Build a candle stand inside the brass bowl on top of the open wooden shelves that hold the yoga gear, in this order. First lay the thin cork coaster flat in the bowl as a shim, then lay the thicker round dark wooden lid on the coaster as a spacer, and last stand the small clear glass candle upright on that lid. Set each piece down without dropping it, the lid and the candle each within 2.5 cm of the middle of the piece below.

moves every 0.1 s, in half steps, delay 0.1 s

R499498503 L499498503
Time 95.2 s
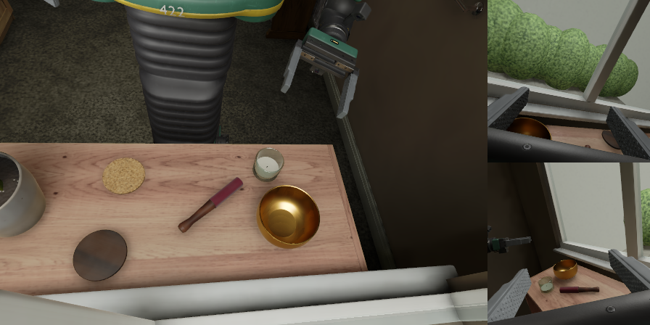C559 R421586360586509450450498414110e381510426 L547600343471513405405484527110e565514420

L496498497
L495500489502502499500
R501496502 L487506473506504495500
L479512457510504493500
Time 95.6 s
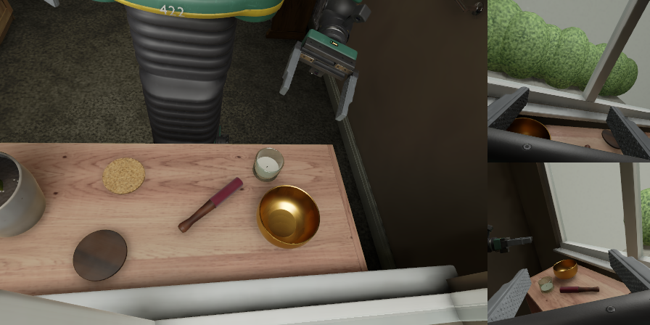C559 R421586361586509450450498414110e381510426 L545602338469516406405485529110e563514419

L461522443515508490500
L446532435520510486500
R499498503 L431540440521510483500
L417546454522512482500
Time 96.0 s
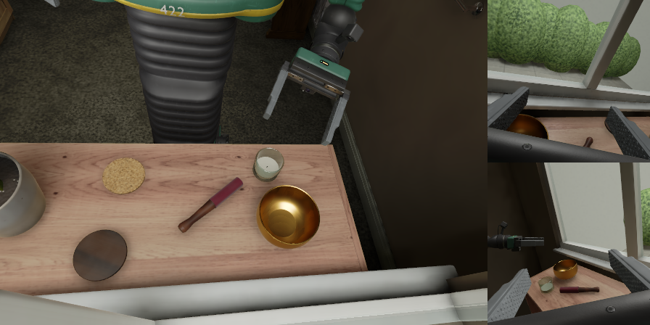C559 R421586360586509450450498414110e381510426 L533610325465531412406490534110e556514411

L411550472523512484500
L406550490522510485500
L404552505522510485500
L404552514522510485500
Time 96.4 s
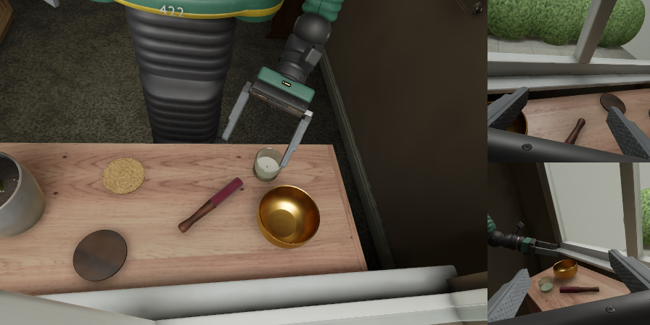C559 R421586360586509450450498414110e381510426 L515620322462547420408494540110e547514404

L406552517520510486500
L406552517520510486500
L405552515518510487500
L407550514518510487500
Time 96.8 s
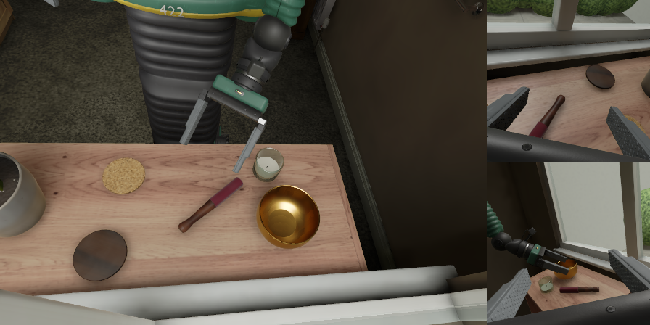C559 R421586361586509450450498414110e382510426 L495631325462561430411497546110e534516396

L409552518520510486500e412514474
L408550516520510486500e393514481
L408550516516510488500e385520487
L407550514514508488500e382526496
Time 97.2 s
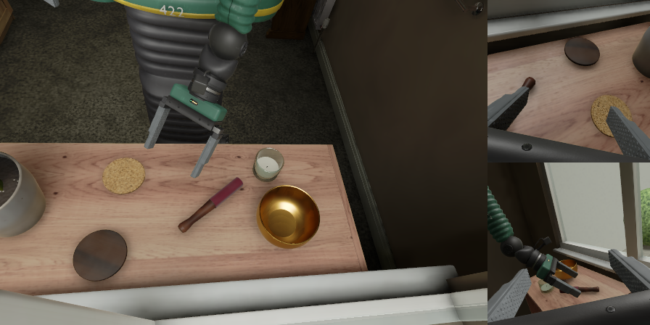C559 R421586360586509450450498414110e381510426 L475643328464573442415499552110e513520392

L409550514514508488500e387532502
L411552515516508488500e400538505
L423548511516508488500e427540500
L439542508516508488500e455538491
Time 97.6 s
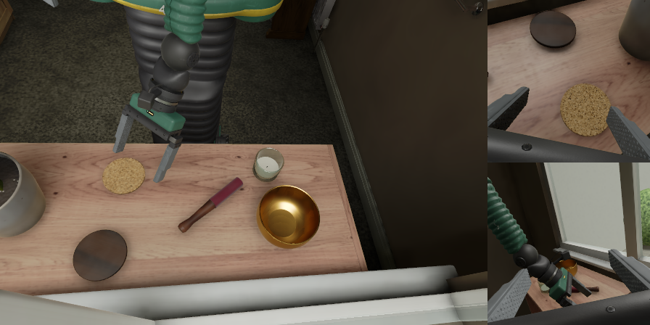C559 R420586361586509450450498414110e382510426 L456655330468583454418500557110e493527392

L460532504513508491500e480530486
L479520503508506494500e492522488
L492508502e498514492
L497500504502502499500e500506496
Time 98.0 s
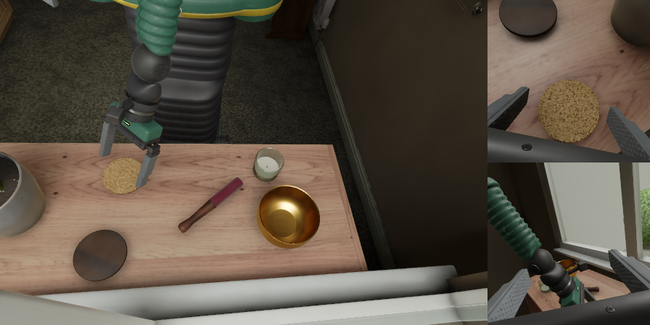C559 R420586360586509450450498414110e382510426 L450661331471587461420500560110e490532390

hold
hold
hold
hold
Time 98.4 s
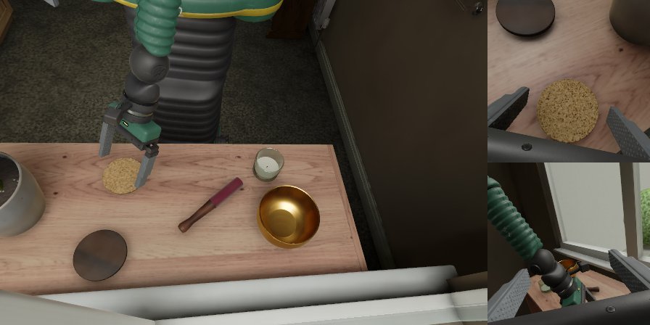C559 R420586361586509450450498414110e382510426 L449660331471587462421500561110e490532390

hold
L504496505
hold
hold
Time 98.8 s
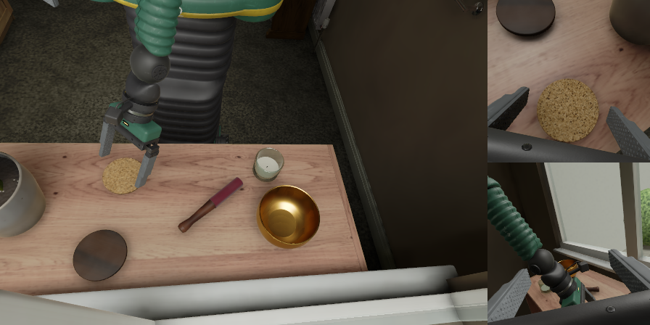C559 R420586361586509450450498414110e382510426 L450660331471587461421500561110e490532390

hold
L497502499
L493510495
L488518488
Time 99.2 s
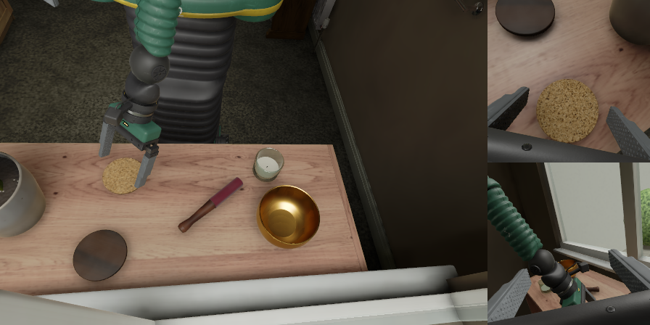C559 R420586361586509450450498414110e381510426 L449662330471587461421500561110e489533389

L484524486
L488522488500498500500
L492518493
L495512494
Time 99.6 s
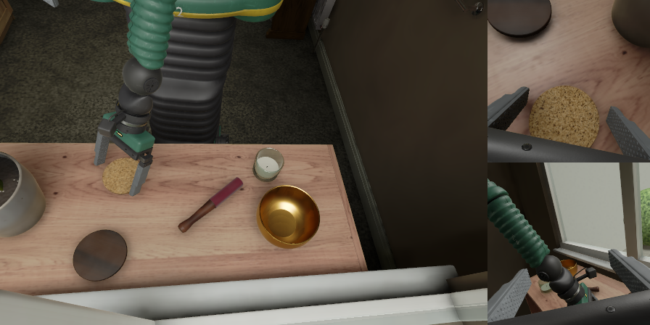C559 R420586360586509450450498414110e382510426 L445667327471588462420500560110e487539387

L497508495
L499504498
L502500499
hold
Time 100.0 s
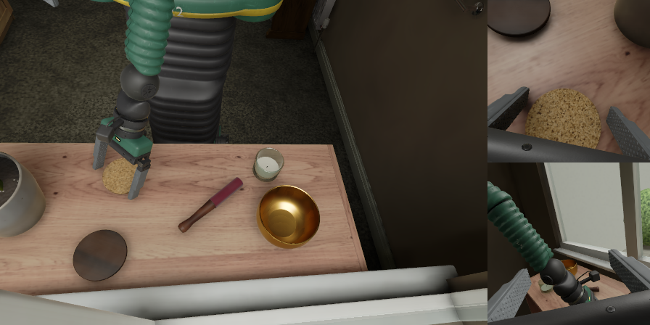C559 R420586360586509450450498414110e382510426 L445669326471588461420500560110e486541386

L504496503500500500479
hold
hold
hold
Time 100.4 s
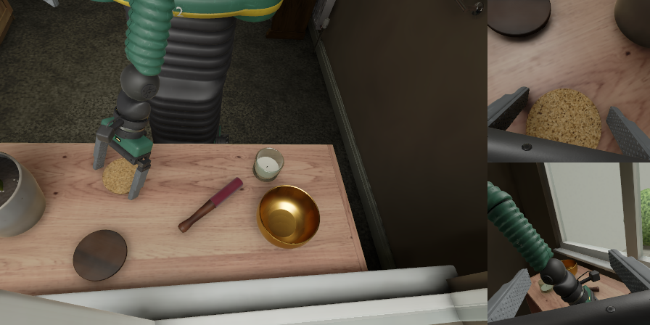C559 R420586361586509450450498414110e382510426 L445668326471588462420500560110e486541386

hold
hold
hold
hold
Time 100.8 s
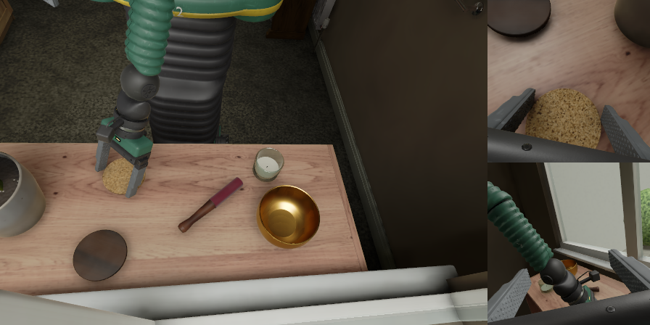C559 R420586360586509450450498414110e382510426 L445668326471588462420500560093e486541386

hold
hold
L505490502500498500500
L512480501500496500500
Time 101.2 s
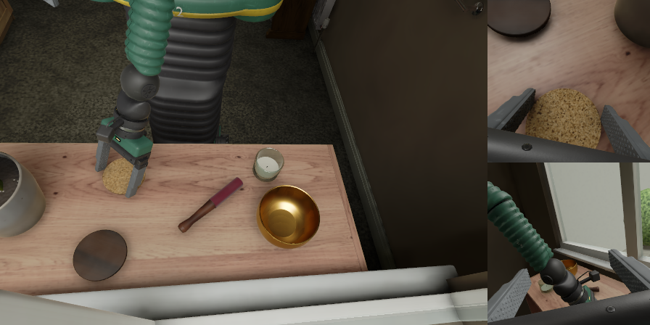C559 R420586360586509450450498414110e382510426 L445668326471588461420500560093e486541387

L522464500502490499500
L539454499504484500500
L564452498506480499500
L584458494507478496500
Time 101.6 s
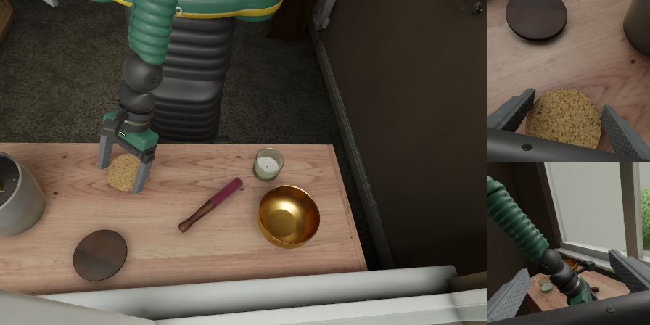C559 R420586361586509450450498414110e381510426 L453660325476589461414499551093e491533389

L600472491507476496500
L607484490507476496500
L607490492505476497500
L603492492505478497500e554490491
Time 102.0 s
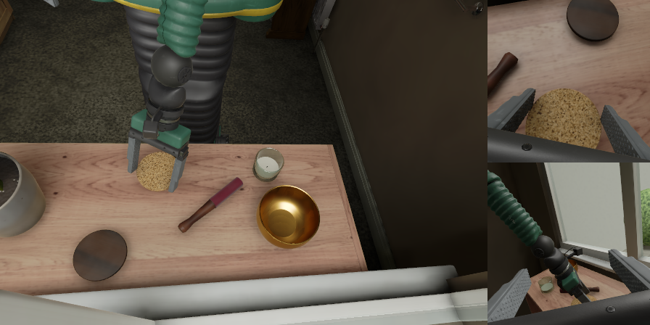C559 R421586360586509450450498414110e382510426 L474656323484591462406499535093e501527388

L589494494505480497500e551494491
L572496496505484497500
L550496498504490498500
L530496498502494499500
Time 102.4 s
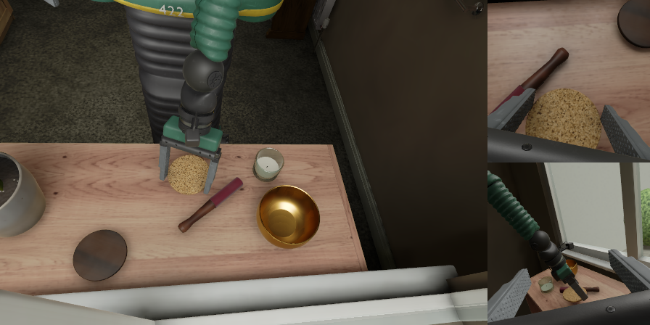C559 R421586361586509450450498414110e381510426 L490656322490593463403499524093e511526387

L515496499
hold
hold
hold
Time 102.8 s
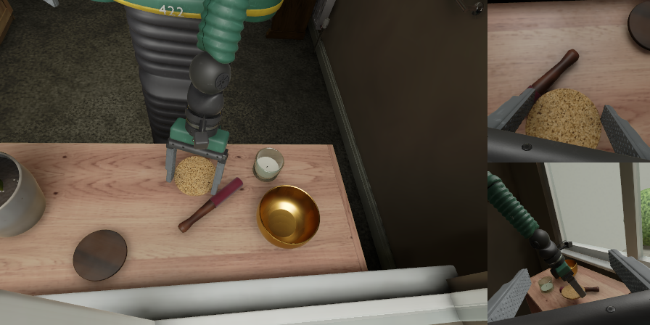C559 R420586361586509450450498414110e381510426 L491655321491593464403499523093e512526387

B500499500
B503492500
B509478500
B514464500
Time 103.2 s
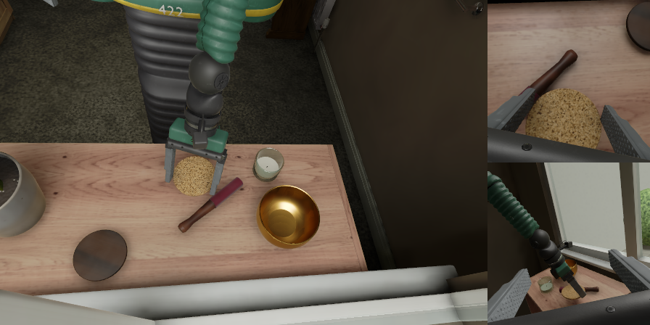C559 R419585360586510450450497414110e377510424 L490655320490592463403499523093e508526385

B517455500
B518452500
B517455500
B514464500
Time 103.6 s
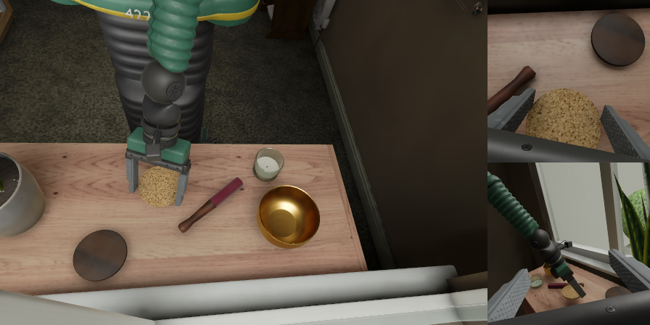C559 R391587349586509450450499414110e356511416 L463656310492593464403500523093e487526377

B509478500
hold
hold
hold
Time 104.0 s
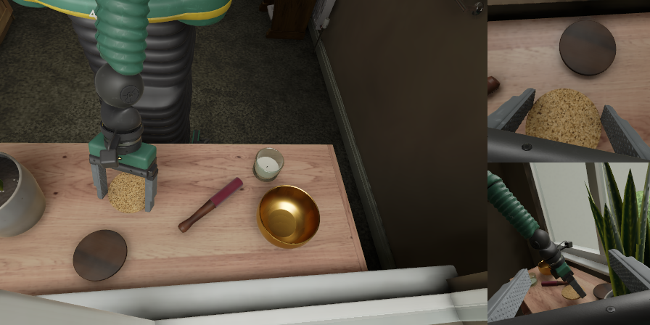C559 R388587349586509450450498413110e353509414 L460655309492593464403500523093e483526375

hold
hold
hold
hold
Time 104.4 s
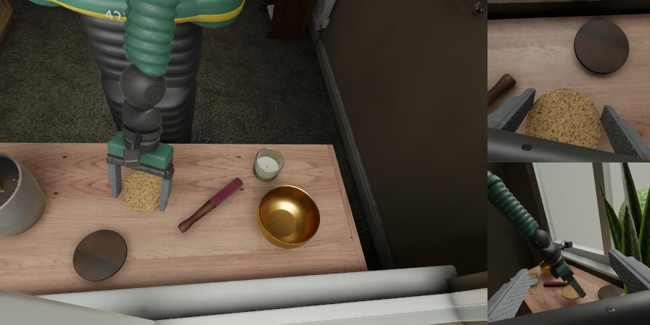C559 R392586349586510450450498414110e352510414 L462656309490593464403499523093e482526375

hold
hold
hold
L514490502500498500500 B500500500
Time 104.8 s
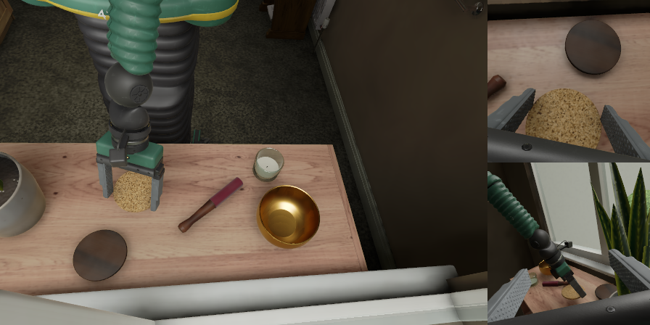C559 R389586349586509450450498414110e351510414 L461655310491593464403500523093e482526375

L522480500500494500500
L535468498501488502500
L551462499501484502500
L577460498502480499500
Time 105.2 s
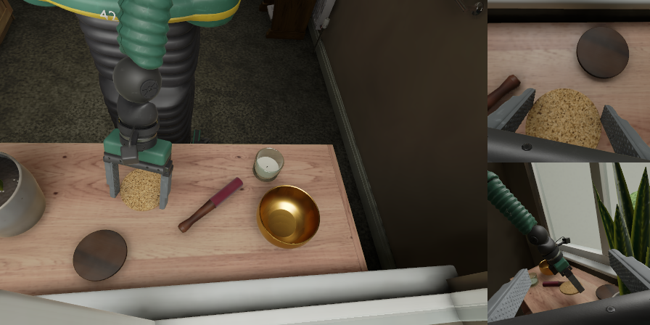C559 R390586349586509450450498414110e351510414 L470649309494593463401499514093e487522377

L598466496502478499500
L611476495502478499500
L615488493500480500500
L615496493501480502500
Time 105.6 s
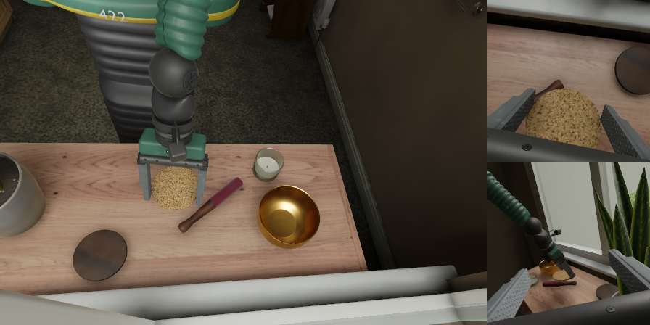C559 R390586349586509450450498414110e351510414 L493645307500593464400499498093e499520380

L615500495501478502500
L613502494502476499500
L613502494501478497500
L614500495499478498500
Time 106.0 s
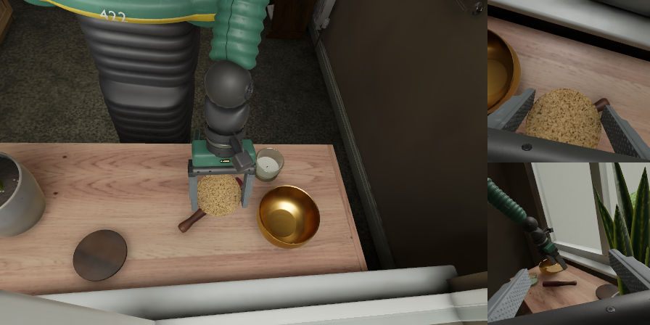C559 R390586349586509450450498414110e351510414 L513646306505594465401499483093e512523381

L614500495500478500500
L613502494500478500500e563530507
L611502495502478499500
L597500497500480500500
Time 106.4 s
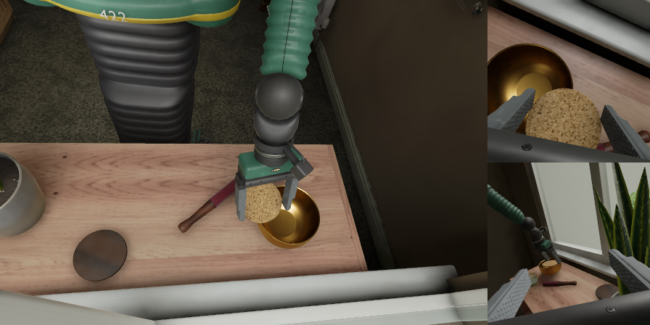C559 R390586349586509450450498414110e351510414 L537647304511594467405500467093e525528383

L577498498500484500500
R499498503 L553498499500490500500
L533496499499494498500
hold
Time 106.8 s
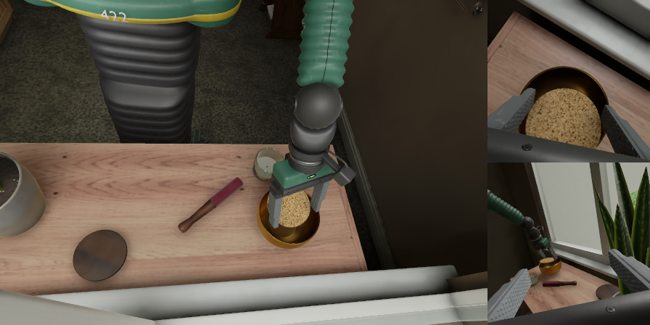C559 R391586349586509450450498414110e351510414 L550647303513594469409499460093e531532384

L503496501
hold
hold
hold
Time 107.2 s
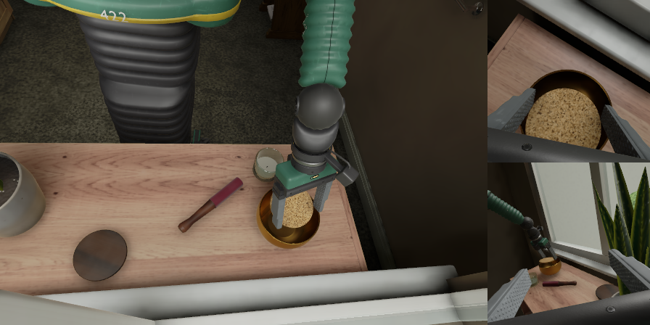C559 R390586349586509450450498414110e351510414 L550647303514594468409500459093e530532383

hold
L499496503
hold
hold
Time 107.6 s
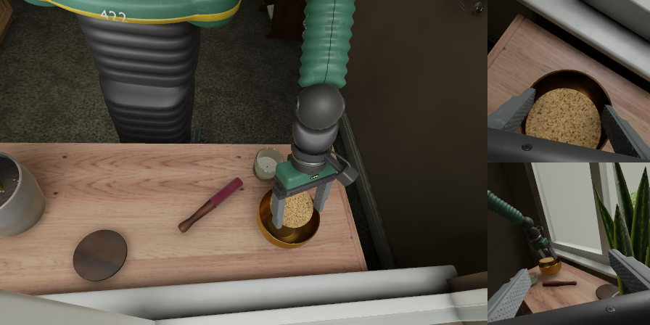C559 R390586349586509450450498414110e351510414 L550647303514594468409500459093e530532383

L496506502
L495516503501500502500
L495530503
L495540503
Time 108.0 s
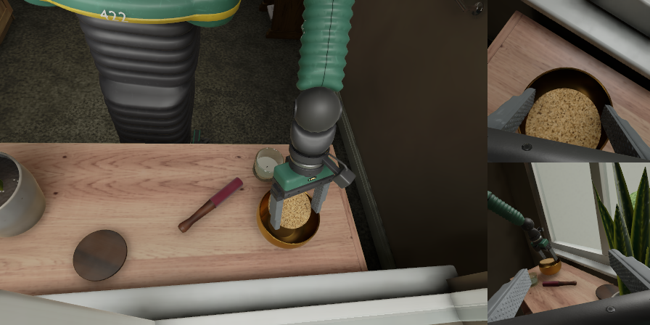C559 R390586349586509450450498414110e351510414 L549651303513594469409499459093e531534382

L497544504
L497540504
L498534505
L498526505
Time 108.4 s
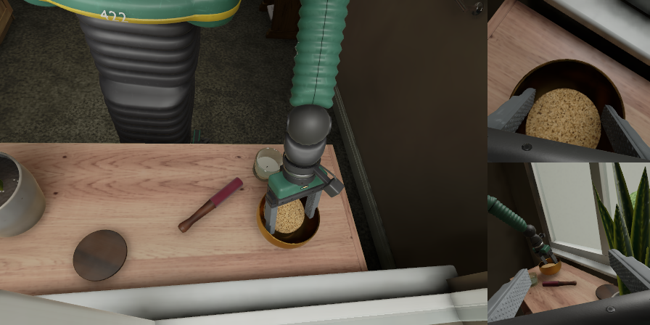C559 R390586349586509450450498414110e351510414 L549660303513594469409499459093e530539379

L498518505
L500512504500500500510
L499506503500498500503
hold
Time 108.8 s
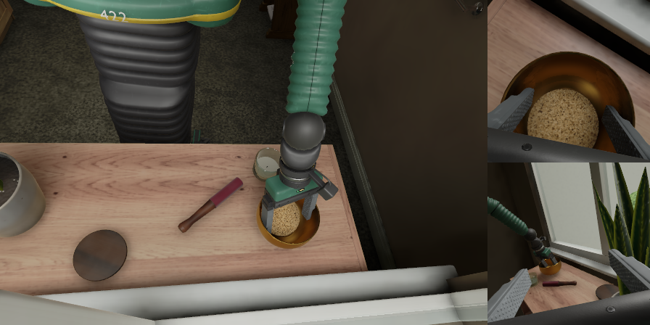C559 R390586349586509450450498414110e351510414 L549663304513594469409499459096e530541377

hold
hold
hold
hold
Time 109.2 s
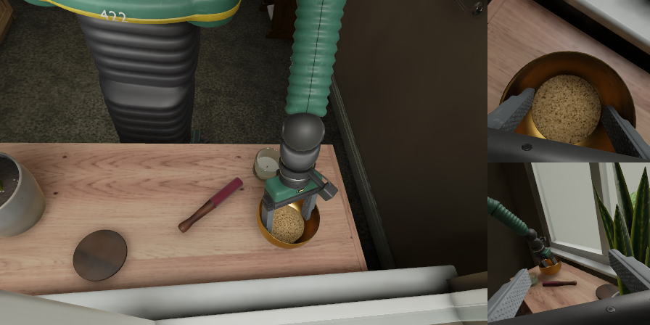C559 R390586349586509450450498414110e351510414 L549664304513594469409499459096e530541377

hold
hold
hold
hold
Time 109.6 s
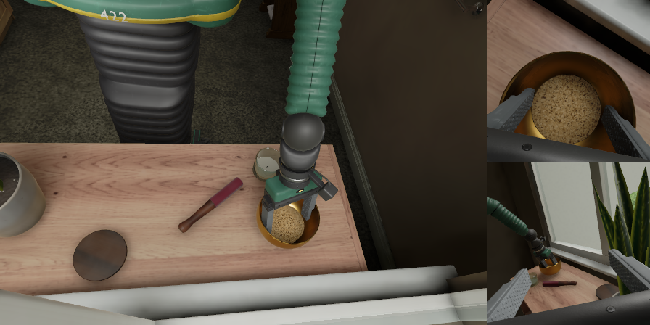C559 R390586349586509450450498414110e351510414 L549664304513594469409499459096e530541377

hold
hold
hold
hold
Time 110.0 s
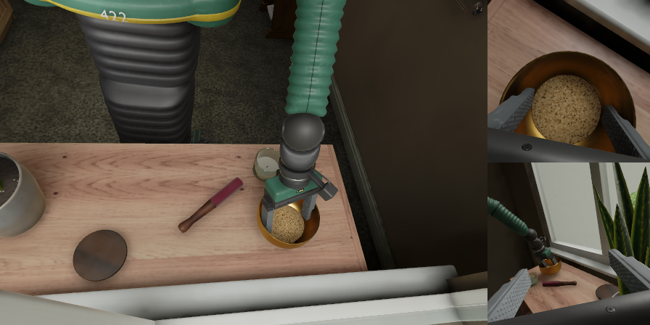C559 R390586349586509450450498414110e351510414 L549664304513594469409499459096e530541377

L499486503
L499472503
L499456503
L499446503
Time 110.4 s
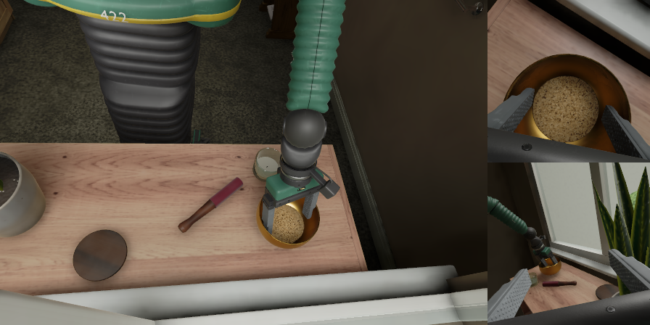C559 R390586349586509450450498414110e351510414 L549658304513594469409499459096e530538379

L501438502
L494436501502504499500
L467450496504514500500e487474509
L433468491504522500514e479484497
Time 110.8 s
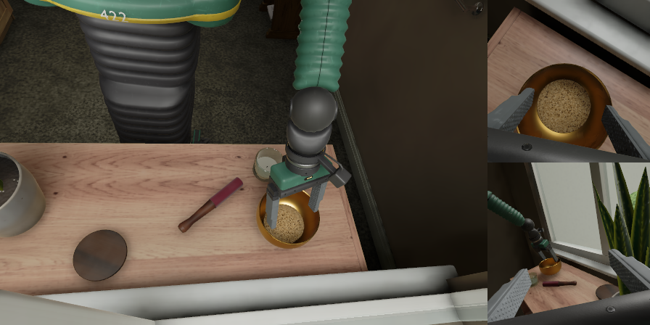C559 R391586349586509450450498414110e351510414 L544646303512595470406500465096e529531383

L407486483504522500500e468494485
L393500481506518499500
L387508479504518500500
L387512479504520500500
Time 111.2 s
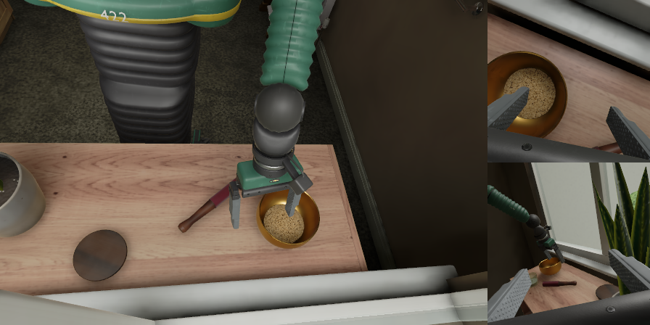C559 R390586349586509450450498414110e351510414 L522647299508596472402502479110e521530378

L388514481505520502500
L388514481505520502500
L391512482504522500500
L391512482504522500500
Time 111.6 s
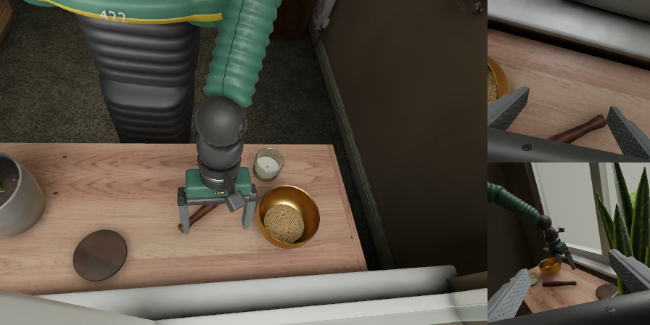C559 R390586349586509450450498414110e351510414 L498651294504597475400502494110e512535372

L388512481505520502500
L390514480504520500500e445538469
L390516480504520500500e441542471
L391516482504520500500e442550473
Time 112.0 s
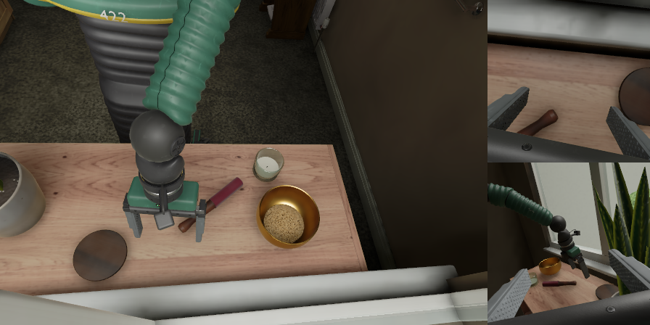C559 R390586349586509450450498414110e351510414 L477654290500598478400502507110e500543365

L394520483503520501500e443556475
L398524483503520501500e442564477
L410524484504518503500e446568482
L428522489503516501500e449564487
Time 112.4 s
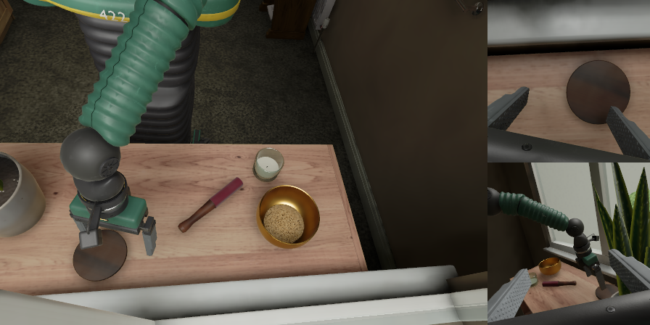C559 R390586349586509450450498414110e351510414 L453660286497598483403501523110e488556361

L452514492503512501500e460548495
L471508496500508500500e474532497
L488502499
hold
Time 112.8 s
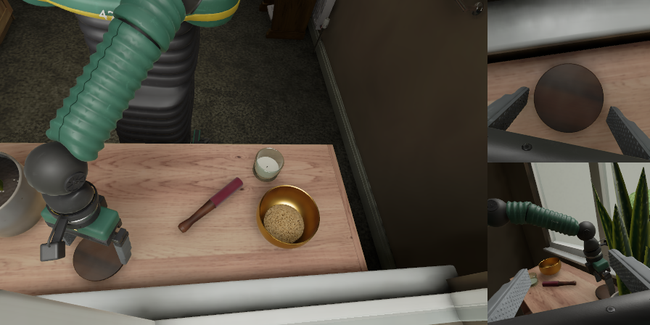C559 R390586349586509450450498414110e351510414 L447662285496599484404501528110e482563360

hold
hold
hold
hold
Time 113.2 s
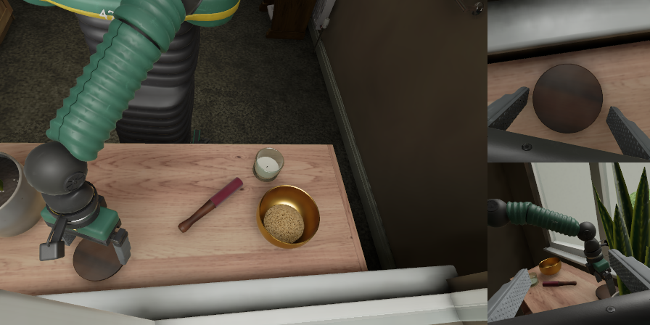C559 R390586349586509450450498414110e351510414 L447662284496598483404501528110e483562360

L504496503
L504496505
hold
hold
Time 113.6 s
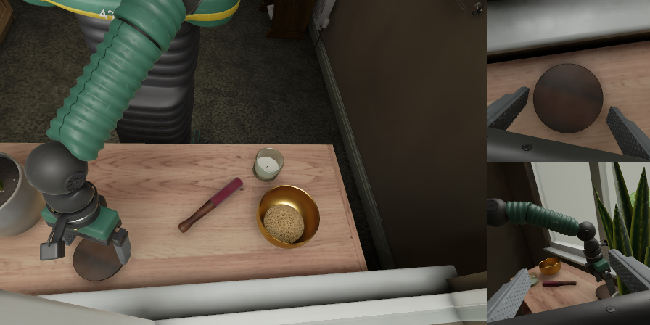C559 R390586349586509450450498414110e351510414 L447662285496598483404501528110e483562360

hold
L502504499501500502500
L503510496
L503514496
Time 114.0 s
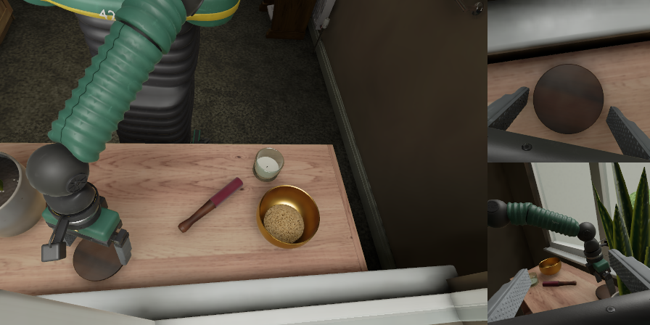C559 R390586349586509450450498414110e351510414 L447664284496599484404500528110e483564360

L501516497
L502516499
L501512502
L501504502
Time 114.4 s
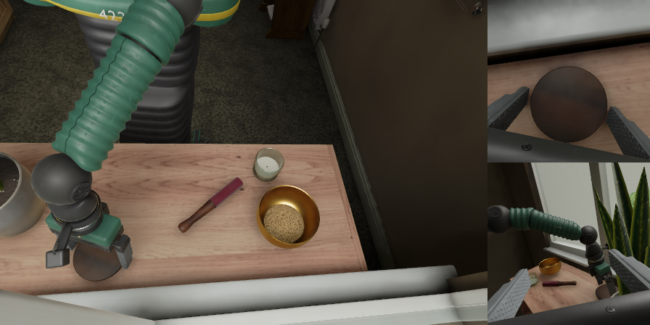C559 R390586349586509450450498414110e351510414 L447667283496599484404500528110e482568360

hold
hold
L504498503499500503489
hold
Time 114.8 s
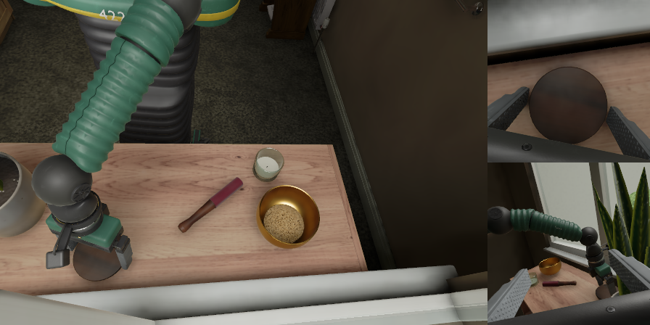C559 R390586349586509450450498414110e351510414 L447668283495598483404499528105e482569360

L504496503500500500500
L502496504
hold
hold
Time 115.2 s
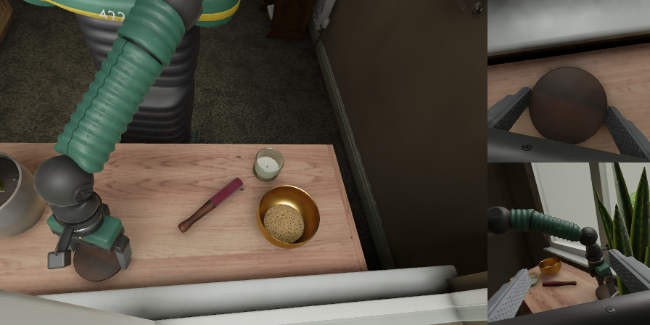C559 R390586349586509450450498414110e351510414 L447668283495599484404500528105e482569360

L507488505500498500500
L516480505500494500500
L531466509503490501500
L547456515504488500500
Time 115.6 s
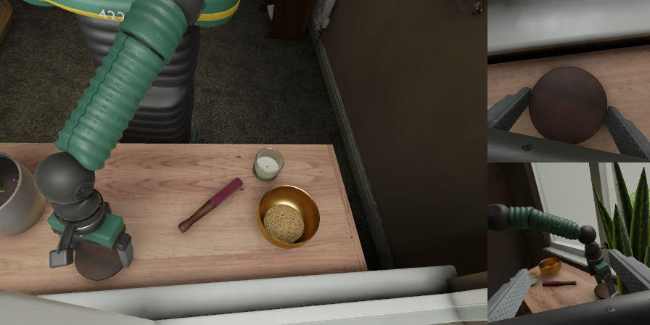C559 R390586349586509450450498414110e351510414 L450664284496599484403500524105e484564360

L567448518505484502500
L583448524505480502500
L596454527504480500500
L600460527506482499500
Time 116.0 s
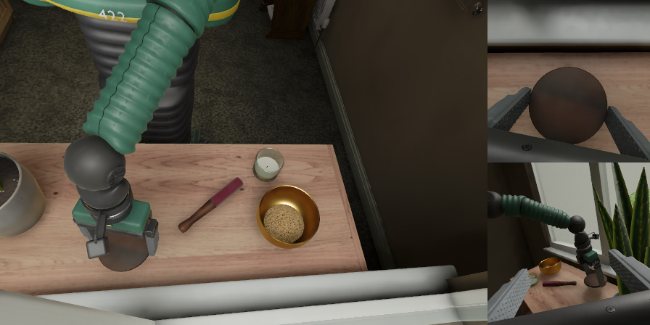C559 R390586349586509450450498414110e351510414 L469653288497599487400499509105e496552362

L602466526507484501500e551464517
L604470525507482501500e550470520
L604472527504482500500e562478521
L604474527504482500500e564484522
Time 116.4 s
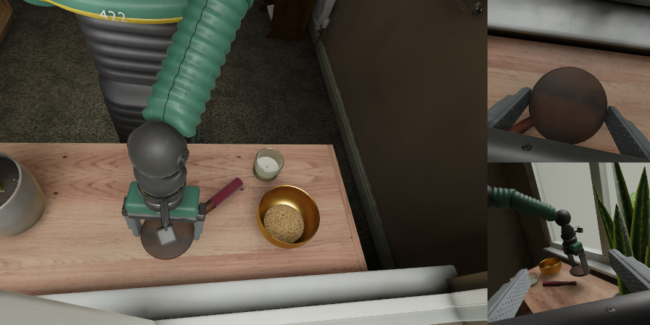C559 R390586349586509450450498414110e351510414 L491648293498599490400498496105e509544367

L603472528504480500500
L603474528506480499500
L603474528506482499500
L602476526504482500500
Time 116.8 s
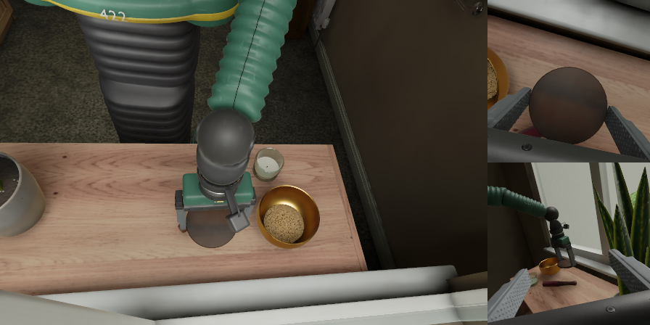C559 R390586349586509450450498414110e351510414 L510643298499600493401498484105e520540372

L604480525504482500500e552506524
L604486527504482500500e551514522
L604494527504482500500
L600502527504482500500
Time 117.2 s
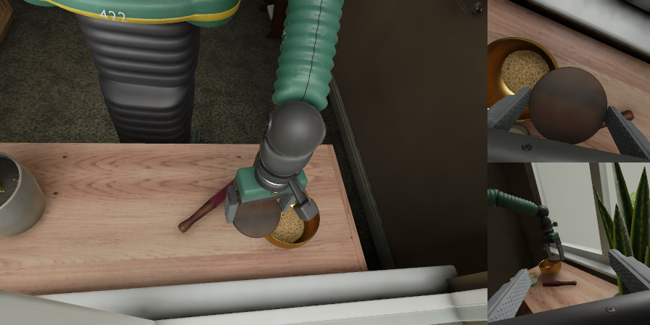C559 R390586349586509450450498414110e351510414 L532641303500600497404499471105e530541377

L585508523504482500500
L567512518504484500500
L545510514504490498500
L527506509502494499500
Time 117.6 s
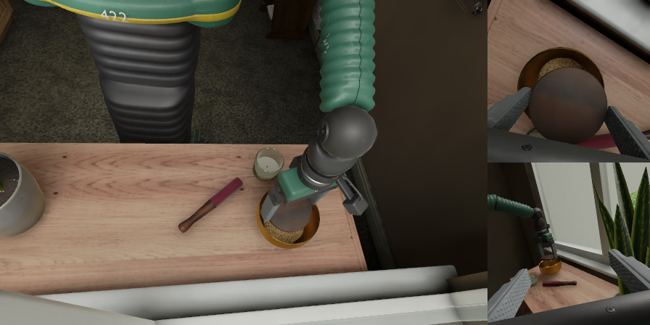C559 R391586349586509450450498414110e351510414 L547644307500600500408500460105e536546379

L512502505
hold
hold
hold
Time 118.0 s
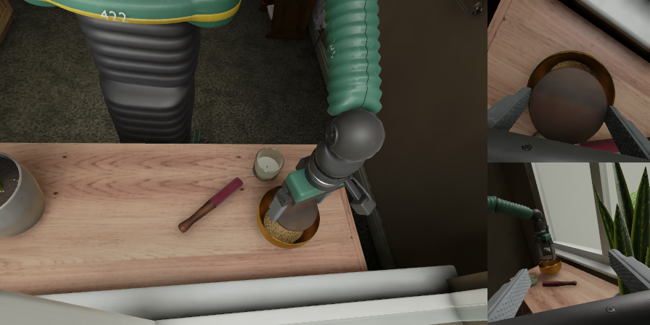C559 R391586349586509450450498414110e351510414 L548644307500600500409500459105e536547379

hold
hold
L496496500
hold
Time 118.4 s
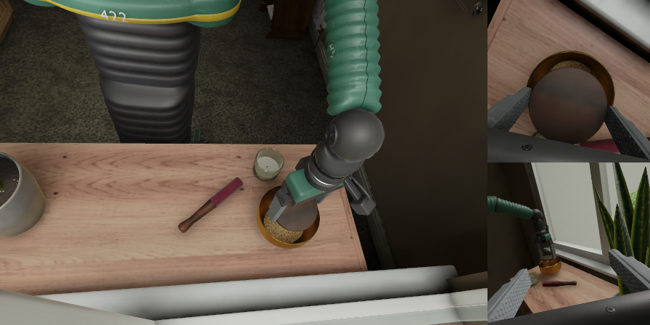C559 R391586349586509450450498414110e351510414 L548644307500600500409500459105e536547379

L496496502
hold
hold
L499504503
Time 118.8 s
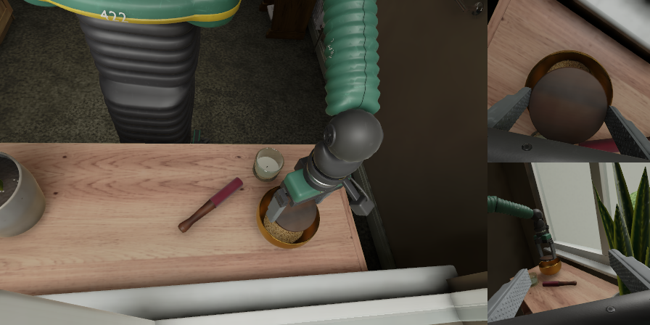C559 R390586349586509450450498414110e351510414 L548644307500600500409500459105e536547379

L501514502
L501530502
L501542502499500498500
L501546502
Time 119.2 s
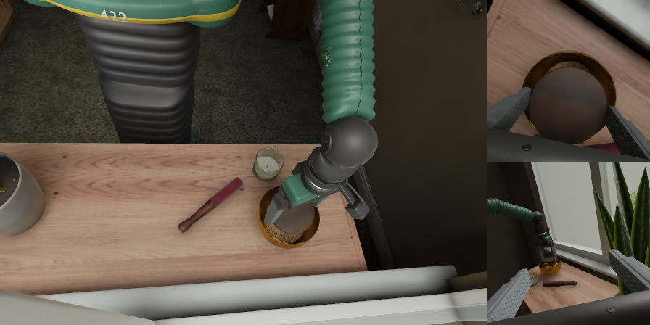C559 R390586349586509450450498414110e351510414 L548650306500600500409500459105e536550377

L500544504
L500536504
L499528503
L499518503
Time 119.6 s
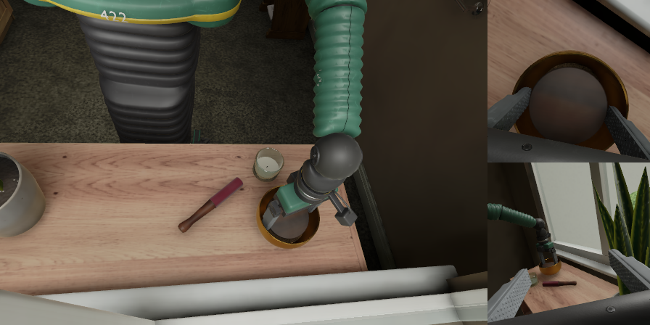C559 R391586349586509450450498414110e351510414 L548660307500600500409500459105e536555376

L499512503500500500510
L499504503500500500503
L501500502
hold
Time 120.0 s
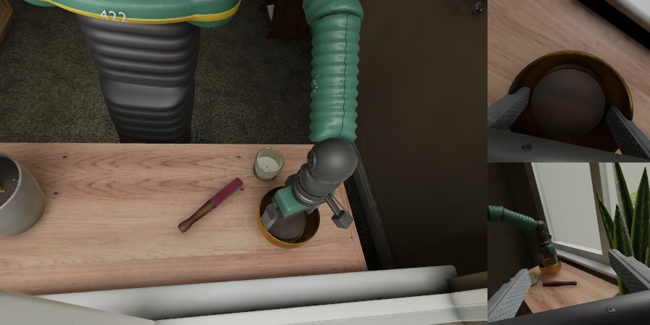C559 R390586349586509450450498414110e351510414 L548661307500600500409500459107e536557375

hold
hold
hold
hold
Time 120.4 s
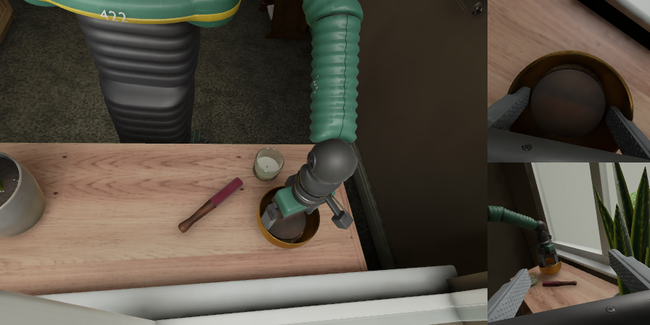C559 R390586349586509450450498414110e351510414 L548661306500600500409500459107e536557375

hold
hold
L502498504
hold
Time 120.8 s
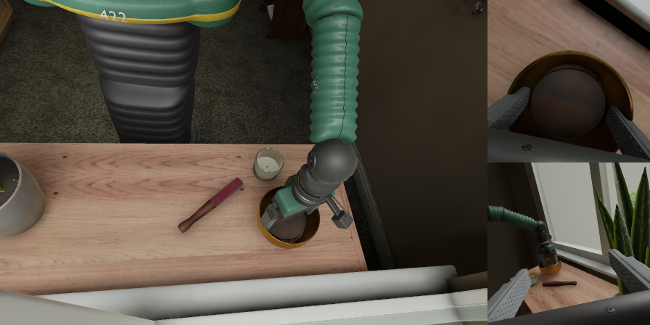C559 R390586349586509450450498414110e351510414 L548661307500600500409500459107e536557375

hold
L502480504500500500487
L502460504
L501440502
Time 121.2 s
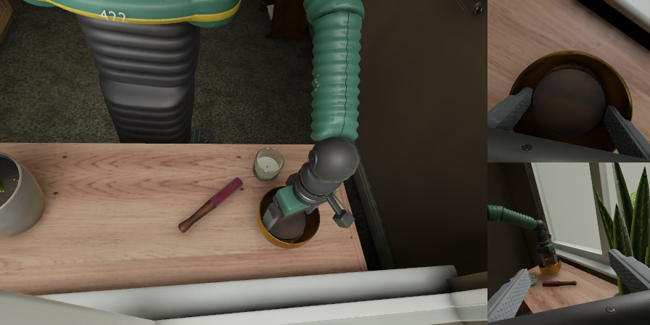C559 R391586349586509450450498414110e351510414 L548656307501600500409500459094e537554376

L498430505497500499500
L496442515486500494500
L493464530477498489500
L485486556474498488500e489400554
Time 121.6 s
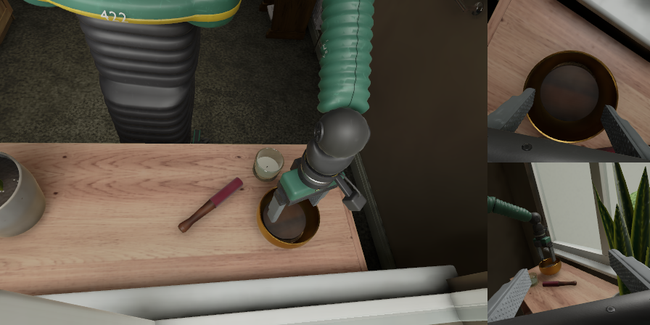C559 R391586349586509450450498414110e351510414 L548647309505599491409501459094e537540384

L479498579474498488500e472402552
L474508593477498489500
L472514592478498491500
L474512570483498493500
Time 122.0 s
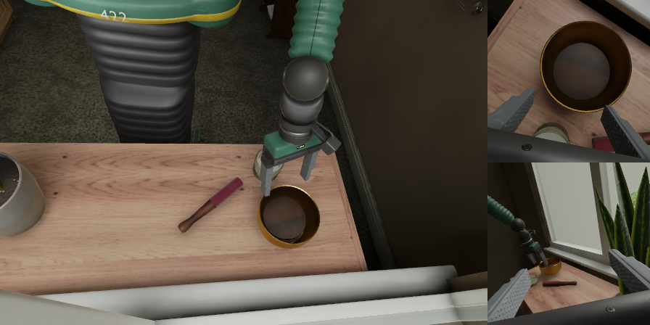C559 R391586349586509450450498414110e351510414 L544648327514595473410501457094e527521392

L482510549489498496500
L484512539492498497500e388492453
L487508537492498497500e372506447
L493500535490498494500
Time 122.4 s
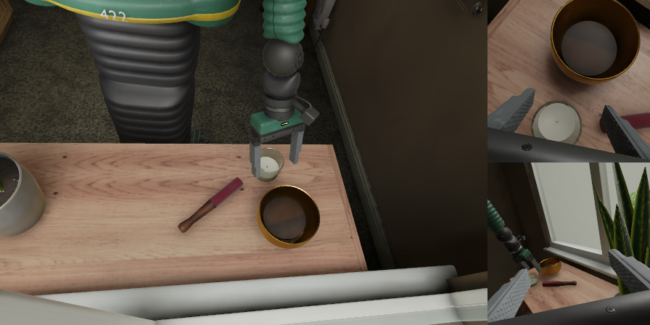C559 R390586349586509450450498414110e351510414 L540651336516592465410499456094e504517383

L492502542488498493500
L492504548485498492500
L496502542487500491500
L498502528492500493500
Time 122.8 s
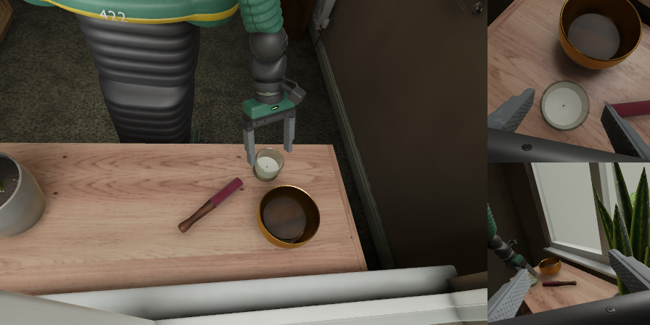C559 R390586349586509450450498414110e351510414 L537651344521588457410500455094e488522378

L500502513496500497500
hold
hold
hold
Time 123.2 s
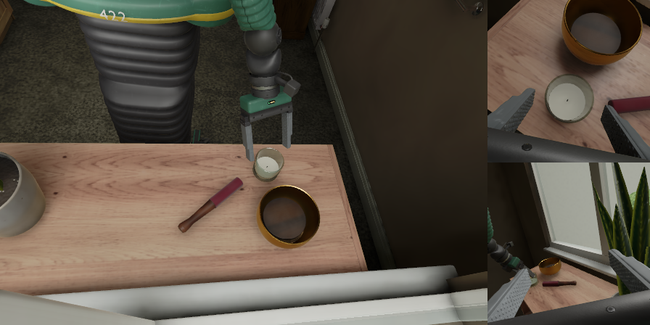C559 R390586349586509450450498414110e351510414 L537652346522587455410500455094e486523377

L503504501
L504512498500498500500
L505524493
L509532487
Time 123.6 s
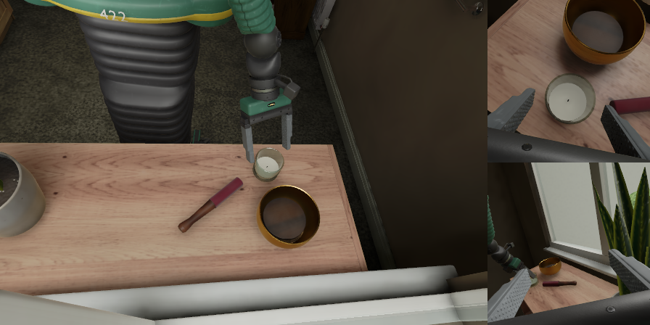C559 R390586349586509450450498414110e351510414 L538656344523587456411500455094e486526374

L509534487
L509532487
L506524490
L505514496
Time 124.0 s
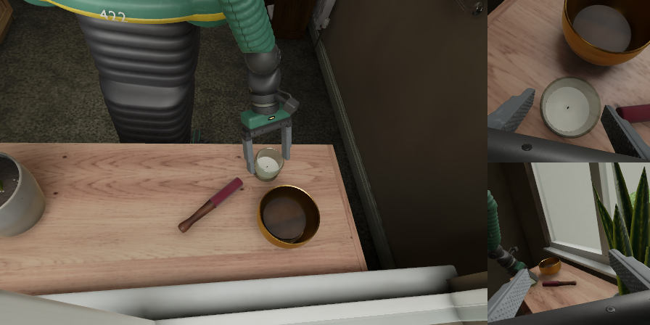C559 R390586349586509450450498414110e351510414 L539662342523587456411500455094e487534369

hold
hold
L501498502498500501470
hold
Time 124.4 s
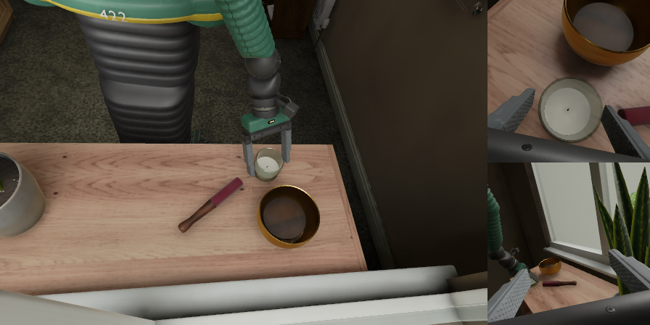C559 R390586349586509450450498414110e351510414 L539663341522587455411500455084e488535369

hold
hold
hold
hold
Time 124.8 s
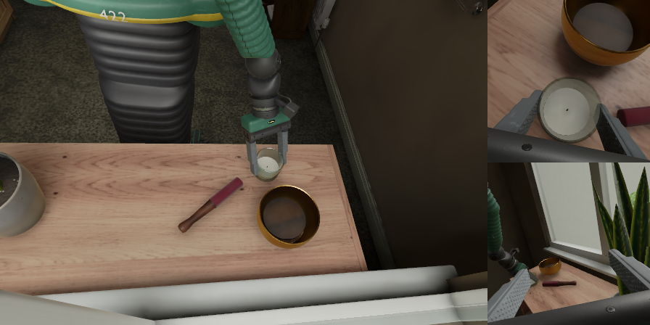C559 R390586349586509450450498414110e351510414 L539663341522587455411500455073e488535369

hold
hold
L502488504
L503474501
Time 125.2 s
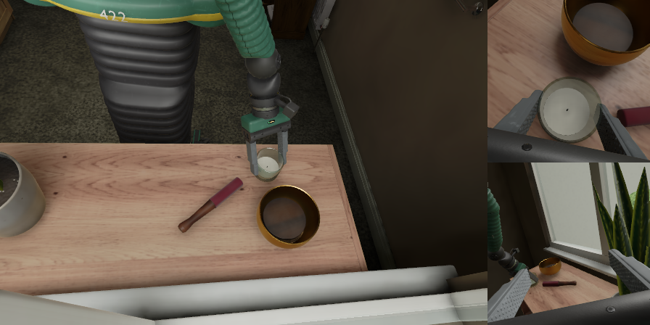C559 R390586349586509450450498414110e351510414 L539662341522587455411500455073e488534369

L503454496
L503436492500502500500
L506420477
L511414459500502500500
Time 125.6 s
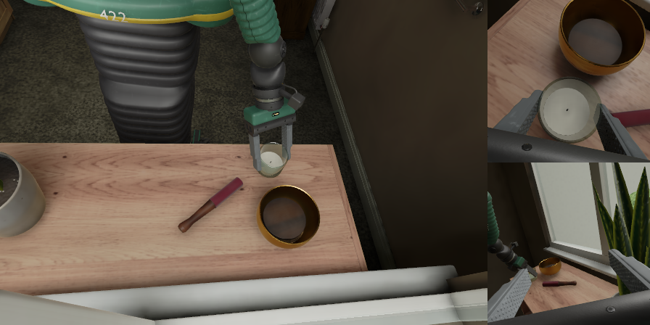C559 R390586349586509450450498414110e351510414 L540650338522587455411500455073e489522377

L517426436500504500500
L524446421500504500500
L525468428
L519482444498502501500
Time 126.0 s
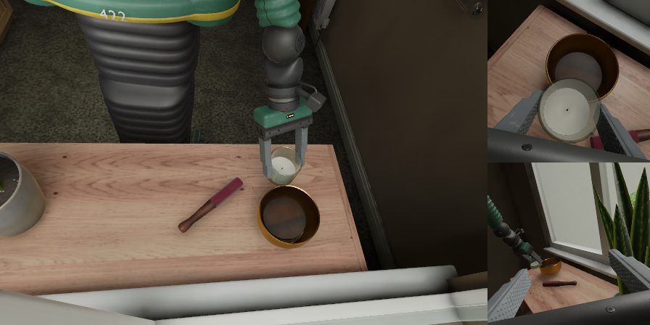C559 R390586349586509450450498414110e351510414 L544639324521587456410500457073e500514386

L514492455
L510496462500502500500e578512513
L512498456e601520520
L517502445498502501500e597536511
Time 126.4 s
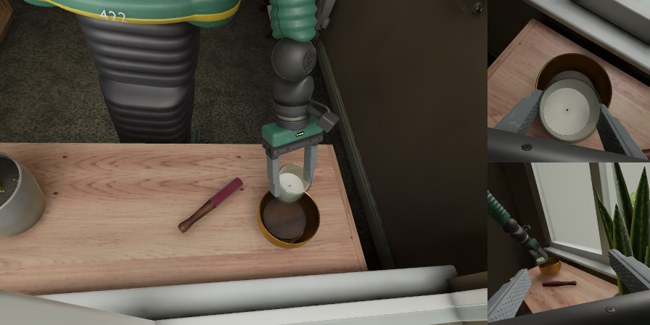C559 R390586349586509450450498414110e351510414 L547639314521587456409501458073e516517389

L515510448e566540494
L507514465496502502500e531532487
L501508484e508518489
L496500497e499508494
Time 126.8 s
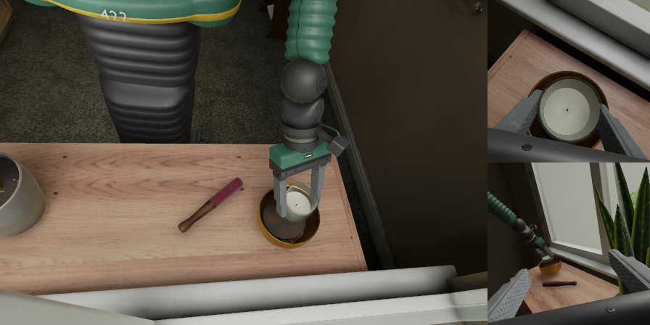C559 R391586349586509450450498414110e351510414 L550642305520587455409500459073e525523387

Le500502496
hold
hold
hold
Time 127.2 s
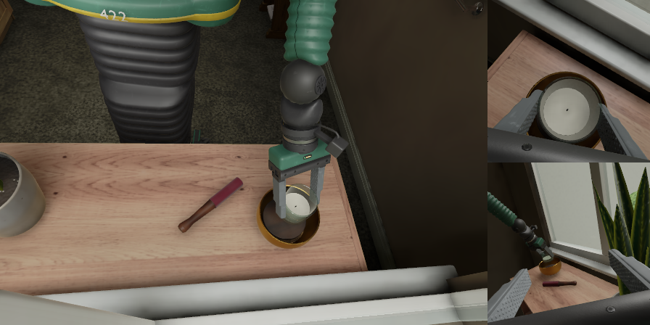C559 R390586349586509450450498414110e351510414 L549642306520587454409500459073e525523387

L498508501
L498518501502502499500
L498530501
L497542504e430524443
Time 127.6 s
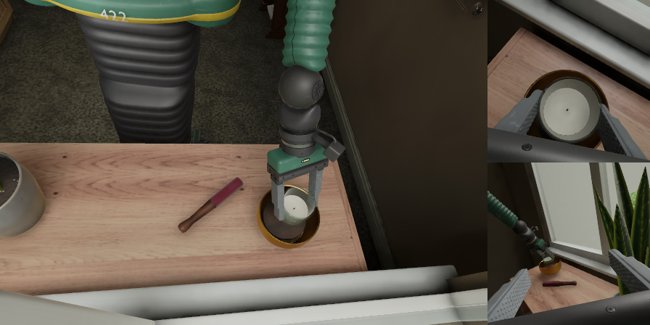C559 R390586349586509450450498414110e351510414 L549646305520587455408500460073e524525384

L497540504e403526434
L497524499e421526452
L499518503e455524471
L500512504499500498500e475518481
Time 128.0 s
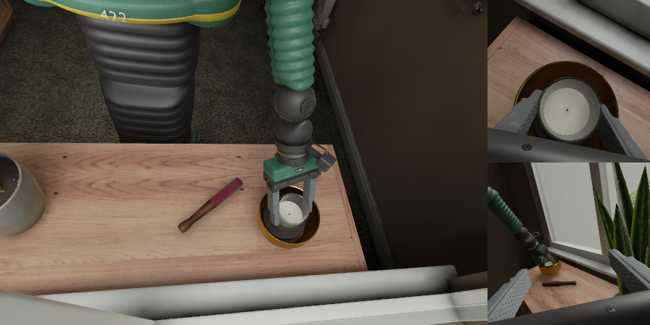C559 R390586348586509450450498414110e351510414 L548654305520587455408500460073e508531374

L502506504e490510489
Le497506495
hold
hold
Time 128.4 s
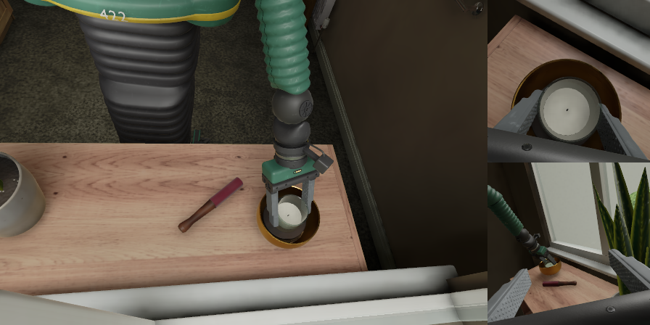C559 R390586349586509450450498414110e351510414 L549655305520587454408501460073e506532372

L500500504500500500515
hold
hold
hold
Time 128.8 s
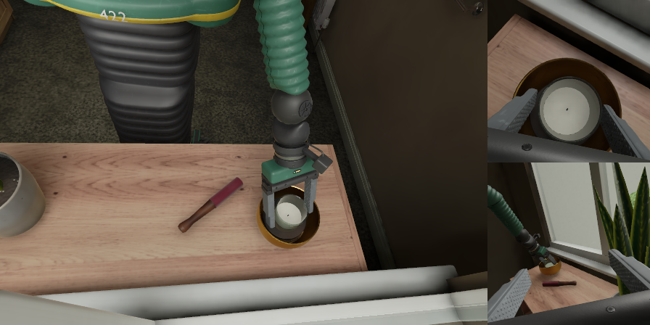C559 R390586349586509450450498414110e351510414 L548655305520587454408501460088e506532372

hold
L500492504
L496484511
L492468520
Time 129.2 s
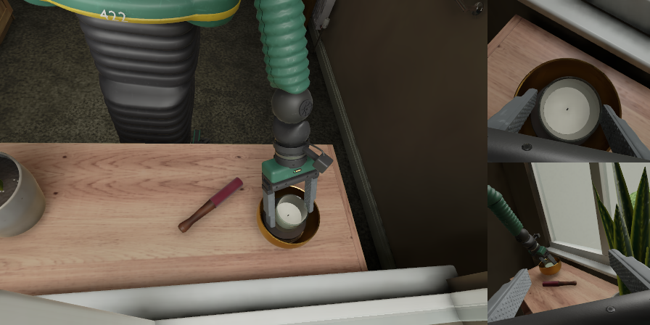C559 R390586349586509450450498414110e351510414 L548654306520587454408501460088e506531373

L489450528
L488436535
L486434540e523438560
L482434540e525442565
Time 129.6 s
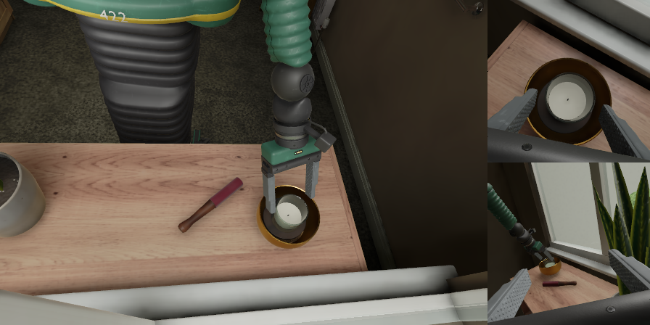C559 R390586349586509450450498414110e351510414 L546642312521586454408501460088e506519382

L484434539e483448551
L486438536e449460536
L487456529e452474521
L491474518e470486512
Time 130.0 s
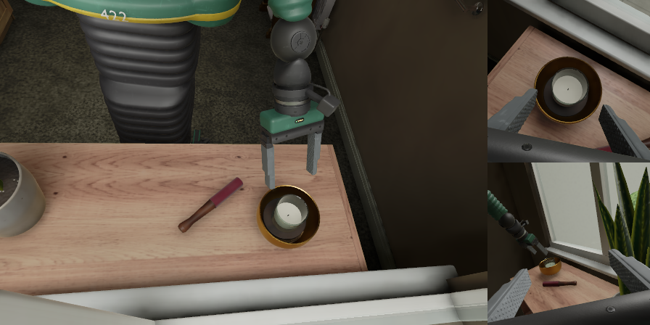C559 R390586349586509450450498414110e351510414 L542629319520586454408500460088e501510391

L495488509e484496503
Le493500499
hold
L504498503
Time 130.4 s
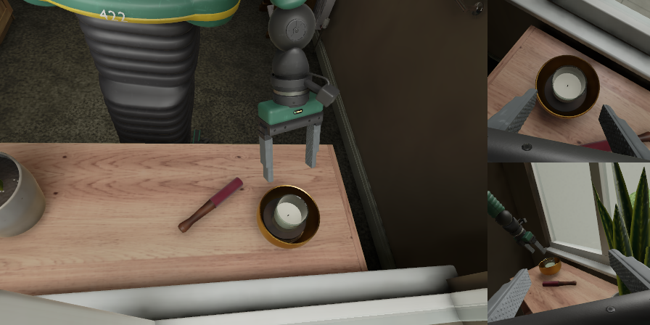C559 R390586349586509450450498414110e351510414 L542628320520587454408501460088e499509392

hold
hold
hold
hold
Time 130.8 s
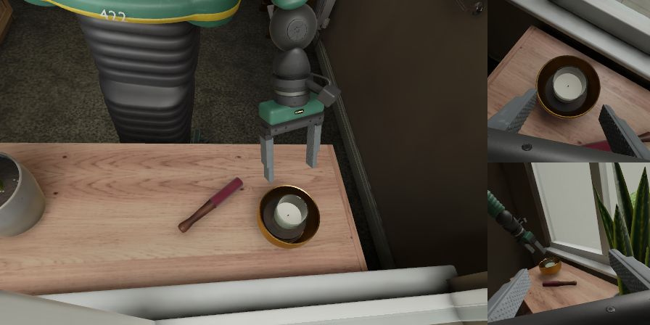C559 R390586349586509450450498414110e351510414 L542628320520587454408501460088e499509392

hold
hold
hold
hold
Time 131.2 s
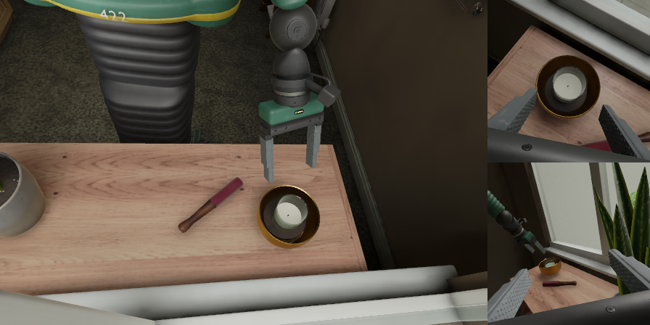C559 R390586349586509450450498414110e351510414 L542628319520587454408501460088e499509392

hold
hold
hold
hold
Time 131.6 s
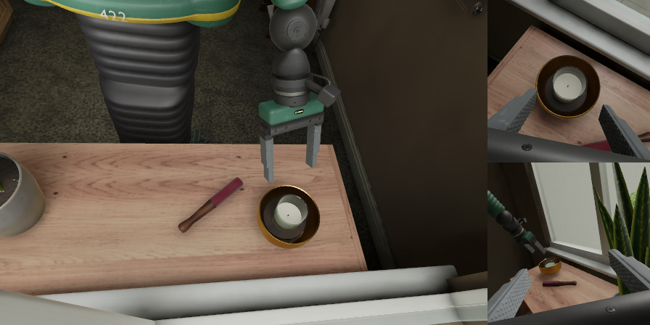C559 R390586349586509450450498414110e351510414 L542628319520587454408501460088e499509392

hold
hold
hold
hold
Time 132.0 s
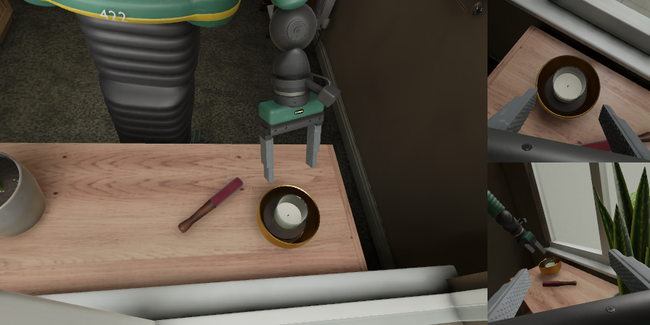C559 R390586349586509450450498414110e351510414 L542628319520587454408501460088e499509392

done
